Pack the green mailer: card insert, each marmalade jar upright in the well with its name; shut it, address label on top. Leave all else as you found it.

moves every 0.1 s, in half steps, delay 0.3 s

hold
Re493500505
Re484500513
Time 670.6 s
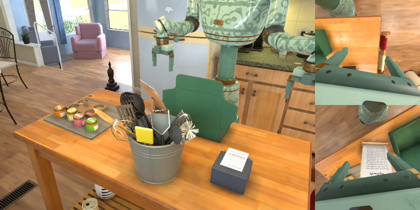C527 R510604559500600500571500429110e553556617 L646607459500600500570500429110e637556531

hold
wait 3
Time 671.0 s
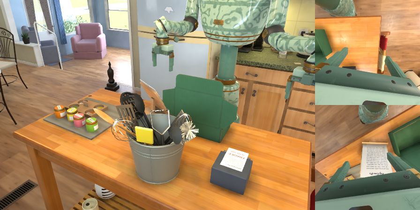C527 R510604559499600500571500429110e551556618 L646607459500600500570500429110e637556531

B499498503
B498495511
B496490521
B494485532
R499498504 B492480542
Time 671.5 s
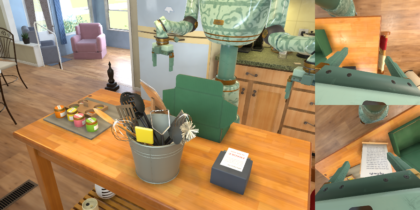C527 R510604558500600500571500430110e550556619 L646607460500600500571500429110e637556532

B490476550
B488472559
B488469566
B487466571
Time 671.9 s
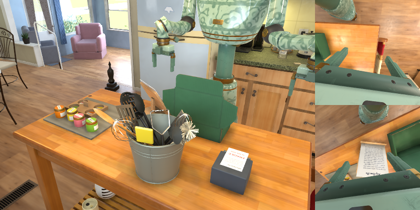C527 R512604555500600500578500437110e545556620 L657607471500600500578500437110e641556544

B486463576
B486461580
B486460582
B485461582
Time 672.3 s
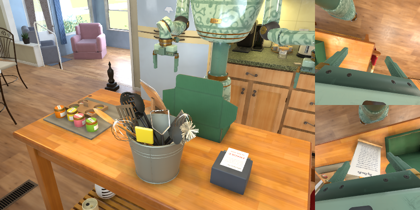C527 R515604551500600500589500454110e534556620 L674607497500600500589500454110e644556566

B485461582
B486462579
B486463575
B487466570
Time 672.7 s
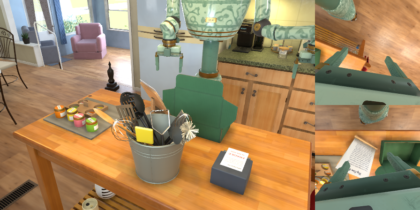C527 R520604546500600500597500477110e522556618 L687607532500600500597500476110e642556592

B488469565
B489473558
B491477549
B492481540
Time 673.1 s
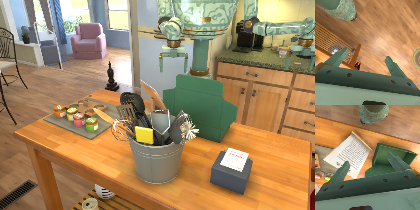C527 R525604543500600499600500499110e512556613 L692607566500600500600500498110e634556613

B494486530
B496490520
B498495509
hold
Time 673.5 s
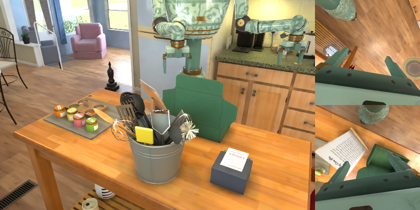C527 R529604541500600499599500512110e507556610 L691607587500600500599500512110e628556625

hold
hold
L499498502
hold
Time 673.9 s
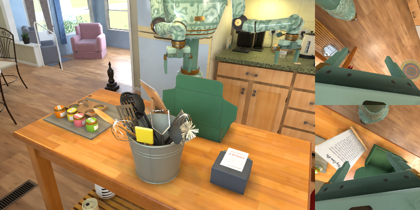C527 R530604541500600499599500515110e506556609 L690607591500600500599500514110e627556626

hold
hold
hold
R472488502500496500460
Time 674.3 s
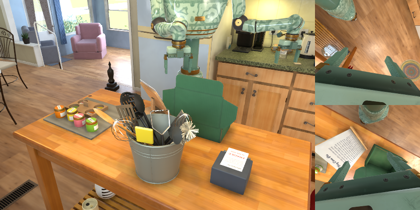C527 R530604541500600499599500515110e506556609 L690607591500600500599500514110e627556626

R442478506500492500460
R417470508500490500460
R403468509500488500466
R400466509500484500500
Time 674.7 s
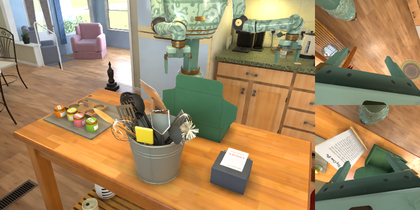C527 R526602541500600499599500517075e504556611 L691607590500600500599500514110e627556626

R400464509500482500500e455500506
R398464508502480501500e453498502
R398464508502478501500e456496499
R398464508502478501500e454494498
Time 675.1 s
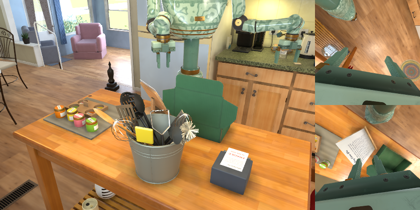C527 R506595543501600499596500527036e495557613 L690607591500600500599500514110e627556626

R397464509500478500500e432488500
R400464509500476500500e394476504
R398462508500476500500e369458509
R397464509502476501500e365444513
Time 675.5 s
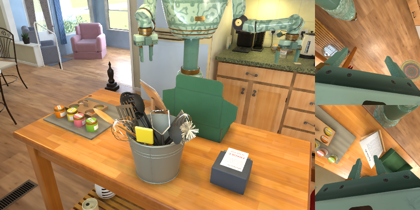C527 R485587544500600499591500542036e484556614 L690607590500600500599500514110e627556626

R398464508500476500500e376434515
R403464509500476500500e392430518
R400462509500476500500e415436516
R400462509500476500500e446454511
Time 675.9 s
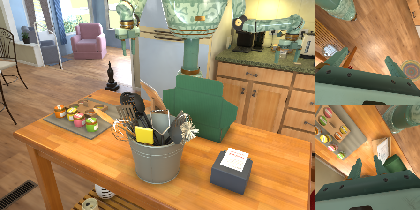C527 R463580546500600500582500557036e457545616 L690607590500600500599500514110e627556626

R400462509500478500500e466468505
R400464509500478500500
R402466510500480500500e463460503
R400464509500482500500
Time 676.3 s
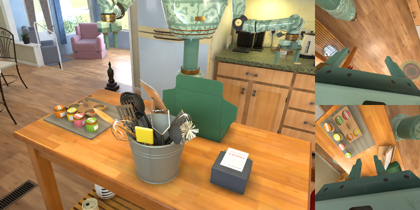C527 R442572548500600500570500571036e443534618 L690607591500600500599500514110e627556626

R400462509500482503500
R406466509500484503500
R416470509499488502500
R437476506500492500500e493484481
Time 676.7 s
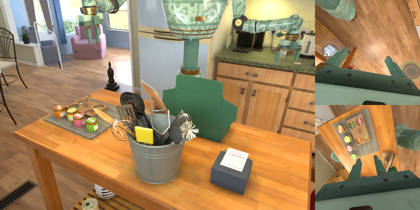C527 R421564550501600500559499581036e436526618 L690607591500600500599500514110e627556626

R458484503
R479494503500498503500
R493498502
hold
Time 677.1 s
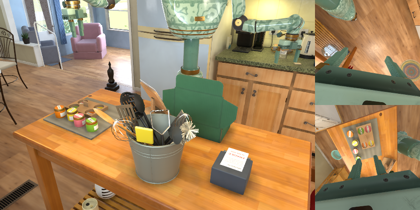C527 R405559551501600500552499585036e434522614 L690607591500600500599500514110e627556626

hold
L500502500
R500508500e492496506 L500506500e498506499
R500516500e485496511 L500514500e498516496
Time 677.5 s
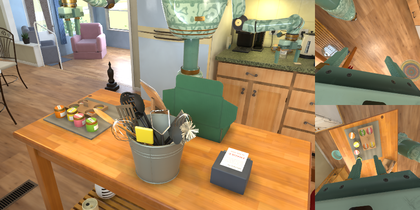C527 R403558551500600500552500586036e434522614 L690607591500600500599500514110e627556626

R500522500e485502511 L500522500e497524495
R500528500e487512510 L500530500e498530496
R500536500e489520509 L502538501e497538497
R500544500e491526508 L502544501e498542499
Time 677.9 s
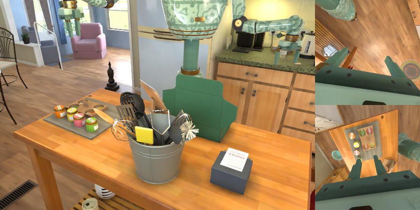C527 R403561551500600500552500586036e432522616 L690609590500600500599500514110e627559626

R502550501e493530508 L500550500e500542500
R502550501e495532506 L500550500e500542503
R500544500e493532505 L500544503e500542500
R500542500e495532503 L500542503e498542499
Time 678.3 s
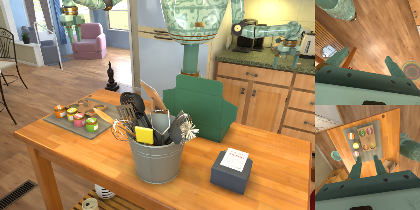C527 R403569551500600500552500585036e430527617 L690618590500600500599500514110e627567625

R500540500e495532503 L500540500e497542497
R500540500e495532503 L500540500e498542496
R500540500e496534502 L500542500e500542497
R500542500e497536503 L500544500e500542500
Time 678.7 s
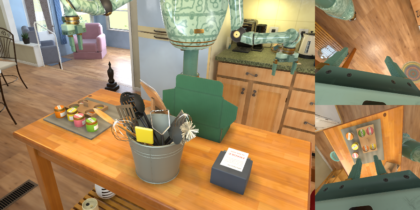C527 R403579551500600500552500586036e429534618 L690628591500600500599500514110e627576625

R500542500e496536502 L500542500e498542499
R500542500e497536503 L502542501e498542499
R502542501e497536503 L500542500e500542497
R502540501e496534502 L500540500e498542496
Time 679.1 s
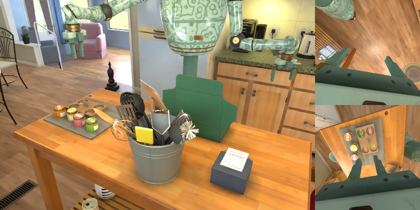C527 R403588551500600500552500586036e428541619 L690637590500600500599500514110e626585625

R500542500e496536502 L500542500e497544497
R500540500e497538500 L500542500e498544499
R499544502e499538502 L500544500e498544499
R500542500e497536500 L500542500e498542496
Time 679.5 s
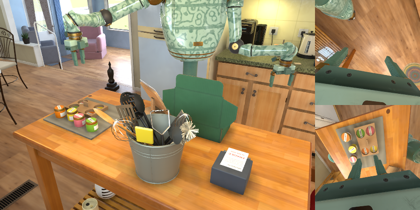C527 R403597551500600500552500586036e427549619 L690646591500600500599500514110e626594624

R500544500e497538500 L500544500e500542497
R500540500e499538502 L500540500e498542499
R500536500e499536502 L502538501e498542496
R500538500e497536500 L500540500e498542496
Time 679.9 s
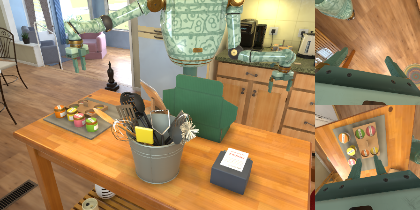C527 R403607551500600500552500586036e427557619 L690655590500600500599500514110e626603624

R500542500e499538502 L500542500e498542496
R500542500e499538502 L500542500e497542497
R500540500e499538502 L500540500e497542497
R500542503e499538502 L499542502e497542497
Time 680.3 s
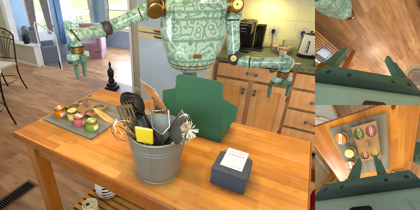C527 R403615551500600500552500586036e427565620 L690664590500600500599500514110e626612623

R500540503e499538502 L500540500e498542496
R500540500e498538499 L502540501e498542496
R500540500e498536499 L502540501e498542496
R500540500e498538499 L500542500e498542496
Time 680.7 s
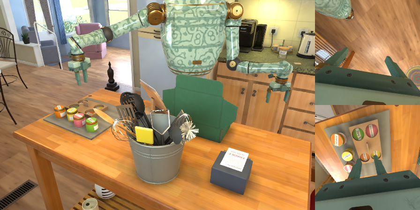C527 R403624551500600500552500586036e426573620 L690673591500600500599500514110e625621622

R500538500e500538500 L500538500e497542495
R502534501e497536500 L500534500e497542492
R502528501e497532500 L500528500e495540488
R500520500e497522500 L500520500e496528489
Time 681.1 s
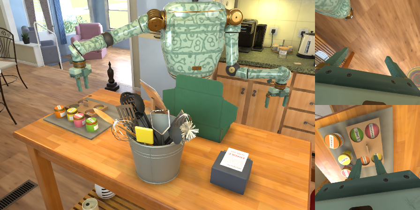C527 R403633551500600500552500586036e426581620 L690682591500600500599500514110e625630621

R500512500 L500512500e498514493
hold
hold
hold
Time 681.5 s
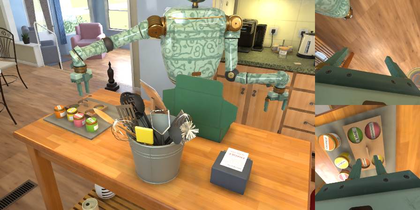C527 R403638551500600500552500586036e426586620 L690687590500600500599500514110e624636619

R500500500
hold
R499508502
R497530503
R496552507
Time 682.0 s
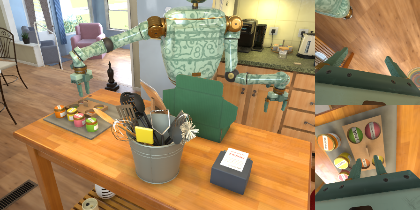C527 R403639551500600500552500586036e426586620 L690687590500600500599500514110e624636619

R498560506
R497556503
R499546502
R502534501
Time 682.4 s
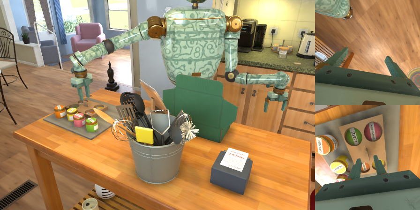C527 R402648552500600500552500586036e427590620 L690687590500600500599500514110e624636619

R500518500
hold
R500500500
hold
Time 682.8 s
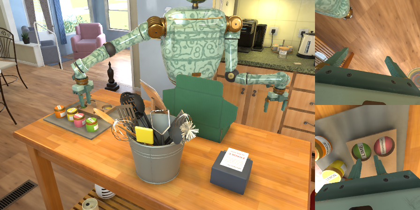C527 R402655552500600500552500586036e429593619 L690687590500600500599500514110e624636619

R502492501
R500468500
R503444500
R514430499
R533430499
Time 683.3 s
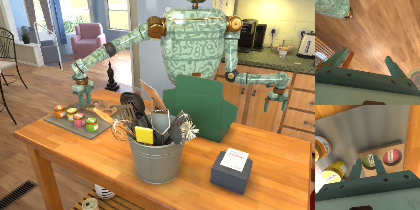C527 R402653552500600500552500585036e428592620 L690687590500600500599500514110e624636619

R558438497502498501500
R578454495
R586484495501498498500
R578514495
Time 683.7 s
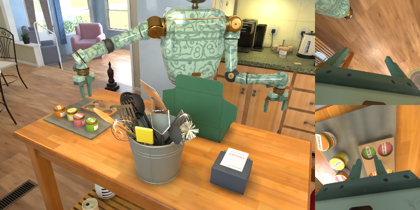C527 R409639552499600500551501586036e426586623 L690687591500600500599500514110e624636619

R552530497
R527530497
R511518499
hold
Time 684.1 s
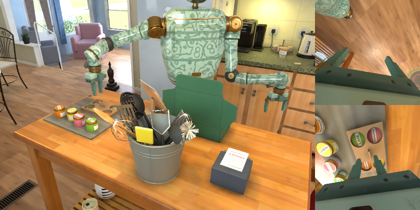C527 R424639551499600500551500586036e426586623 L690687591500600500599500514110e624636619

hold
R500500500
R500506500
R500524500
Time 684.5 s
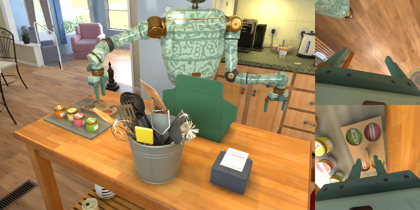C527 R425642551500600500551500586036e426586623 L690687591500600500599500514110e624636619

R500540500500498500500
R499548502
R499546502
R502538501
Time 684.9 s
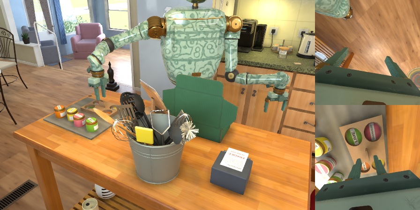C527 R425646551500600500550500586036e426588623 L690687591500600500599500514110e624636619

R502528501
R500514500
Re504510501
hold
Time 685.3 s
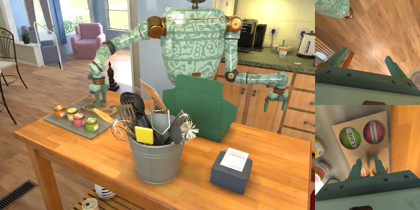C527 R425655551500600500550500587036e428591623 L690687590500600500599500514110e624636619

hold
R500500500500500500464
hold
hold
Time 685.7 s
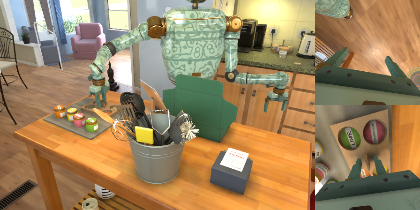C527 R425655551500600500550500587036e428593623 L690687591500600500599500514110e624636619

hold
hold
hold
hold
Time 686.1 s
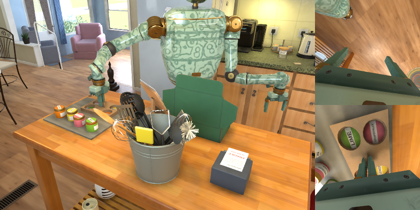C527 R425655551500600500550500587005e428593623 L690687590500600500599500514110e624636619

hold
Re506512502
R500498503e523546504
Re541576501
Re555586492
R500502500e561584481
Re567580474
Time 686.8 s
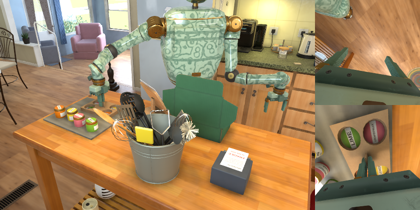C527 R425655551500600500550500587005e433601623 L690687591500600500599500514110e624636619

R502502501e572572465
Re576564457
Re578556449
R502502501e579548441
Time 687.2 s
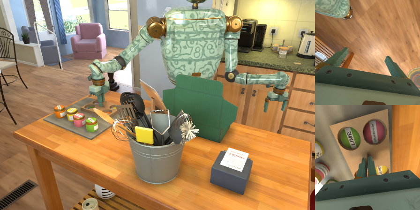C527 R425655551500600500550500587005e447618618 L690687590500600500599500514110e624636619

R503490500e543522463
R503460497e462476510
R505428491e397430543
R517408483498500499500e371394542
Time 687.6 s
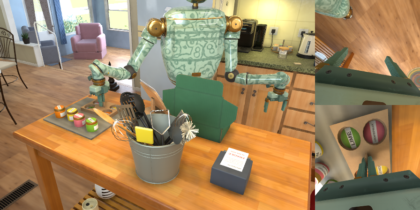C527 R425654551500600500550500587005e460627608 L690688590500600500599500514110e624636619

R533400473e381374522
R547402467e402364498
R555406463e430374477
R561412460e454392461
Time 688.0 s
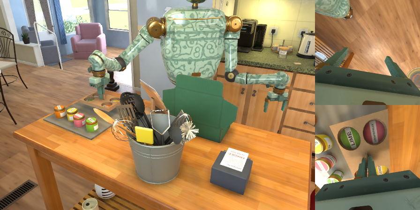C527 R429637547499600499550501587005e437608615 L690687591500600500599500514110e624636619

R565418461e469402453
R564428465e482416453
R562436471e491426458
R558444476
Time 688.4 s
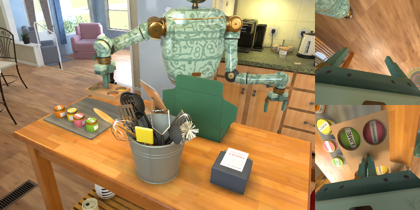C527 R441619540499600500550501587005e426584608 L690687591500600500599500514110e624636619

R553454482
R553460485
R564458484
R581454485
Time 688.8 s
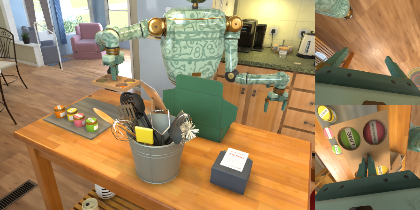C527 R453608535499600500550500586005e426572599 L690687591500600500599500514110e624636619

R596456490e526480436
R605464498e527472441
R607472505e527468444
R610484510e533470444
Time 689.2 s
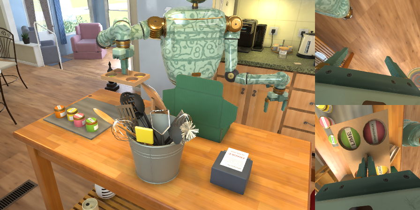C527 R469599532499600500550500586005e431571587 L690687590500600500599500514110e624636619

R612496511e539474442
R612504511e545482441
R608514509
R608522503
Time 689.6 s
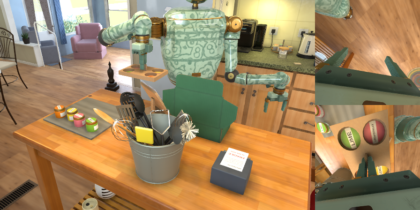C527 R492596533499600500550501586005e438564574 L690687590500600500599500514110e624636619

R607532495
R605540485
R600544478e581540448
R595548469
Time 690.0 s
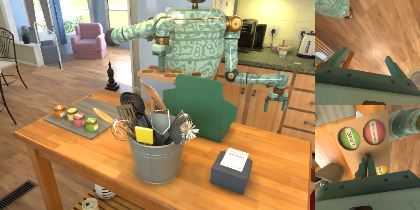C527 R514600534499600500550501586005e451565561 L690687590500600500599500514110e624636619

R591552462
R586556455
R581560451
R577562447e589558489
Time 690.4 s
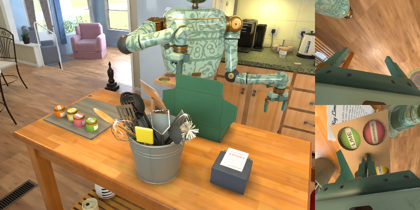C527 R535610527498600500550501586005e469572551 L690687590500600500599500514110e624636619

R572562446
R564562447
R551556456
R533546471
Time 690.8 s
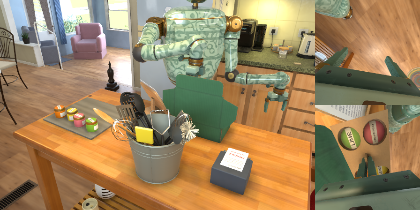C527 R551623517499600500550500587005e488582548 L690687590500600500599500514110e624636619

R517532483
hold
hold
R500500500501500498500
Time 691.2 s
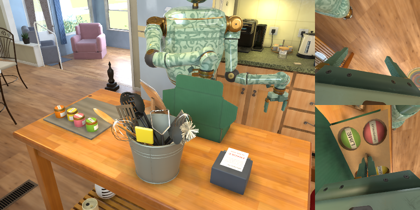C527 R559632509499600499550501587005e500588549 L690687590500600500599500514110e624636620

hold
R500500500
R495508496
R489526485
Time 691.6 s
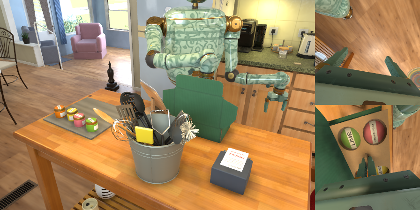C527 R559633509500600500550500587005e500588549 L690687590500600500599500514110e624636619

R487544481
R490556487
R495564493
R497566497
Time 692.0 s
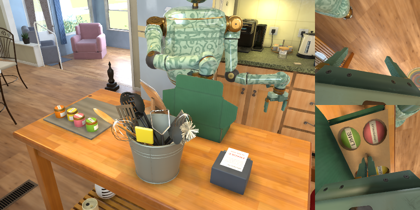C527 R558638507500600500550500586005e500591550 L690687590500600500599500514110e624636619

R498560499
R500548500
R499538502
R499528502
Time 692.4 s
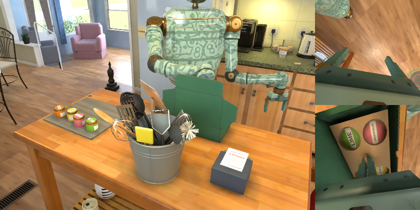C527 R557651505500600500550500586005e502596553 L690687590500600500599500514110e624636619

R499520502
R500510500
R500502500
R500502500501500498500
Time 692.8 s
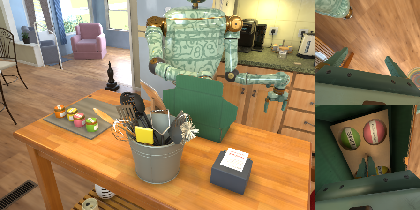C527 R557658505500600500550500587005e503599554 L690687590500600500599500514110e624636619

hold
hold
R500500500500500500500
hold
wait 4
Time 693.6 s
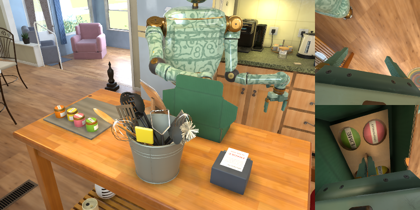C527 R557658505500600500550500587005e504599554 L690687590500600500599500514110e624636619

hold
hold
R500500500500500500521
hold
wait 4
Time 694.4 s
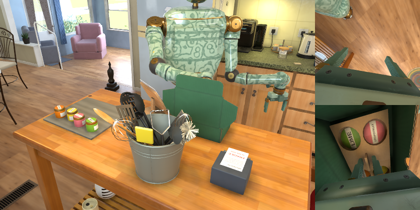C527 R557658505500600500550500587026e504599554 L690687590500600500599500514110e624636619

hold
R499470502
R499440502
R499430504
R499432507500502500500
R496422517498508499500
R489406528498512499540
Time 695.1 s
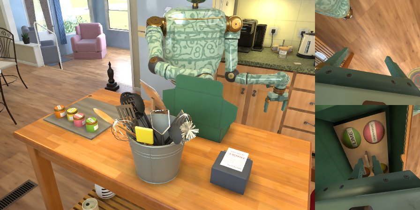C527 R557650505500600500550500586026e501596552 L690687590500600500599500514110e624636619

R480398536497514500540
R470398538496516499539
R456402536496518499500
R441408531494520500500
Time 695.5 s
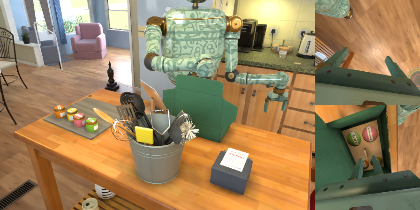C527 R556633510501600498555501583046e494588549 L690687590500600500599500514110e624636619

R425422523494522500500
R409438514496522499500
R395458505496524499500e411470529
R388474496494526500500e411486539
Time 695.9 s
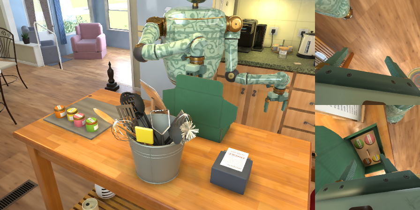C527 R546613517501600492566505575070e478574548 L690687590500600500599500514110e624636619

R386490492493528499500e417496545
R386500489493528499500e419502552
R384506488492528501500e422504557
R384512488492530501500e431508559
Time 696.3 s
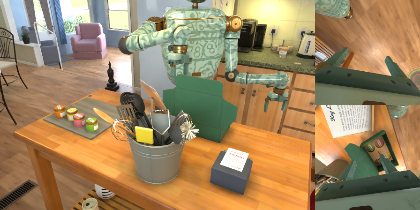C527 R524605517500599487579508561070e459571556 L690687590500600500599500514110e624636620

R386516489490532499500
R387518490490532499500
R386520492489532501500
R387522493489532501500
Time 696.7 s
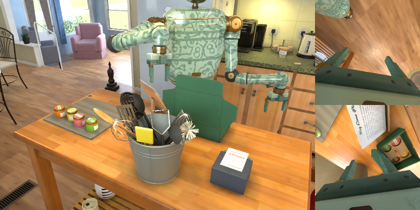C527 R500607514498598481590510543070e444572569 L690687590500600500599500514110e624636619

R388526496490532499500
R388526499490532499500
R390526503489532498500
R390526506487532500500
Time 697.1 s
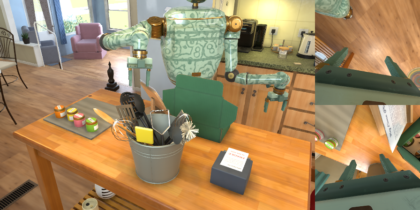C527 R476612512493596475597512519070e433571583 L690687590500600500599500514110e624636619

R390526508489532501500
R390526511490534499500
R392528515489534498500
R391528520487532500500
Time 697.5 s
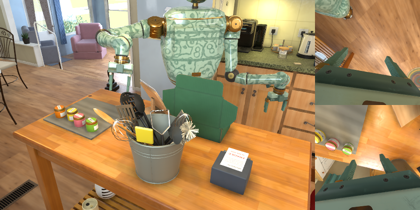C527 R452618513487594469599512495070e426567596 L690687591500600500599500514110e624636619

R391528523489530501500
R391528525490530499500
R393528527490530499500
R394528528490528499500
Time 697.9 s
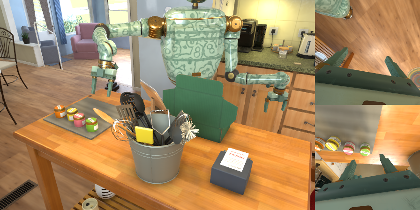C527 R429624516480592466595510470070e423561605 L690687590500600500599500514110e624636619

R395528531490526499500
R395530534491526498500
R396532535493526499500
R399532535493524499500
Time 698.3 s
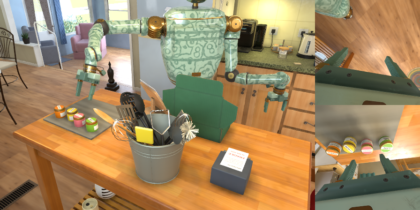C527 R406630521473590465586506450070e423557610 L690687590500600500599500514110e624636619

R405534534493520499500
R413534534494518500500
R437530528496512502500
R462524517497508500500
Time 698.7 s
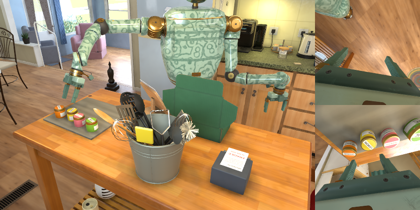C527 R384637529468588465576502435070e423558609 L690687590500600500599500514110e624636619

R484512507
R496504502
hold
hold
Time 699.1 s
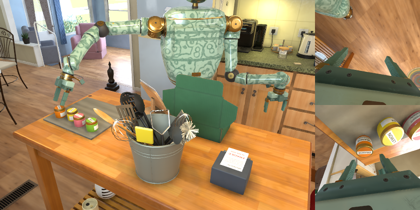C527 R371643533465587465570500429070e423561608 L690687590500600500599500514110e624636620

hold
R500516500
R500534500
R500544500
R500544500
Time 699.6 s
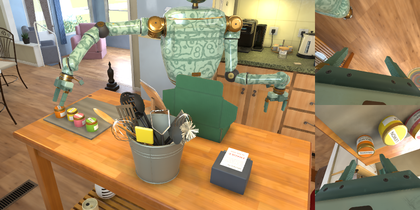C527 R371644533465587465570500429070e423562607 L690687591500600500599500514110e624636620

R497534500
R499524502
R500512500
hold
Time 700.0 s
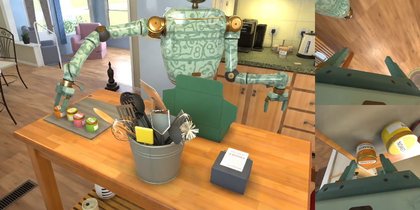C527 R371653533465587465571500429070e424567604 L690687590500600500599500514110e624636620

hold
hold
R502500501500500500460
R500500500500500500460
R500498500500500500460
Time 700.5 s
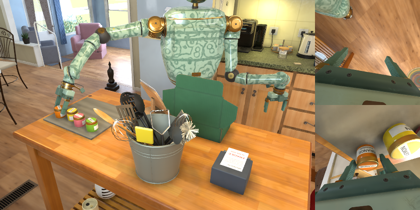C527 R371655533465587465570500429070e424568603 L690687590500600500599500514110e624636620

R500498500500500500490
R500498500500500500490
R500498500500500500490
hold
hold
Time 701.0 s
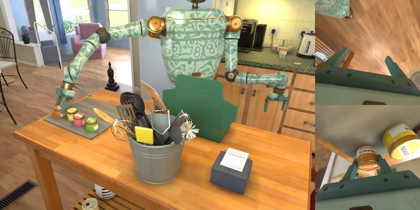C527 R371655533465587465570500429055e424568603 L690687590500600500599500514110e624636620

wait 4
R500498503
hold
hold
hold
R503466500
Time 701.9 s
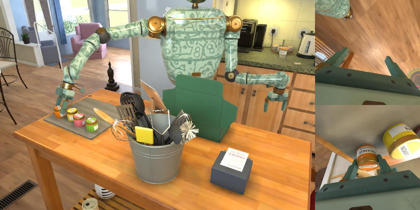C527 R371655533465587465571500429055e424568603 L690687590500600500599500514110e624636620

R508434497500498500500
R522410490500496500500
R538402483500492500500
R557410473500490500500
R574424466498490499500e498474524
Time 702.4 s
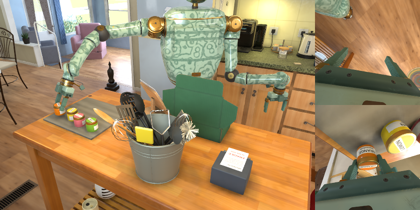C527 R372646533465587465571500430055e423561607 L690687590500600500599500514110e624636619

R586438461498490499500
R594448462500490500500
R599458461500490500500
R602464461498488499500
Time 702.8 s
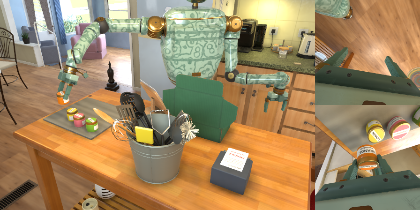C527 R385629527468587463576500435055e422555612 L690687591500600500599500514110e624636619

R603470462498488499500
R604472465500488500500
R607474468500488500500
R605474469500488500500
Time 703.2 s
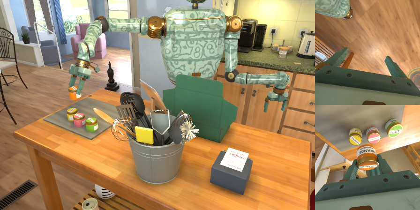C527 R405620519471587460581500441055e423555611 L690687590500600500599500514110e624636619

R607476473500488500500
R609476477500486500500
R606476480498488499500
R608472485498488499500
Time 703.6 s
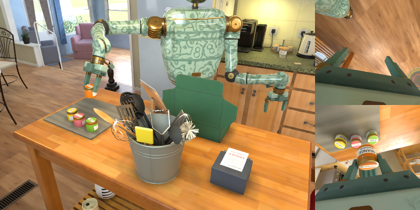C527 R428615512474587458585500448055e424561604 L690687590500600500599500514110e624636619

R608472490500488500500e520528449
R609470493500488500500e524524444
R608470497500488500500
R608470503500490500500
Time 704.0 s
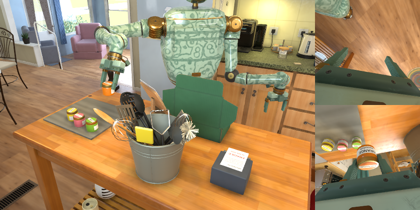C527 R451610509478587455590500456055e427568594 L690687590500600500599500514110e624636619

R607470507500490500500
R610468510500490500500
R609468512500490500500
R607470513501490498500
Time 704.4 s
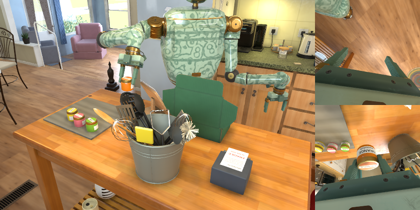C527 R474604508481587453593500463055e434572581 L690687590500600500599500514110e624636619

R609474514501492498500
R609476514500492500500
R610482513500492500500
R610488513500492500500
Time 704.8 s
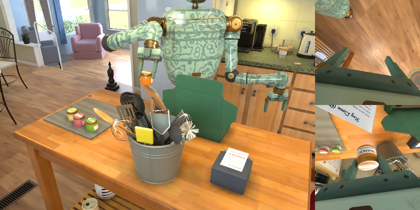C527 R496597511485587453595500470055e445571567 L690687590500600500599500514110e624636619

R610498507498494499500e580490447
R611508500500494497500e593504450
R607524489501494498500
R598538478500494500500
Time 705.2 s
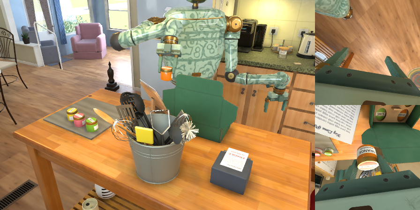C527 R520595513486587452597501475055e461566554 L690687590500600500599500514110e624636619

R590552469498494499500
R579564463
R569570456498496499500e572572502
R562574453
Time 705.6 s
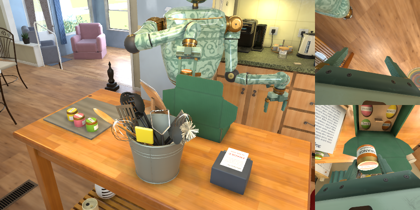C527 R542601510488587452598501478055e481572547 L690687590500600500599500514110e624636619

R556578450498496499500
R550582448
R542580451498496499500
R533576455
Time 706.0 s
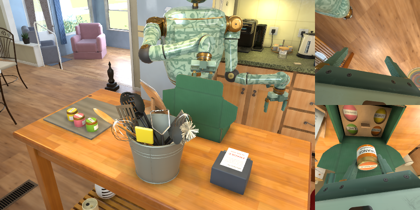C527 R557616501489587452598501480055e496585548 L690687590500600500599500514110e624636620

R520560467
R510540479
R502520491
hold
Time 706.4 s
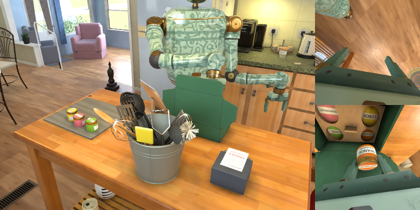C527 R566632491490587452598501482055e507590550 L690687590500600500599500514110e624636620

hold
R498500499
hold
hold
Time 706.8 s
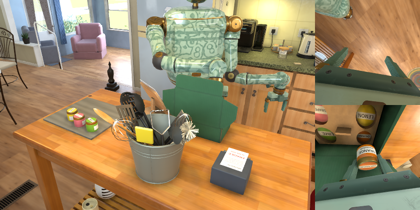C527 R567636489491587451598500482055e508591550 L690687590500600500599500514110e624636619

R497524500
R496550499
R498564499
R500562500
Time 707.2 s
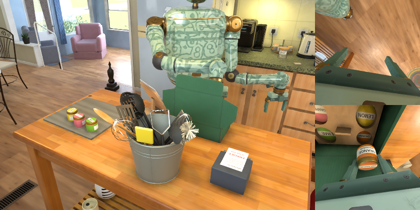C527 R567637489491587451598500482055e508592551 L690687590500600500599500514110e624636619

R499550502
R500536503
R500526503
R499522502
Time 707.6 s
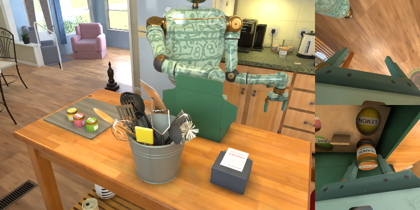C527 R566650488491587451598500482055e510596553 L690687590500600500599500514110e624636619

R500512500
R500504500
hold
hold
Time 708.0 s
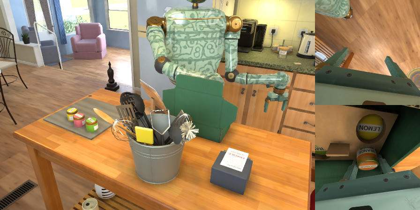C527 R566656488491587451598500482055e511598554 L690687590500600500599500514110e624636619

R499502502500500500510
R499502502500500500508
hold
R500498500
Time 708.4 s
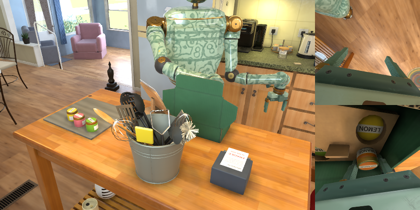C527 R566656488491586451598500482065e511598554 L690687590500600500599500514110e624636619

hold
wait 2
R500494500 L500494500
R500478500e511510520 L500480500e497480492
R499462502e523514541 L500462500e493460489
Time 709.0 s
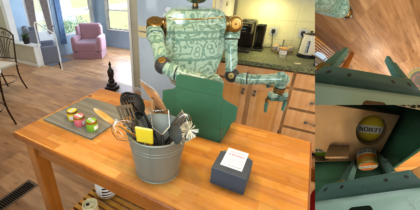C527 R566656488491586451598500482063e511598554 L690687590500600500599500514110e624636619

R497456503e532506549 L500452500e495450488
R497458503e536498547 L499456502e495452490
R499468502e540494545 L500466503e495456493
Re543504542 L502482501e497472492
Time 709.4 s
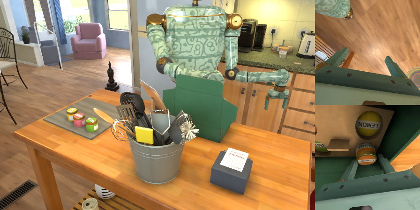C527 R567649488492587451598499483063e515600561 L690681590500600500599500514110e623629617

R497500503500500503500
hold
hold
hold
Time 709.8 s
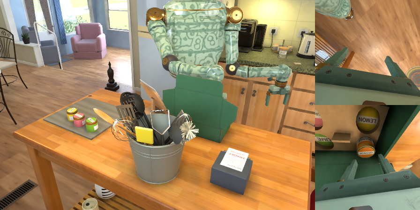C527 R566645488491587451598500482063e522599568 L690676591500600500599500514110e622623616

hold
R502498501
Re482488484
R500498500e469480471
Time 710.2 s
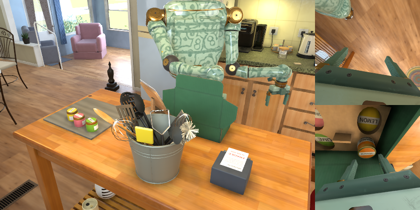C527 R566645488491587451598501482063e522600568 L690676590500600500599500514110e622623616

Re468474467
R498498499e472472471
Re477468472
Re479464472
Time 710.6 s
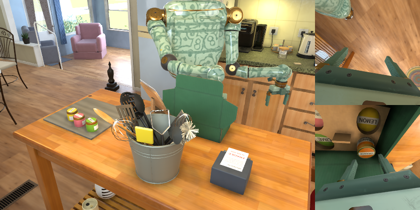C527 R566645488490586451598501482063e518596564 L690676591500600500599500514110e622623616

R499498502501500498507e478464473
R481488516e457482482
R462476536501502498500e434504494
R442468553501504498500
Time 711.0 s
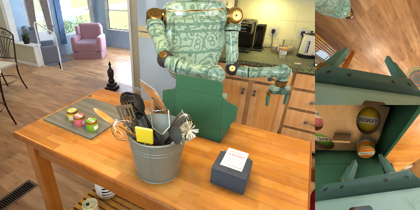C527 R566645488491586451598501482070e513589558 L690676590500600500599500514110e622623616

R428460562
R423454563503504500500
R420452560503506500500
R419450557503508500500e416494515
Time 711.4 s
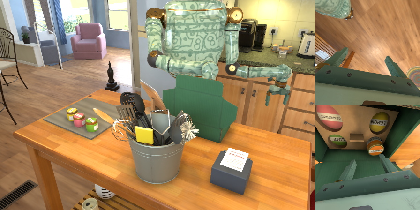C527 R555638498491587451598499481070e496592558 L690676591500600500599500514110e622623616

R418450553504506501500
R416446546504506501500
R412442541504508501500
R412438532503508500500
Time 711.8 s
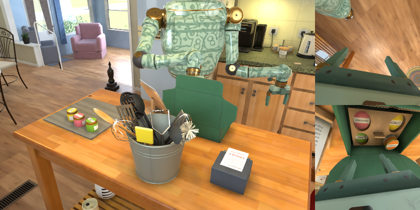C527 R539628511490588453597499477070e477591562 L690676590500600500599500514110e622623616

R411438521504508498500
R409438511506508500500
R405440503506510500500
R399452495503510500500
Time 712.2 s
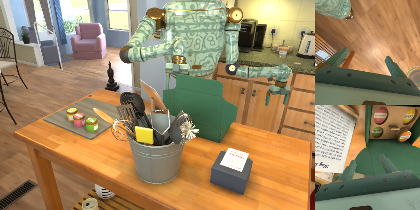C527 R520616518489589456596499473070e460584566 L690676591500600500599500514110e622623616

R394468488503508500500
R394490483504508498500e444486552
R393508480504508498500e453496555
R395522478503508500500e460496553
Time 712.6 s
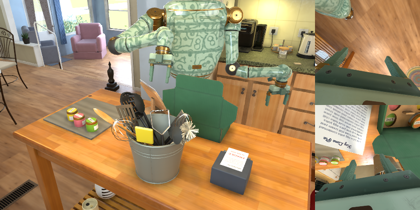C527 R499607517487590459594499467070e445574573 L690676591500600500599500514110e622623616

R395530478503508500500
R399538479503508500500
R402542479503508500500
R403546478503508500500
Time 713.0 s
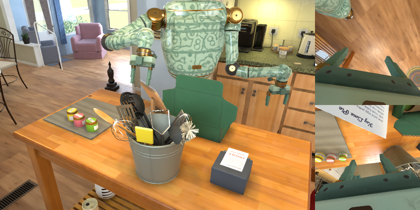C527 R477611513486592463592499461070e436573585 L690676590500600500599500514110e622623616

R403548478503508500500
R405550479503508500500
R406550480501506498500
R408554479501506498500
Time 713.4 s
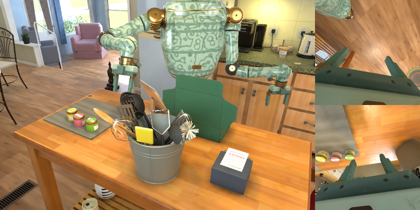C527 R456620508484593466590499456070e432571591 L690676591500600500599500514110e622623616

R408556479503506500500
R415556480503506500500
R426554482
R442546487500504500500
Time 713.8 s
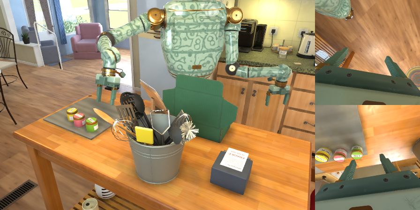C527 R436632503484594469588499452070e433574591 L690676591500600500599500514110e622623616

R462536492
R484520494
hold
hold
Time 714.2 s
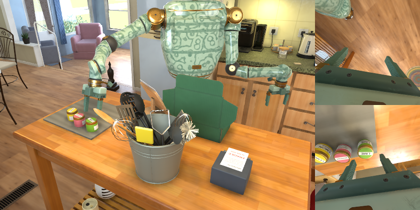C527 R423641500484594471586499450070e436578588 L690676590500600500599500514110e622623616

hold
R500516500
R500534497
R501546496
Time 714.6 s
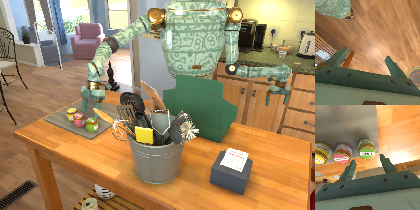C527 R423642500483594470586499450070e437579587 L690676591500600500599500514110e622623616

R500544497
R500536500
R500526500
hold
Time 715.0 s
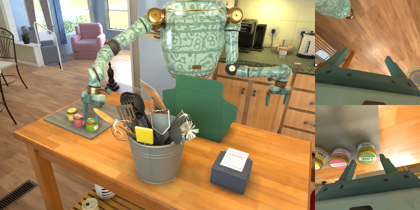C527 R423651499484594470586499450070e440583585 L690676590500600500599500514110e622623616

R502504501
hold
hold
R500498500500500500460
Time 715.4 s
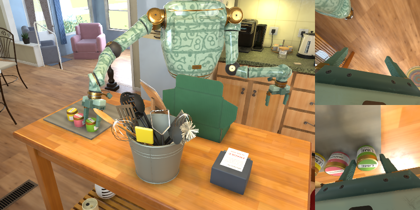C527 R423654499483594470586499450070e442584585 L690676590500600500599500514110e622623616

R500498500500500500460
R500498500500500500460
R500498500500500500490
R500498500500500500490
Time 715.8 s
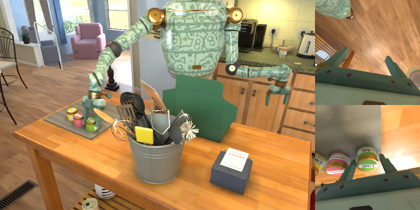C527 R423654499483594470586499450055e442584585 L690676590500600500599500514110e622623616

R500498500500500500490
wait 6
R502476501
R504454501
R518436500
R538426498
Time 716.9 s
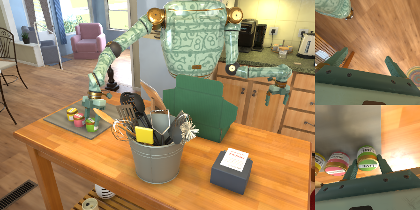C527 R423653499483594470586500450055e441584585 L690676590500600500599500514110e622623616

R558416500500502500500
R570414505 L500500500
R577418511
R583420513
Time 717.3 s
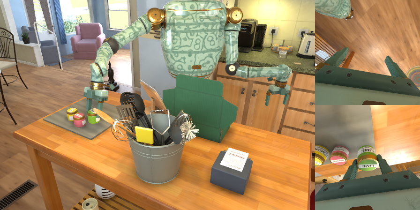C527 R430638499483594470586500449055e437578587 L690676590500600500599500514110e622623616

R587426519500502500500
R588432523
R590438530501502498500
R592442534501504498500
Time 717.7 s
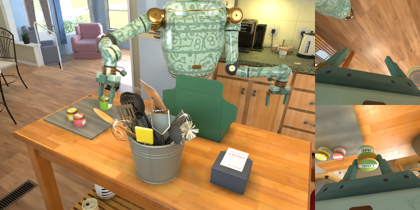C527 R447622502482594470586500448055e435574587 L690676590500600500599500514110e622623616

R594448538
R597454541500504500500
R601462542
R604468542501504498500
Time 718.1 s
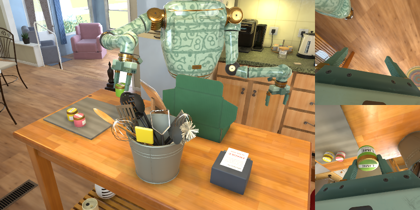C527 R466609509482594470584500446055e436571584 L690676590500600500599500514110e622623616

R605476540501504498500
R608484537501504498500
R611496530501504498500e556476435
R612508520500504500500e564468431
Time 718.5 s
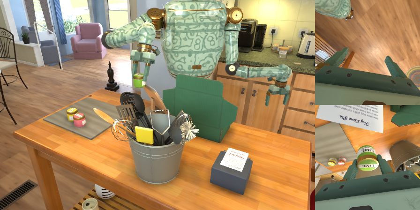C527 R487603518481594471583499444055e441569575 L690676590500600500599500514110e622623616

R608526506500506500500e572482435
R603540494501506498500e578496443
R594554480501504498500e582518454
R584564467500504500500
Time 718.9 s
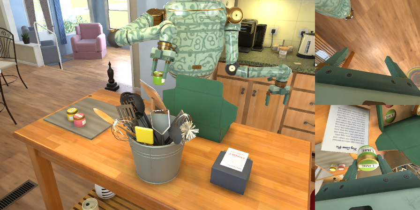C527 R510605522479594472580500440055e454564562 L690676590500600500599500514110e622623616

R574574460498504499500
R566578454498504499500
R554578452
R543574456498502499500e564560505
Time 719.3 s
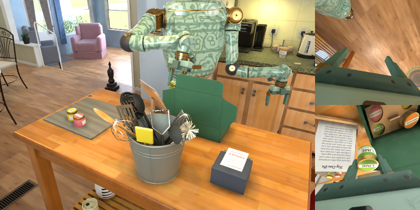C527 R528618515478594474578501437055e472571554 L690676590500600500599500514110e622623616

R530558468e548548509
R516542482
R507522492498500499500
R501508498
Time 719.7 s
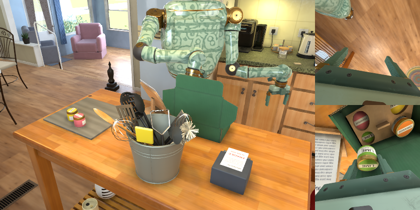C527 R538633506477594474577501436055e486582554 L690676590500600500599500514110e622623616

hold
hold
hold
R500524503
R499552504
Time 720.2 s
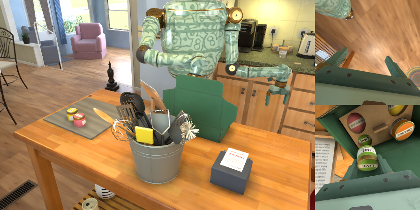C527 R538636505478594473577500436055e487583554 L690676590500600500599500514110e622623616

R499564504
R497562503
R499550502
R502536501
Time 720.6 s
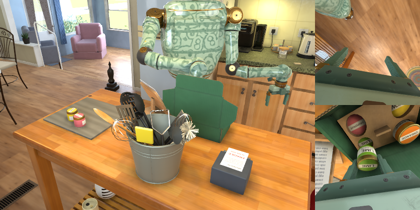C527 R538645505478594474576500436055e488587556 L690676590500600500599500514110e622623616

R502526501
R499522502
R499512502
hold
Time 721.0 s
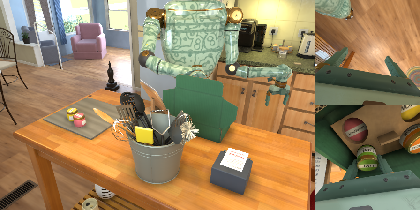C527 R538654506478594474577500436055e490591558 L690676590500600500599500514110e622623616

hold
R500502500500500500510
R500502500500500500508
hold
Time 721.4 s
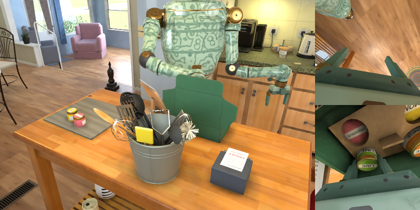C527 R538656506478594473577500436055e490592559 L690676590500600500599500514110e622623616

hold
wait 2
R499470502
R499444502
R499438502
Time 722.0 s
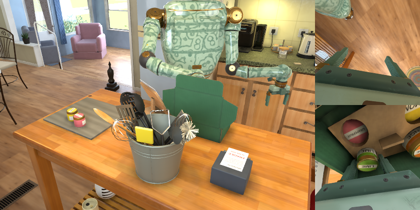C527 R538656505478594473577500436063e490592559 L690676590500600500599500514110e622623616

R496444505
R483438517499498502500
R470428529499494502507
R455422540499492502500
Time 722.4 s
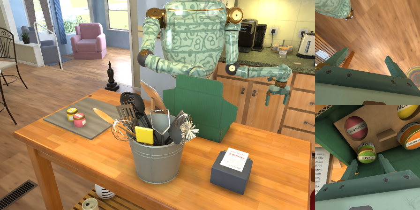C527 R538646506478594473577499436063e487588557 L690676590500600500599500514110e622623616

R445420543497492503500
R438422542497492503500
R432424539497490503500
R425428536499490504500
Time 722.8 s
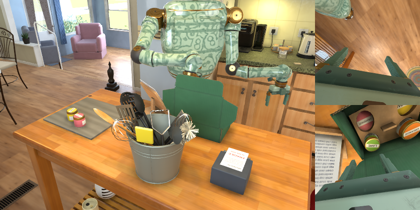C527 R531631512479593470580499439070e474581557 L690676590500600500599500514110e622623616

R417434529499490504500
R409442520497490503500
R403454512497490503500
R395468502497488503500
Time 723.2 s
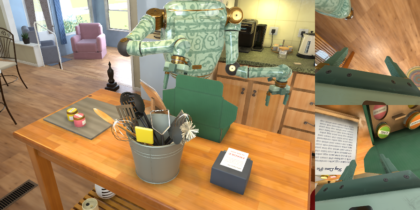C527 R516615520480592466584499446070e457571562 L690676590500600500599500514110e622623616

R392480497497488503500
R392494494497490503500
R392504491497490503500
R394514488497490503500
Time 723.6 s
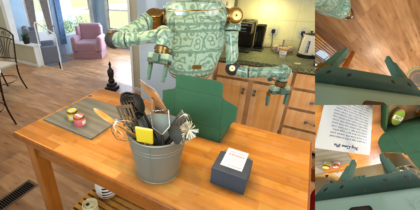C527 R496607522481591462588499453070e440566576 L690676590500600500599500514110e622623616

R394520488495490503500
R395526487495490503500
R397530488496492502500
R398536489499492502500
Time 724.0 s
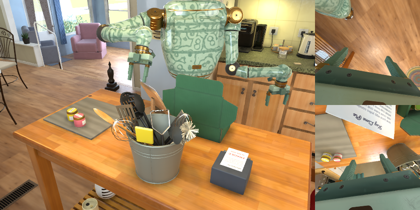C527 R473608519483590459592499460070e428560593 L690676590500600500599500514110e622623616

R401540489499492502500
R404542489496494502500
R401544489496494502500
R403546490497494500500
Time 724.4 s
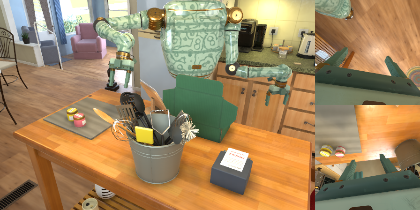C527 R451615517484589456594500466070e424553603 L690676590500600500599500514110e622623616

R403548490499494502500
R408552490499496502500
R411554490
R416552491498498499500
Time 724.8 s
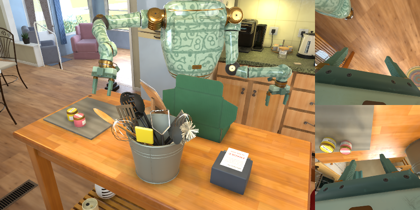C527 R430625514486587453595500470070e423552606 L690676590500600500599500514110e622623616

R424552493
R444544494499498502500
R466534497
R487520500
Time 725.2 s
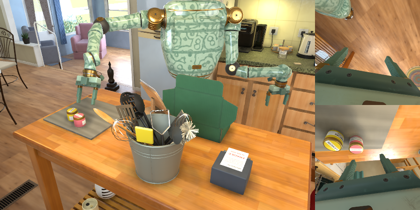C527 R411635512487587452596500473070e425558602 L690676590500600500599500514110e622623616

hold
hold
hold
R500500500
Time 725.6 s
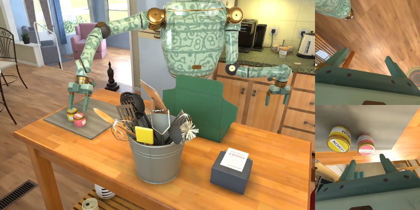C527 R404641511486587452596500474070e426561601 L690676590500600500599500514110e622623616

hold
R500510500
R500528497
R498542496
R498548496
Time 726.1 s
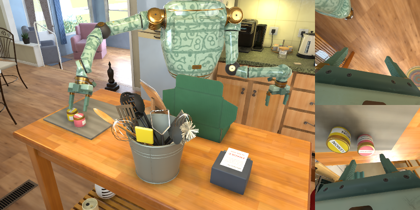C527 R404641511486587452596500473070e426561600 L690676590500600500599500514110e622623616

R498544499
R500536500
R500520500
R500508500
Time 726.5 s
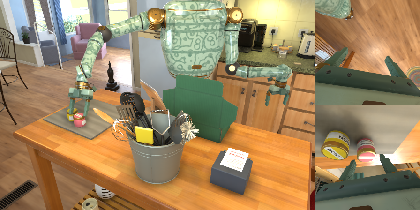C527 R404651510487587452596500474070e428568597 L690676590500600500599500514110e622623616

hold
hold
R500500500500500500460
R500500500500500500460
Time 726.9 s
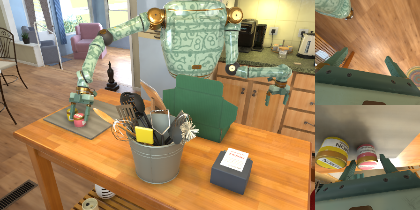C527 R404654510486587452596500473070e429570596 L690676590500600500599500514110e622623616

R500498500500500500460
R500498500500500500490
R500498500500500500490
R500498500500500500490
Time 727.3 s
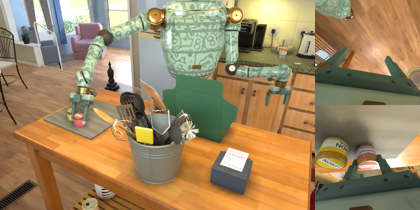C527 R404654510486587452596500473055e429570596 L690676590500600500599500514110e622623616

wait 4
R502478501
R506458502
R519446506
R538442511
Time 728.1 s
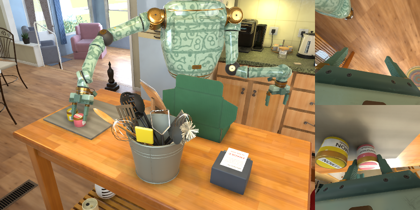C527 R404653510486587452596500473055e429569596 L690676590500600500599500514110e622623616

R558436518500502500500
R575432523
R585432523500502500500
R587434522500502497500
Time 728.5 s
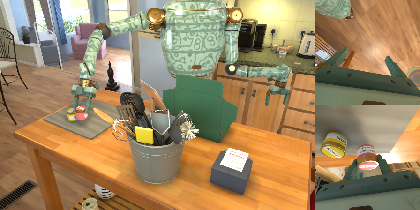C527 R411641512486587452596501473055e425559602 L690676590500600500599500514110e622623616

R587436522500504497500
R588436520
R589434519500504500500
R588436517
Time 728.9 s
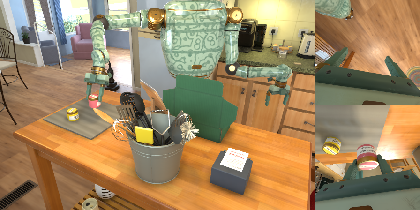C527 R429627517485587452595500470055e423550608 L690676590500600500599500514110e622623616

R590438514501504498500
R592440513501504498500
R593442511500504500500
R594448510500504500500
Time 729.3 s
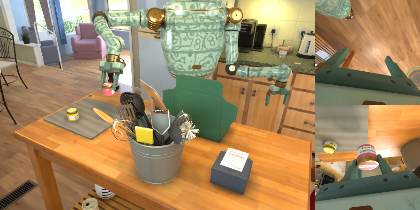C527 R448614521484587453595500468055e423548608 L690676590500600500599500514110e622623616

R600454507500506500500e521544436
R604462505501506498500
R608472503500506500500
R611486503500506500500
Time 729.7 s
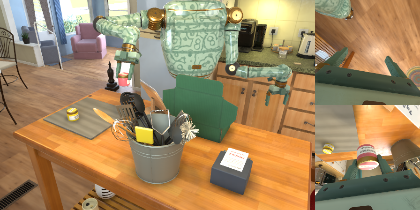C527 R467603523482587453593500464055e426555599 L690676590500600500599500514110e622623616

R612498499500506500500
R610510497500504500500
R609524496500504500500
R603536496500506497500
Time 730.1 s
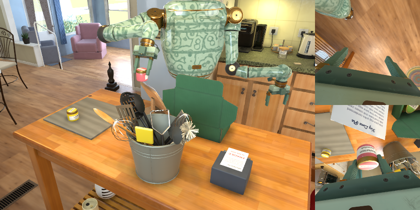C527 R490600523480587454591500459055e437565579 L690676590500600500599500514110e622623616

R599544495500506497500
R596550495500504500500
R592554494500504500500e586540461
R589560495500504497500
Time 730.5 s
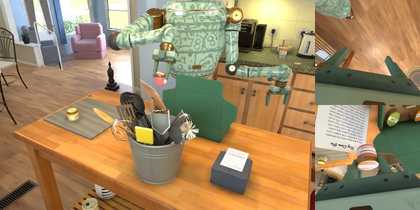C527 R512607522478587455590500456055e454570563 L690676590500600500599500514110e622623616

R586566495500504497500
R583568495498504499500
R576568494500504500500
R568564495501504498500
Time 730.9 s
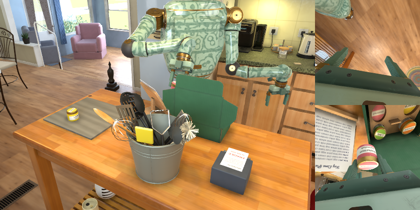C527 R531620521476587456588500452055e473579556 L690676590500600500599500514110e622623616

R548552496
R527536499
R510520501498500499500
hold
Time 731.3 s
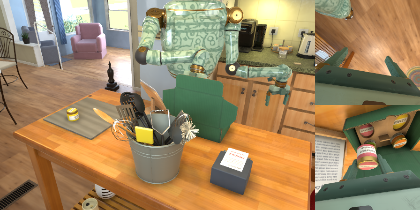C527 R545633519475587457586501450055e488587556 L690676590500600500599500514110e622623616

hold
hold
hold
hold
hold
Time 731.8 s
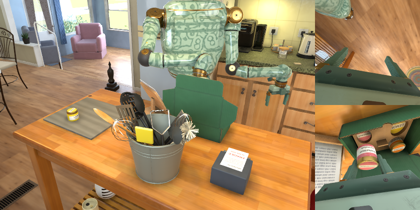C527 R546636519475587457587500450055e489588557 L690676590500600500599500514110e622623616

hold
R500528500
R498556499
R499568502
R500564503
R499552502
R499538502
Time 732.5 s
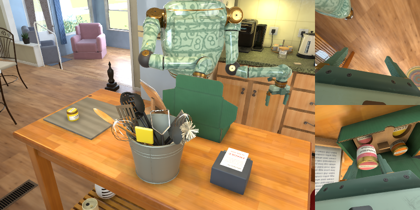C527 R546643519475587457586500450055e490592559 L690676590500600500599500514110e622623616

R499528502
R499524502
R500514500
hold
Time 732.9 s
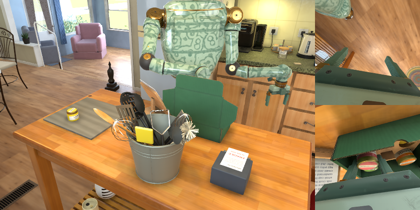C527 R546654519475587457586500450055e491596562 L690676590500600500599500514110e622623616

hold
hold
R500500500500500500500
hold
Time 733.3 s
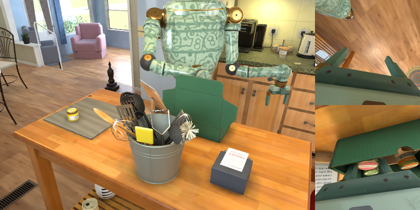C527 R546656519475586456587500450055e491596562 L690676590500600500599500514110e622623616

hold
hold
R500498500
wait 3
R500500500500500500510
R500500500500500500508
hold
hold
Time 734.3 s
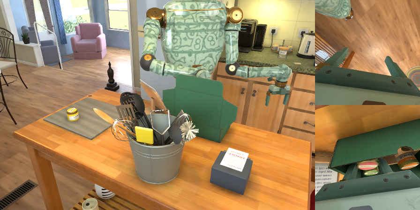C527 R546656519475586457587500450065e491596562 L690676590500600500599500514110e622623616

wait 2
R499474502
R499448502
R497440500
R492442501500500500500
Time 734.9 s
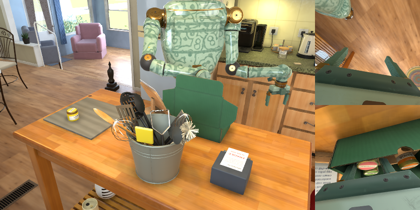C527 R546654519475586457587500450063e491596562 L690676590500600500599500514110e622623616

R472438502
R453430502500498500500e447466488
R436424503500496500500
R426422503500496500507
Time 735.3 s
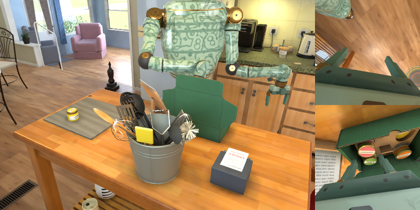C527 R544641519475587456587500450063e487592560 L690676590500600500599500514110e622623616

R421424503502496501500
R417428505502496501500
R414434505502496501500
R410438507502496501500
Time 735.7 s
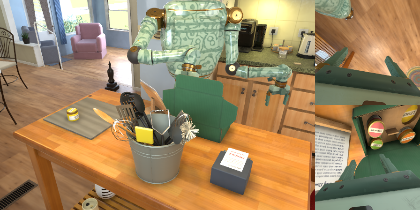C527 R529625520477587455588499453070e471583559 L690676590500600500599500514110e622623616

R405446506500496500500
R400456506500494500500
R394472507502494501500
R393488505500494503500
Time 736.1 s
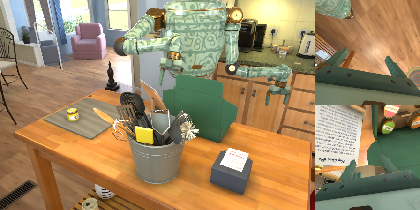C527 R511612521479587455590499457070e453574566 L690676590500600500599500514110e622623616

R391502507499494502500
R391514507500496500500
R394526507500496500500
R398532505500494500500
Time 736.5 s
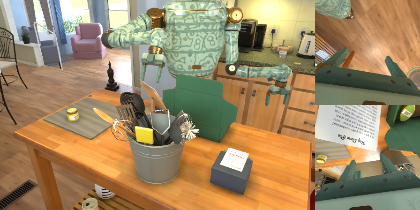C527 R488609522481587454592499461070e435567583 L690676590500600500599500514110e622623616

R400536503500494500500
R400536503500494500500
R400538506500494500500
R400538506500494500500
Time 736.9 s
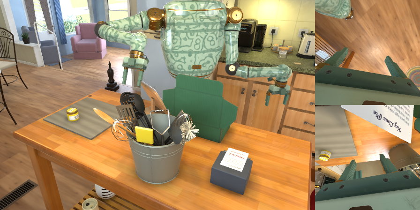C527 R466615523483587453593499465070e425557600 L690676590500600500599500514110e622623616

R400536503
R400534503500496500500
R398532505500496500500
R397532506500496500500
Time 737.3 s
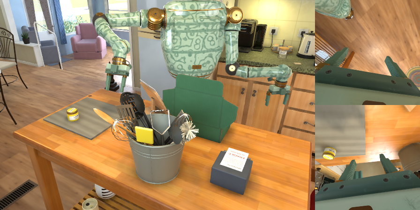C527 R444624524485587453595500468070e423548609 L690676590500600500599500514110e622623616

R398532505500496500500
R398532502
R397534504500498500500
R400534503499496502500
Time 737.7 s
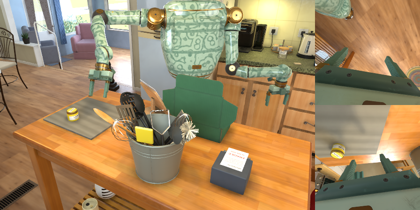C527 R422631525486587453596499471070e422545612 L690676590500600500599500514110e622623616

R404532505
R415532504500498500500
R436528501
R460524500
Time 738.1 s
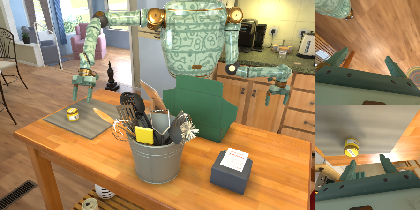C527 R401638525487587452596500473070e423549609 L690676590500600500599500514110e622623616

R483514501
hold
hold
hold
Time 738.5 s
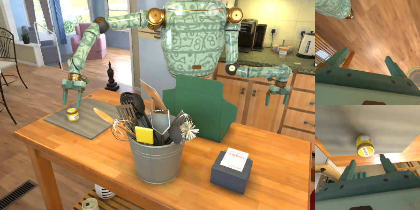C527 R391643525487587452596499474070e423555606 L690676590500600500599500514110e622623616

R501516498
R501532498
R501544498
R498542499
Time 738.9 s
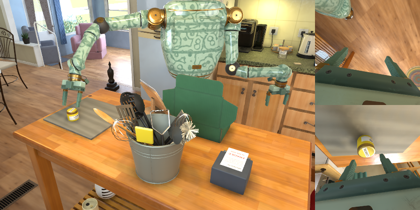C527 R391644525487587452596500474070e424556606 L690676590500600500599500514110e622623616

R500534497
R500524500
R500512500
R500504500
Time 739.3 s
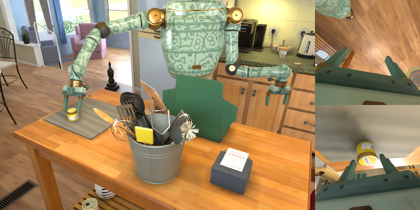C527 R391653525487587452596499474070e425562603 L690676590500600500599500514110e622623616

hold
hold
R500498500500500500460
R500498500500500500460
R500498500500500500460
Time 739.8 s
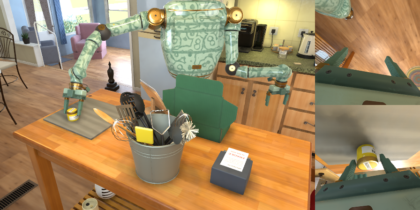C527 R391654525487587452596500474070e426564602 L690676590500600500599500514110e622623616

R502500501500500500490
R502500501500500500490
R502500501500500500490
hold
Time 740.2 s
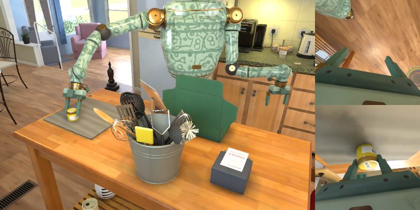C527 R391654525487587452596500474055e426564602 L690676590500600500599500514110e622623616

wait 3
R503478500
R508456499
R527442497
R552442495
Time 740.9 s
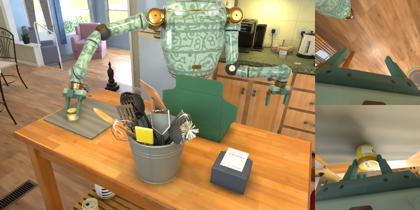C527 R391654525487587452596500474055e425563603 L690676590500600500599500514110e622623616

R574438490
R589436489498498499500
R597436488
R600438488500498500500
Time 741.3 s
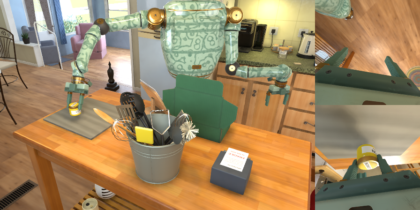C527 R399643524487587452596500473055e423552608 L690676590500600500599500514110e622623616

R600440488500498500500
R601440489
R602442492
R602444492500498500500
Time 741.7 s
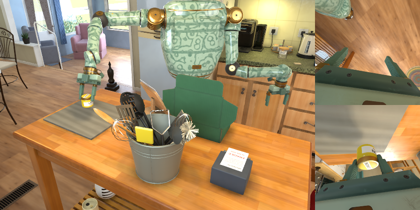C527 R419630522487587452597500474055e422546611 L690676590500600500599500514110e622623616

R603446494
R605448495498498499500
R605448498
R605452500501496498500
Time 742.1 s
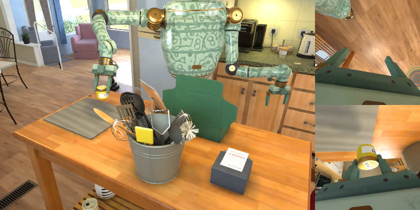C527 R440618520487587452597500475055e423546610 L690676590500600500599500514110e622623616

R608456503e514538446
R610460504e522544437
R612462504e531550427
R614474508500498500500e541550419
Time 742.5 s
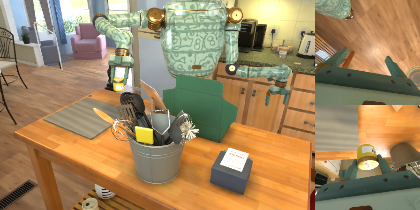C527 R462608520489587452597500477055e425553602 L690676590500600500599500514110e622623616

R615482507
R617490508500496500500
R616502502
R616512500
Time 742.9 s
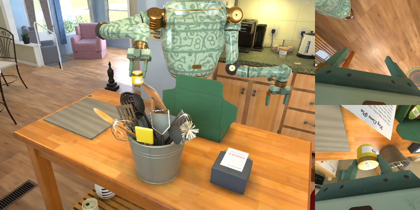C527 R485601521489586451597500478055e433563585 L690676590500600500599500514110e622623616

R615520495500498497500
R611528490
R608534485500498500500
R605538479500498500500
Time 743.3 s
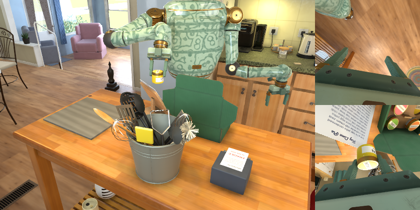C527 R510603522489587451598500479055e450570567 L690676590500600500599500514110e622623616

R603542475
R603546475500496497500e596542477
R600546472e597542485
R597548470
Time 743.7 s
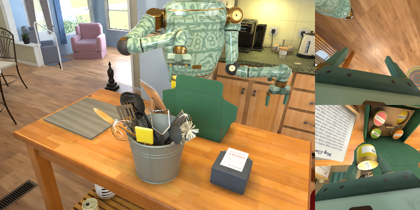C527 R532610518490587451598500480055e471576556 L690676590500600500599500514110e622623616

R595552469
R594554467
R587554469498498499500
R579552473
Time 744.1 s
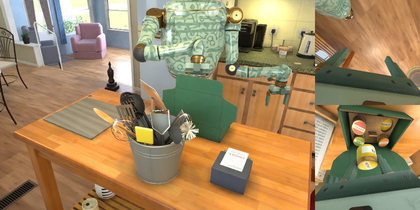C527 R554621511491587451598500481055e492583554 L690676590500600500599500514110e622623616

R555544479
R534532485500498497500
R514518493
R501506498500498500500
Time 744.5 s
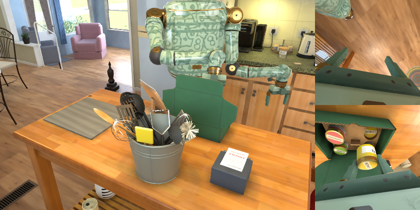C527 R572632505490586451598500481055e510586555 L690676590500600500599500514110e622623616

hold
hold
R498526496
R497554495
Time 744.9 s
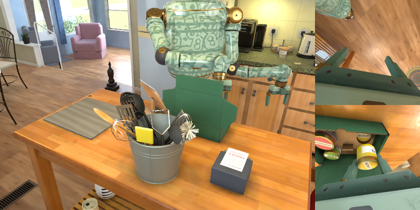C527 R575635503491586450598500483055e512586556 L690676590500600500599500514110e622623616

R498568496
R497566497
R497554500
R499540502e506506505
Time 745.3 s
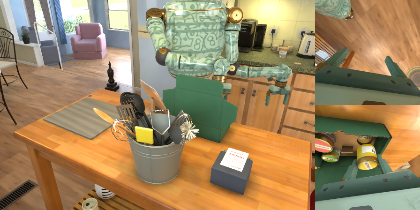C527 R575642502491587451598500483055e513589558 L690676590500600500599500514110e622623616

R499528502
R499522502
R499514502
hold
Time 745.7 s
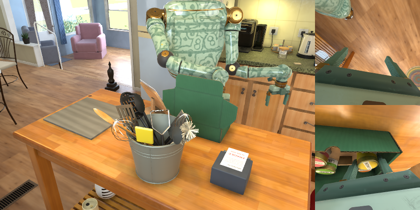C527 R574653502492586450598500483055e515591559 L690676590500600500599500514110e622623616

hold
R500502500500500500510
R500502500500500500508
hold
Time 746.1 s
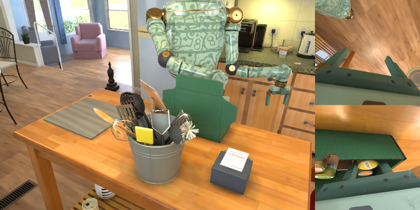C527 R574655502492586450599500483055e515592560 L690676590500600500599500514110e622623616

hold
hold
hold
R500482500 L497492497491506498460
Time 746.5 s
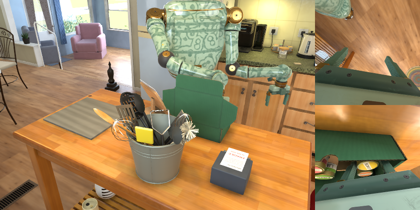C527 R574656502492586450599500483063e515592560 L690676590500600500599500514110e622623616

R500464500 L495484493483514498460
R497452500 L491478489476520498460
R497450500 L489474485471522497464
R499456502502498501500 L487472484471524497500
R498464506502494501500 L484470481471526497500
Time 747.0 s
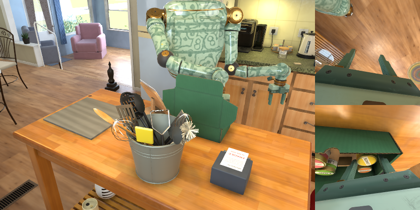C527 R574650502492586450599500483063e514590559 L689673589501599490600500505059e620624618

R494468513502486501500 L483466480473526498500
R489466519503480503471 L481464479474528499500e495502512
R486468522503476503500 L478464476474528499500e500504521
R488472524503474503500 L475462474476528498500e504506530
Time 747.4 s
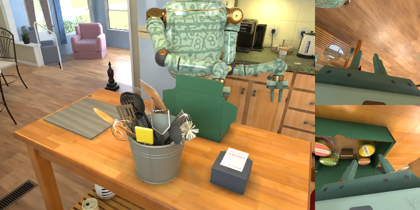C527 R574641504494587450599500488063e510589557 L686667585500595469599496487034e617625620

R486476525503474503500 L471458470477530499500e506504518
R486478525505476504500 L468456467480532502500
R488480524505476504500e464486493 L463454463482534503500
R488482524505474504500 L461452459483534501500e514500496
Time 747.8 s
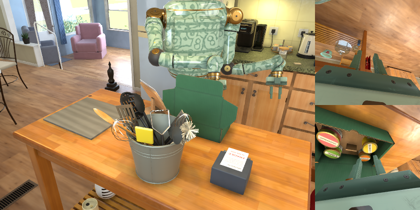C527 R571635509501588452600502507034e501587556 L681659579493588454594491468034e617625624

R486484525505474504500 L455450454487536502500e530504520
R486484525503474503500 L449446451492538503500e551506539
R486484525503474503500 L446446449496538505500e576502547
R486486525505474504500 L443444446499538504500e600494546
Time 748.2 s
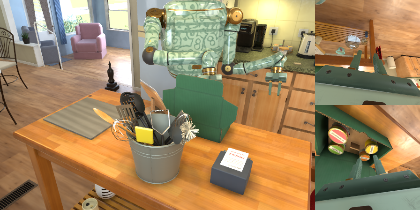C527 R568632514508589455597504525034e493585554 L673648570480583447583486446034e620626625

R485486524505474504500 L439444442502538504500e614482530
R484486525503476503500 L437444441505538504500e618468501
R482486527503476503500 L437442438507538504500e608456472
R482486527505474504500 L439442439507538504500
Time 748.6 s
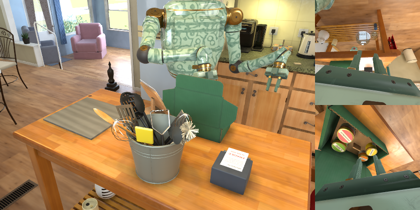C527 R565628519514590460590506544034e486583555 L661637558465582455565487425034e639624633

R482486527506474502500 L440442441506536502500
R481484528504474501500 L441442439507536501500
R480482533503474503500 L441440439507536501500e547434408
R480482536503476503500 L443440441507536501500e534430405
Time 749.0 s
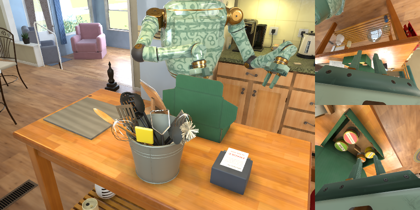C527 R561625525519592465580506560034e479581555 L648625545453583471542492410034e658614623

R480484536503480503500 L447444442507534501500e514430407
R481486531503482503500 L453448447504532501500e506430416
R484488525503486503500 L464458459503524500500
R489492519502492501500 L475472474503514500500
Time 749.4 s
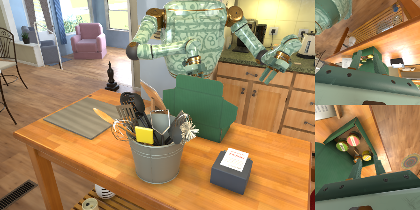C527 R557622532524593471568506573034e473579557 L636613533447584489516498401034e665600603

R495496512 L488484487502506501500
hold
R499500502502500501500
R500498500
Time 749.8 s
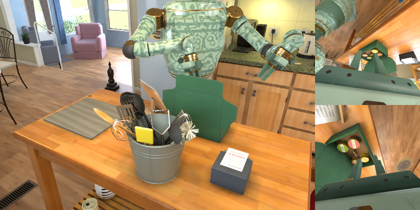C527 R555620536525593473563506578034e470578557 L630607526446584499503500400034e664591593

hold
B500501499
B502505492
B506513480
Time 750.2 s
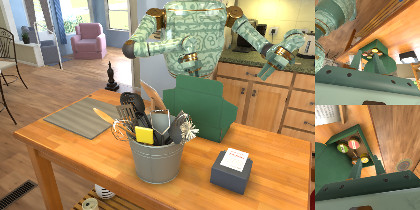C527 R555620536524593474563505578034e470578557 L630607526446584498504500400034e664591593

B510523466
B514532453
B518540441
B521545433
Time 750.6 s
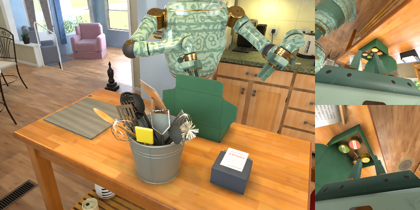C527 R554620535523593472567505574034e471577561 L629606521446584501498500400034e667591585

B523549427
B523550425
B523549426
B522547429
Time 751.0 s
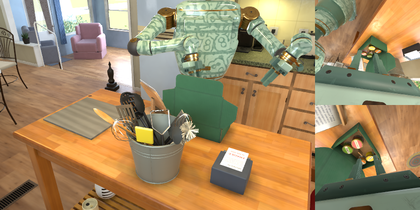C527 R554620531517593469580505560034e477578572 L624606503447584511479500402034e674591559

B519542437
B516536446
B512528459
B508519473
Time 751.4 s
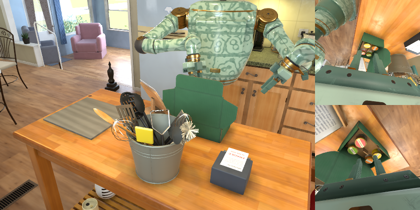C527 R552620527510593466591505542034e485578583 L616607485450584522459500409034e675591530

B504509487
hold
hold
L499498502
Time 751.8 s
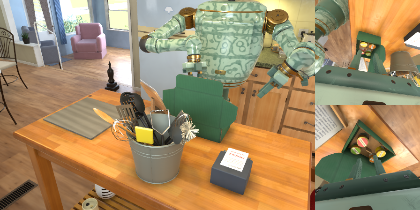C527 R551620525507593465594506534034e489578587 L611607478452584527451500413034e674591517

hold
hold
hold
hold
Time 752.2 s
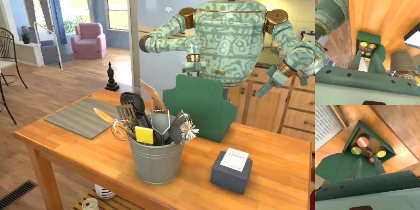C527 R551620526507593465594505534034e489578587 L611607478453584526452500412034e674591517

R481482494500492500500 L493496496
R461464487503484500500 L485494487
R446450483504476501500 L473492479
R439446482506468502500 L464490474e467474480
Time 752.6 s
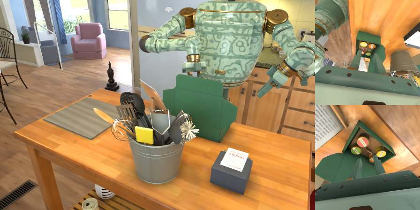C527 R550619525508593465593506536034e488577588 L610606478452584526452500412034e673591517

R441448483504466501500 L459490470e460470479
R442454482506466500500 L459492468499502502500
R442460482507466501500 L457498471
R439464479506466502500 L457504474
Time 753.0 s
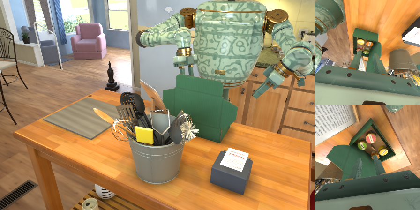C527 R538608521514595471583505555034e484569591 L603605472453584527451501413034e666586513

R432474478504464501500 L460510479
R427488474504466501500 L465514486498500499500
R428508473504470501500 L471516491
R438526474503476503500 L478516495
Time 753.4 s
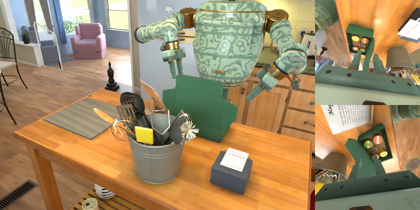C527 R524601517520596480567502575034e482565591 L594605467452583528450500413034e655582511

R462532480503484503500 L489516498
R481530489500490503500 L494510500
R495518496 L497504503
R500506500
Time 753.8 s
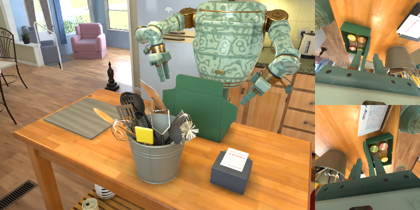C527 R511605511523596487552499586034e485566588 L589609465453584528450501413034e649581511

hold
hold
hold
hold
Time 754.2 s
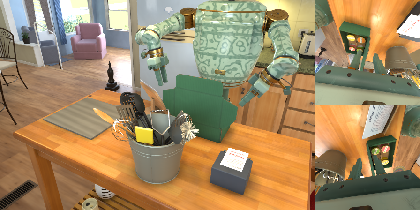C527 R511607511522596486550500586034e485567588 L589610465453584527450500413034e649581512

L502500501
R502498501
L502498501
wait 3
R507516501 L493514502500502500500
R511534499503500500500 L486528504
R513544498 L481536507499502502500
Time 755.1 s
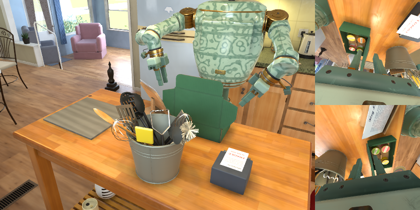C527 R511607511522597486550501586034e485567588 L589610466453584527450500413034e649582512

R511544496500502500486 L481534510499500502486
R510538498 L482528511
R507526498 L487520510
R503512500 L493510505
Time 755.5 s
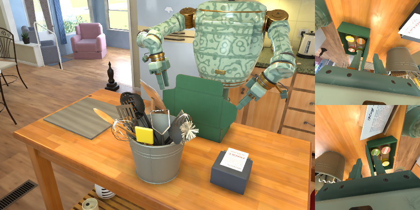C527 R513614510523597488550499586029e487571587 L586616466453584528449500414032e647584513

L499504502
R502500501
hold
R502498501500500500480 L502498501500500500480
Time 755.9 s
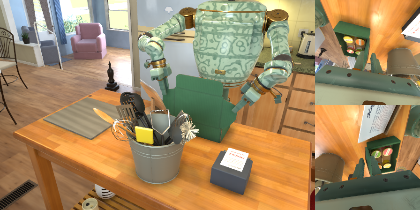C527 R514619510523597487551500586020e488573587 L583620468453584528449500414020e645585514

R500498500
hold
hold
hold
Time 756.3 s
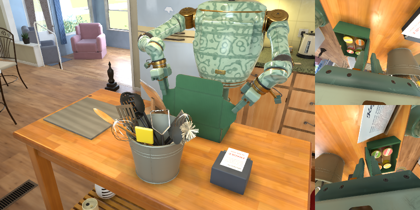C527 R514619510522597487551500586004e488573587 L584620468453584528449500414002e646585514

hold
R502498504500508500500 L502500504500492500500
R505498507500518500500 L503500508501482498500
R507498511500528500500 L507500514501470498500
R510498513500536500500 L507500516500464500500
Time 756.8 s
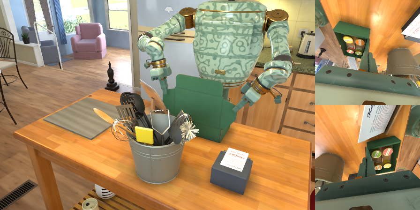C527 R514619510522597486553500585002e487573588 L584620468452584526451500413002e646586515

R512498513500538500500 L507500519500462500500e533548529
R511498512500538500500 L506500521501462498500
R512498510503538500500 L503500521503462500500
R512498510503540500500e498502506 L502500520503462500500
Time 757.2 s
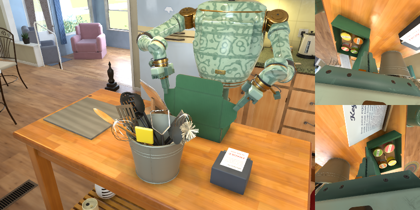C527 R516619512518597481572501570002e485573591 L585620471447584514474499403002e654596519

R513498509502540501500 L500500521500462500500
R513498509500540500500 L499500520500462500500
R515498507500538500500 L499500520503464500500
R515498505503538500500 L496500520503464500500e502522523
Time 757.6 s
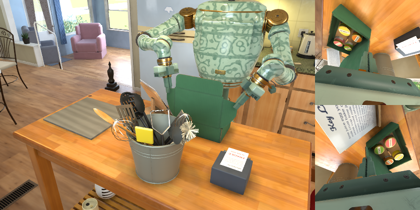C527 R518619514512597477589500546002e484574593 L585620474446584498503499400002e659603525

R515498505501538498500 L494500519501462498500e498522524
R516498503500538500500 L493500520500462500500e493520523
R516498503500538500500 L493500520500464500500e490518521
R517498502501540498500 L492500519502464501500
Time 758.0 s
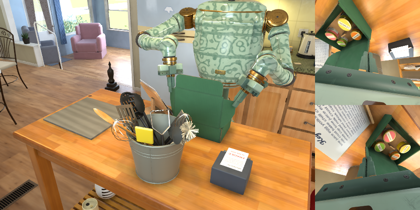C527 R521619515505597474598500519002e484573592 L585620478448584483531500405002e661608530

R517498502500538500500 L490500518502464501500
R517498502499538502500 L490502518499464502500
R517500502497538500500 L490502518497462503500
R518500500497538500500 L489502519497462503500
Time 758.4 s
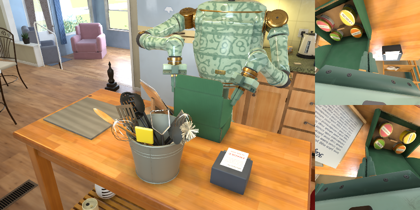C527 R525619515497596474600501491002e486572589 L583620482455584469557500418002e658611535

R517500502494538500500 L489504519496464505500
R519502503492536503500 L490504521495466506500
R520504507486534504500 L493508523491468511500
R521508510482530506500 L498512524485470514500
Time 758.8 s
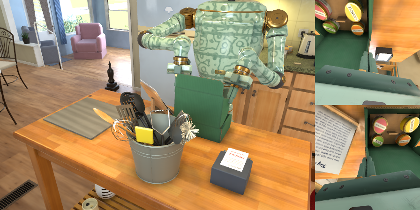C527 R528620515488596473593501463002e488571585 L581620485464582455578499437002e653615541

R521514518474518512500 L503518527479482516500
R518520526470508516500 L511524528473494519500
R518524528467500520500 L516528527470502519500
R515526529470498519500 L518532526470504519500
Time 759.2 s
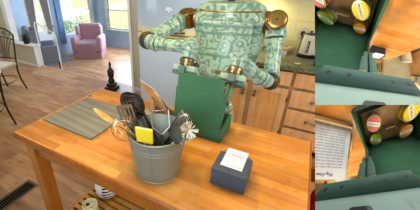C527 R532622517476590463583499445002e490573584 L581622490468572438589501455002e655620549

R513530527472496518500 L517534523470504516500
R513532525472496518500 L516536521470504516500e570496523
R512534523470498519500 L516538519470502516500e556496524
R511534520472500518500 L514538517473502516500
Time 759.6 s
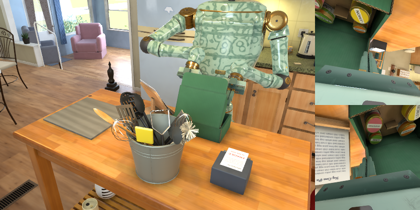C527 R535627523465573442584498446002e491581588 L584628495458548423588502453002e674621555

R510530516477500515500 L510534513478502513500
R505522512485498508500 L505526510485500508500
R502512507495498503500 L503516505493500505500
R502506504500500500500
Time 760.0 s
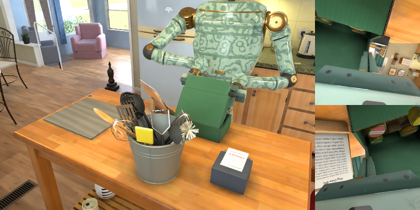C527 R538633527456553427585498447002e495591591 L586635498452524416587502451002e683621560

hold
hold
R502502501503500497512
hold
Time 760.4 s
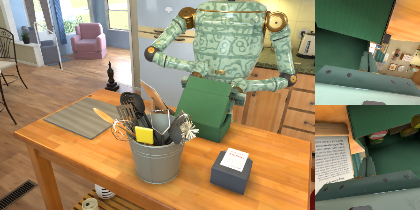C527 R538635527455548425585498448002e496593592 L586636499452519415587502451002e683621562

hold
hold
hold
hold
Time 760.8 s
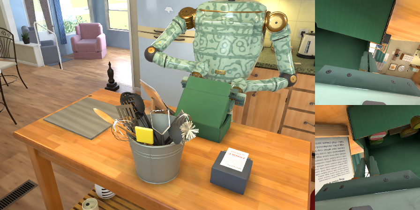C527 R538635528456550425585497448014e496593592 L586636499452519415587502451002e683621562

hold
hold
R497500500
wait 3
R513484522
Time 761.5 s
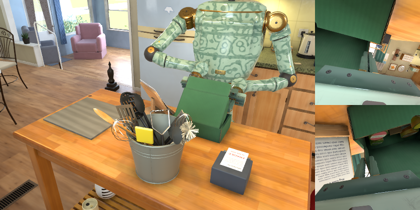C527 R538635528456550425585497448014e495593592 L586636499452519415587502451002e683621562

R524470539502498501500
R527464536507492504500e506524524
R523462522513484503500
R519462508519476506500
R514462499522472505500
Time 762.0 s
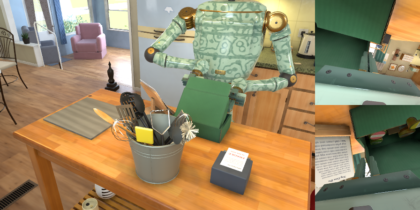C527 R541631533457551425586498449014e496596596 L586636499452519415587502451002e683621562

R512462495523470507500
R514462496523470507500
R513464498523470507500e477442478
R513466498525470505500
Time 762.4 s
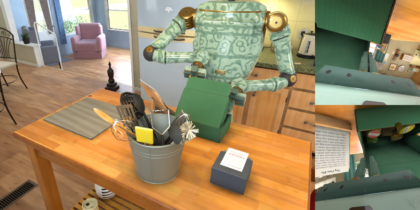C527 R544623534468560426594508465014e492589593 L586636499452519415587502451002e683621562

R513466498525470505500
R513466498525470505500
R513468498523470507500
R513468498523470507500
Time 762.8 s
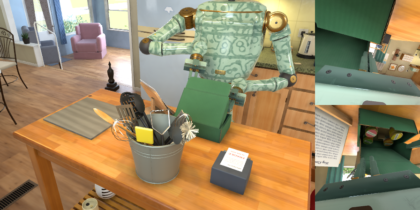C527 R547616534481571432598517489014e488577589 L586636499452519415587502451002e683621562

R513468498523470507500
R514466496523470507500
R512464495523468507500
R514462493523468507500
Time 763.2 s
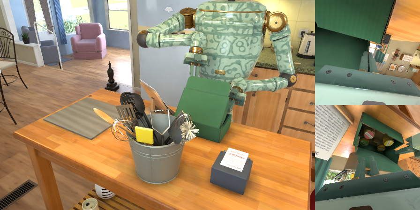C527 R550610533491581443597521515014e486567587 L586636499452520415587502451002e683621562

R514462493522470505500
R515466495523470507500
R516466493523470507500
R518464492525470505500
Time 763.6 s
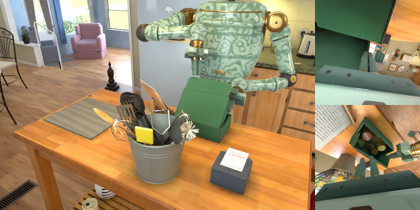C527 R552602533499590457589521540014e487558583 L586636499452519415587502451002e683621562

R520464486525470505500
R525466480523470507500
R530476468523470507500
R532490456523470507540
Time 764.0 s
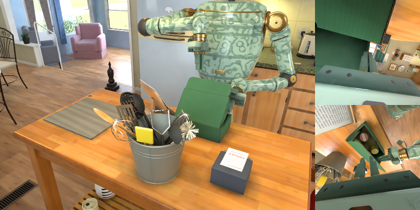C527 R556595531503596473577515562014e491550576 L586636499452519415587502451002e683621562

R520514443522474505540
R506534434517476504540
R491550434512482505522
R481558439507490504500e534550482
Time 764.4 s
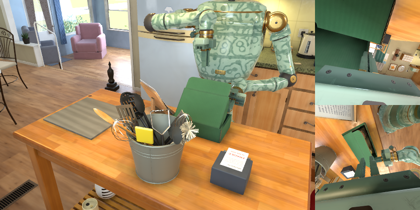C527 R562591523502600491561506579040e503547566 L586636499452519415587502451002e683621562

R481552457502496501500e522550490
R484542476500498500500
R491524489
hold
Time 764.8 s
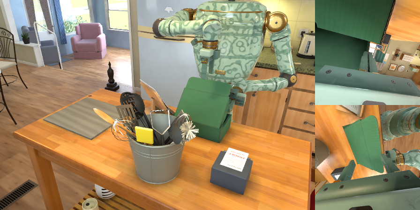C527 R560602510500600501551499586076e511556561 L586636499452519415587502451002e683621562

L502504501
hold
R500502503
R505512512
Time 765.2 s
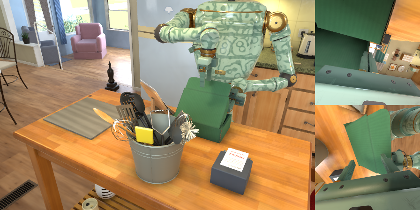C527 R559606508500600501550499586076e511558561 L586636499452519415587502451002e683621562

R509524523497502500500
R511530528
R512530523
R511532520 L502504501
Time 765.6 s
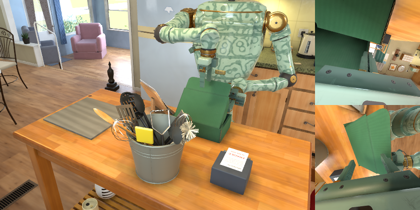C527 R559608509500600500551500586076e510560562 L586636499452519415587502451002e683621562

R510536519
R510540516
R508540515
R507542511
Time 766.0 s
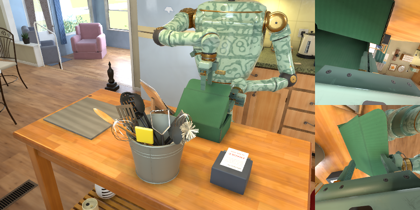C527 R562614514500600499551500586076e509564564 L586637499452520415587502451002e683621562

R503542505
R498542499
R492538491499500502500
R490532487497500503500
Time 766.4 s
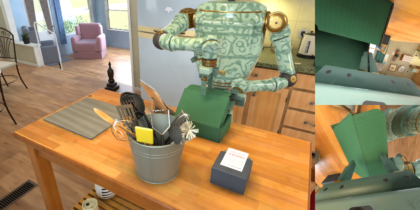C527 R563622516500600500551500586075e509569565 L586637499452520415587502451002e683621562

R490526487496500505500
hold
R497508497
hold
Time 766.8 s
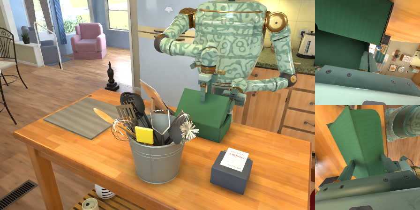C527 R562628514499600499551501586076e511573565 L586637499452521415587502451002e683621562

hold
L500498500499500502512
hold
hold
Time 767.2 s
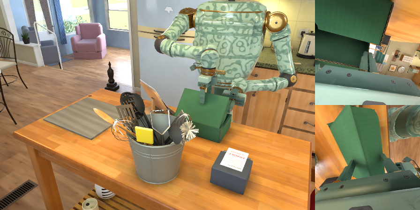C527 R561629513498600498551502586077e511573565 L586637499452521415587502451002e683621562

hold
hold
hold
R497506497503500497503 L513496522
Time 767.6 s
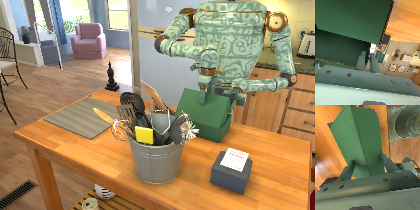C527 R561629513498600498551503586077e511573565 L586637499452520415587502451014e683621562

R497506497508500494500 L526492541
R497506497 L536490541
L540492527
L554494507e554476502
L565496492e563466491
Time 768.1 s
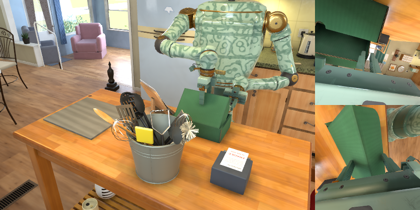C527 R561630513501600502551498586081e511574565 L591636505452521415587502451014e688621566

R497508497497500503500 L564498484
R497516497493500505500 L555500479
R497524497490500505500 L560500473
R497528497488500508500 L567498468501500498516
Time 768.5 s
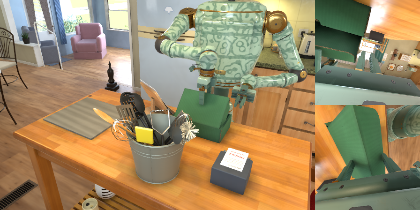C527 R561630513501600501551499586080e511574565 L604635505451521415587502451014e700614566

R495530496487500510500 L559498474
R495530496488500508500 L541500485e531470492
R497530497488500508500 L521500494e515484495
R498530499487500510500 Le504496498
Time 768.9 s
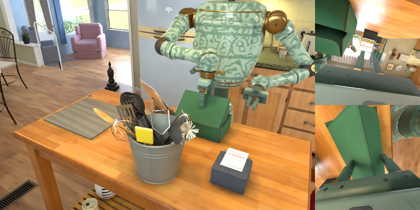C527 R561635513496600493551509586080e511577567 L617634500451521415587502450030e711606564

R497530500488500508500
R499526502492500503511
R497522500503500497500
R500516500512500492500
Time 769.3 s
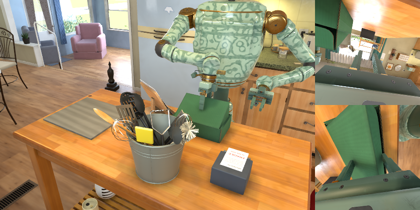C527 R561640513490598483550520584081e511581568 L619634499451521415587502451030e713604563

R502514504519500490500
R503514508520500489500
R507512511518500489500
R507512514518500489500
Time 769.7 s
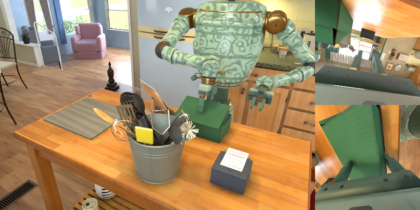C527 R561643513493599488551514585092e512582568 L619634499451521415587502451030e713604563

R507512514520500489500
R507512511520500489500 L500500500
R505510507516500490500
R503508505512500492500
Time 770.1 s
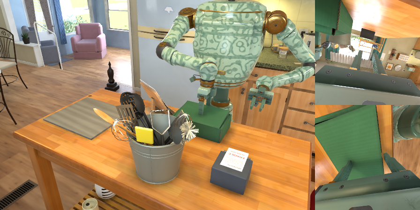C527 R562645515500600501551499586093e514583568 L619634499451521415587502451030e713604563

hold
hold
R502498504 L521494481497500492500
R500486503 L545488462493500484500
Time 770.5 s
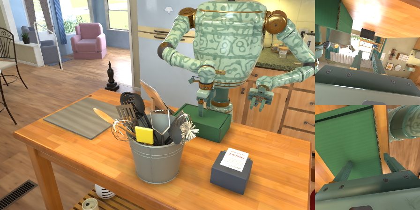C527 R562646515505600508551491586093e515583567 L619634499451521415587502451030e713604563

R500472500 L559484450491500474500
R500464497500500500500 L559484450489498467500e528446464
R499466502499500502500 L557484452487498466500
R500468506499500502500e493490499 L553486456487500466500
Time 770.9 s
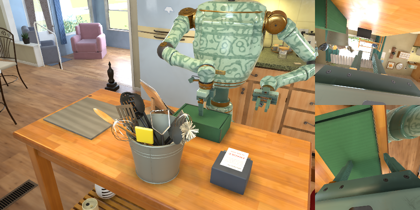C527 R562643515505599509551490586092e514581567 L627633492454523414586490451030e718598560

R505468512499500502500 L549488458487500466500
R510466522 L549486458487498466500
R514468530 L549486458489498464500
R517472538 L551486459489500464500
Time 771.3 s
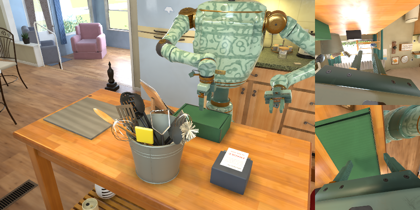C527 R563636517504600507551491586092e512578566 L638630482460526412581464453030e723587553

R519478543 L553486456486500464500
R519480543 L555484455487500466500
R516486537 L557482452489498467500
R511490528 L556484453489498470500
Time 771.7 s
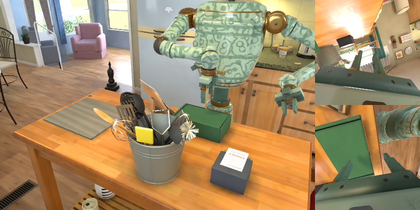C527 R566630524504600507551492586092e509575567 L649627473468527409568440458030e725579550

R509492521 L547488461493500478500
R505494515 L533490471495500488500
L517494486497500495500
R500498503
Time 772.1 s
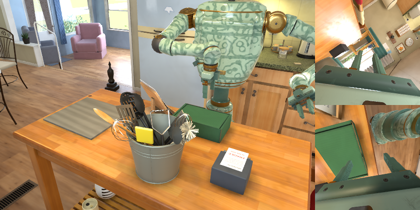C527 R569628530504600507551492586092e507573567 L660623464474527407554424463030e727571548

hold
hold
hold
hold
hold
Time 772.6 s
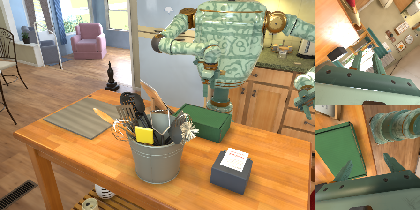C527 R569627531504600508551491586092e507573567 L663623462474526407552422464030e727570547

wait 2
B500497496
B499489484
L496498502 B498478468
B497467454
B496457442
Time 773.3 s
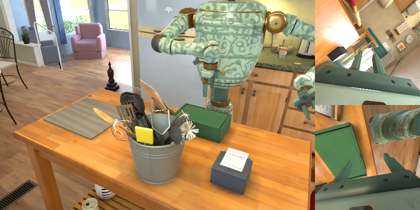C527 R567627532504600508552491585092e504573570 L659623461472526408551423463030e724570546

B496452434
B495450430
B495452432
B495456438
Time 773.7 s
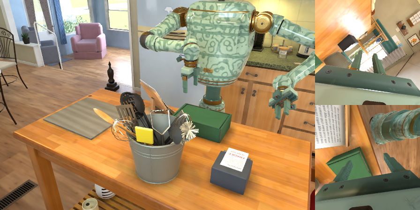C527 R538627549505600507565491575092e484573596 L618623464458526413545423455030e697571537

B496463449
B498473463
B500486480
R507500495
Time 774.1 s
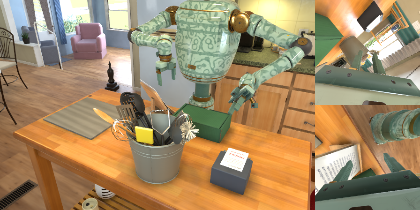C527 R512627572507600506578491562092e467573628 L575623474443526422536422448030e666571531

hold
L504500498500500500500
hold
hold
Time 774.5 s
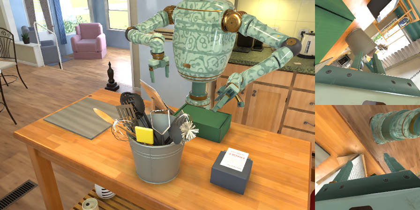C527 R508627577507600505580491559092e464573635 L567623476440526424534423447030e660571531

hold
hold
hold
hold
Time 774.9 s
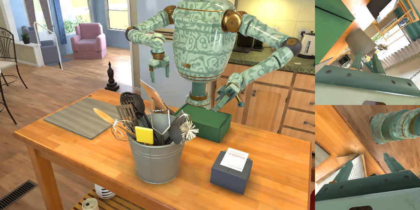C527 R508627577507600505580491559092e464573635 L567623477441526424534422447030e660570531

L501500498498500499500
L514510478495500493500
L528518458488500487500
L537524445480500480500
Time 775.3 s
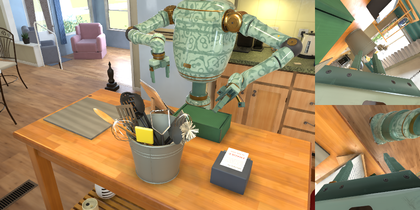C527 R508627577507600505580491559092e465573634 L567623476441526424534422447030e660571531

L539526442478500476500
L539524442477500475500
L537522445475500474500
L534526445477500472500
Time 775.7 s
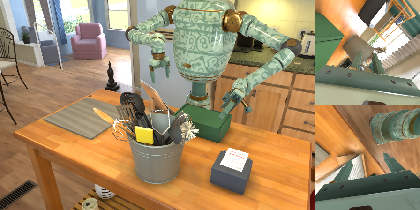C527 R508627577507600505580491559092e465573634 L574628466444524421522413457030e660572531

L534528445478500473500
L531534445478500476500
L529538448480500477500
L521532457485498484500
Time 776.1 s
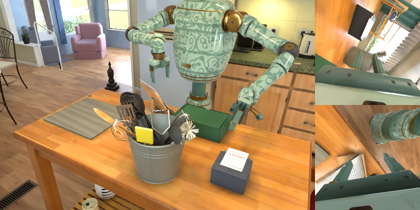C527 R508627577507600505580491559092e465573634 L581633453448521417504404473030e657577531

L515524471489498491500
L507514485
hold
hold
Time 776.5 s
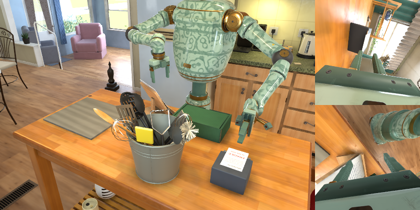C527 R508627577507600505580491559092e465573634 L586640444451517415492402485030e652585532

hold
L492510485501500498500
L484520470501502498494
L477518462
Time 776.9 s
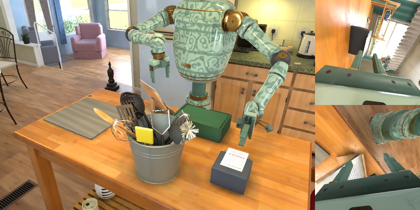C527 R508627577507600505580491559092e465573634 L587641444451517415492401485030e652586532

L476510461
L479502466
L485500474
L492500485
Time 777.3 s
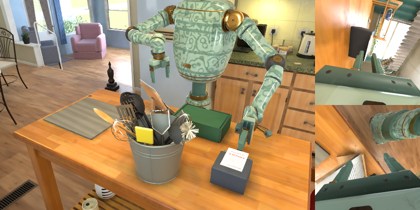C527 R508627577507600505580491559092e465573634 L582645436450518415491402485024e643591530

hold
hold
hold
L502498501500500500476
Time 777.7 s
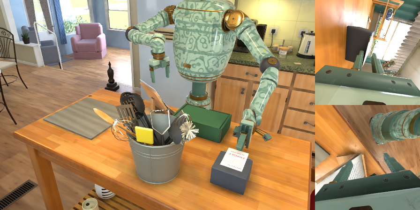C527 R508627577507600505580491559092e465573634 L580645432450518415491402484024e638592529

hold
hold
hold
hold
hold
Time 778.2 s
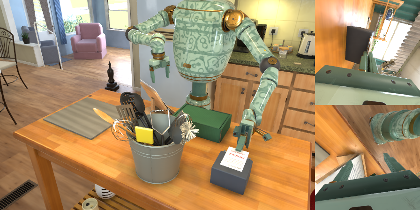C527 R508627577507600505580491559092e465573634 L580645432450518415491402484000e639592529

L503484500505500497500
L504468501511500493500
L504448501510500495500e539450489
L500440506507500498500
L498442514504500498500
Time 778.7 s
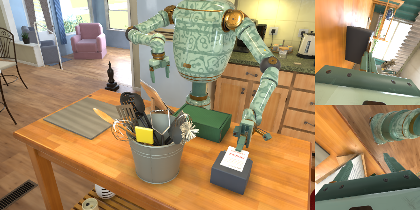C527 R508627577507600506580491559092e465573634 L581643432451521415489402482000e642589528

L495454527
L491466553
L483474578
L480480594
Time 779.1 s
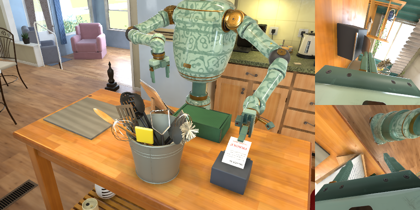C527 R508627577507600506580491559092e465573634 L581631434451526416487403478000e649578526

L478484600
L477488601
L475494603
L475498603
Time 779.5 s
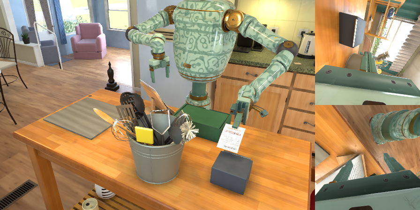C527 R508627577507600506580491559092e465573634 L577626451451526417487403478000e656571528

L475500603
L472498603
L471498602e493530508
L471500602
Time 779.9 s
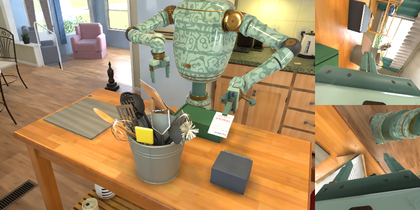C527 R508627577507600506580491559092e465573634 L572625473451526417487403478000e658571529

L471504602
L475512597
L480512585
L484510565
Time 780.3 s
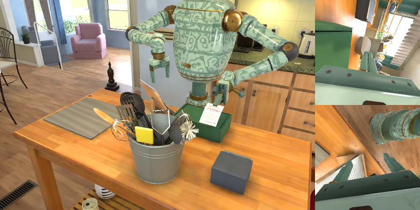C527 R508627577507600506580491559092e465573634 L566626495451526417487403478000e657580532

L489508543
L495504522
hold
hold
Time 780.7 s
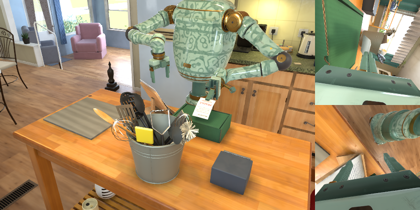C527 R508627577507600505580491559092e465573634 L562628511451526417487403478000e654590537

hold
L500516500
L500532500500502500500
L502536504
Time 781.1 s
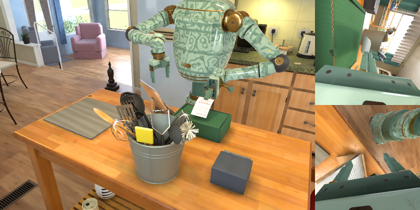C527 R508627577507600505580491559092e465573634 L562629512451526417487403478000e654591538

L505532507
L505530510
L505528510
L505526510e496508502
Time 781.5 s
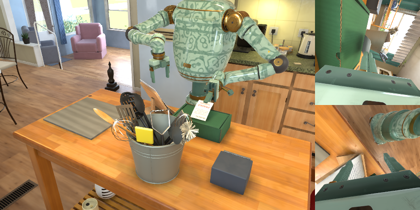C527 R508627577507600505580491559092e465573634 L562635512451525417487403478000e653594539

L506522508
L503512505501500498500
hold
hold
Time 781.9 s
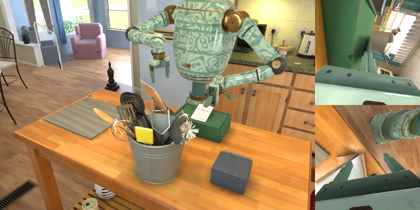C527 R508627577507600505580491559092e465573634 L563641514450525417487403478000e653596541

hold
L500500500500500500513
hold
hold
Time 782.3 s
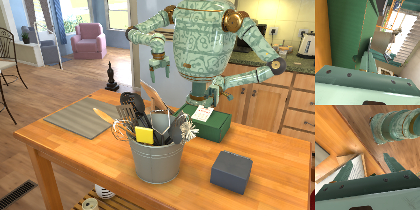C527 R508627577507600505580491559092e465573634 L563642515451526417486404478000e653596541

hold
hold
hold
L510494516
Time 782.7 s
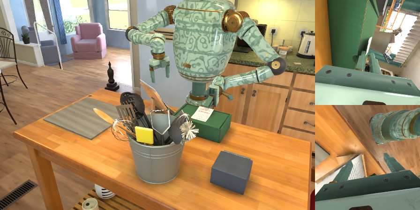C527 R508627577507600505580491559092e465573634 L563642515451526417486404478013e653596541

L518490531
L526490543
L526488543499498502500
L521490534
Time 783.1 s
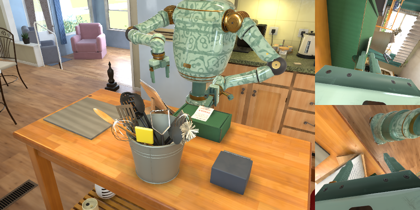C527 R508627577507600506580491559092e465573634 L565641518451527417486404477013e654596542

L513494522
L507498511
hold
hold
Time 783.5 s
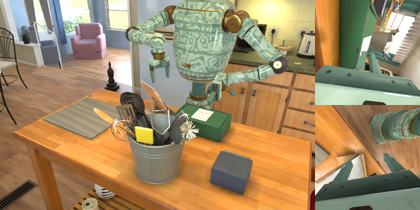C527 R508627577507600505580491559092e465573634 L570639525451526417487403478013e657596545

hold
L500492500510500495500
L497488497520500489500
L495486493527500484500
L495488490530500481500
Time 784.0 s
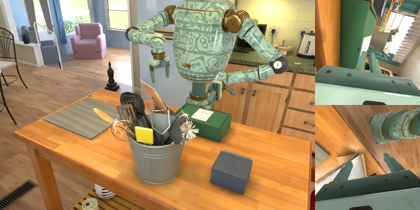C527 R508627577507600505580491559092e465573634 L570639525451527417487404477013e657595544

L493490489533500480500
L492494488533502480500e490468465
L492498488533502480500e485470466
L492500488533500480500
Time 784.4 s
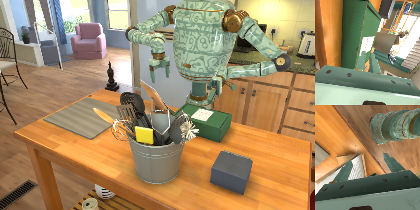C527 R508627577507600505580491559092e465573634 L569637524456548424476412458013e657589539

L492500488533500480500
L492500488534500479500
L493502489534500479500
L492502488535500480500
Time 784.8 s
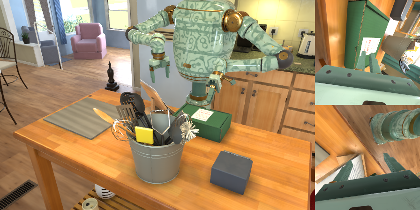C527 R508627577507600505580491559092e465573634 L567636521464570439464429439013e654584533

L493500486534500482500
L492500485533500480540
L490500484534500479540
L487502481534500479539
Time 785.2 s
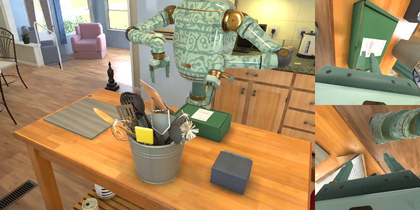C527 R508627577507600505580491559092e465573634 L565637518476588459455452425013e649582528

L484502476533500480500
L481504470530500484500
L479514469525500487500
L482528472516500490500
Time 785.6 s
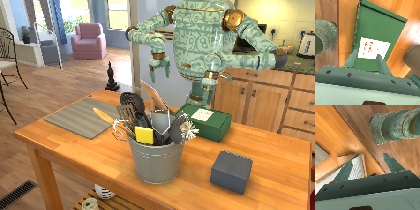C527 R508627577507600505580491559092e465573634 L563637514489598481450478416066e640583524

L489534482508500494500
L495534493
L500530500500500500500
L502526501
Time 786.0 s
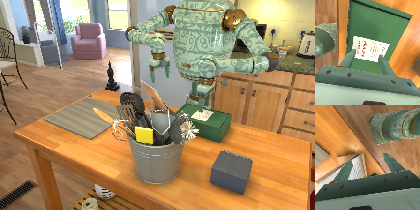C527 R508627577507600505580491559092e465573634 L559641507498600498449497414066e630587522

hold
L502510501
hold
hold
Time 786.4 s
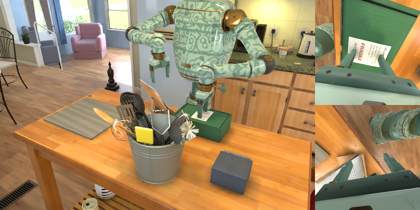C527 R508627577507600505580491559092e465573634 L559646507498600498449497414066e630589523

L504488501
L507466504501500498524
L519440508
L533428517
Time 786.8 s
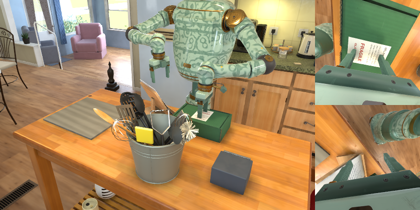C527 R508627577507600505580491559092e465573634 L559646507498600497449497414066e630588523

L540426521
L538434520
L531450513
L521466510
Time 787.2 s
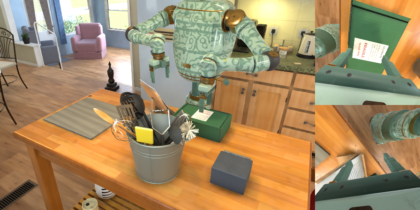C527 R508627577507600505580491559092e465573634 L563634509498600497449497414090e637579521

L510482506
hold
hold
hold
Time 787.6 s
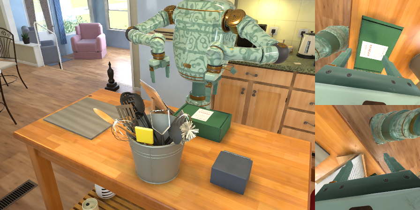C527 R508627577507600506580491559092e465573634 L569624512498600497449497414090e642573520

hold
hold
hold
hold
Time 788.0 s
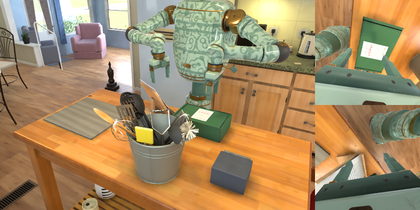C527 R508627577507600505580491559092e465573634 L569624512499600498449497414090e642573520

hold
hold
hold
hold
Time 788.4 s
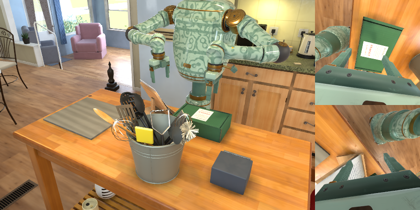C527 R508627577507600505580491559092e465573634 L569624512499600498449497414090e642573520

hold
hold
hold
hold
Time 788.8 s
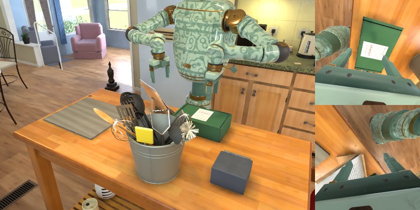C527 R508627577507600505580491559092e465573634 L569624512499600498449497414090e642573520

done
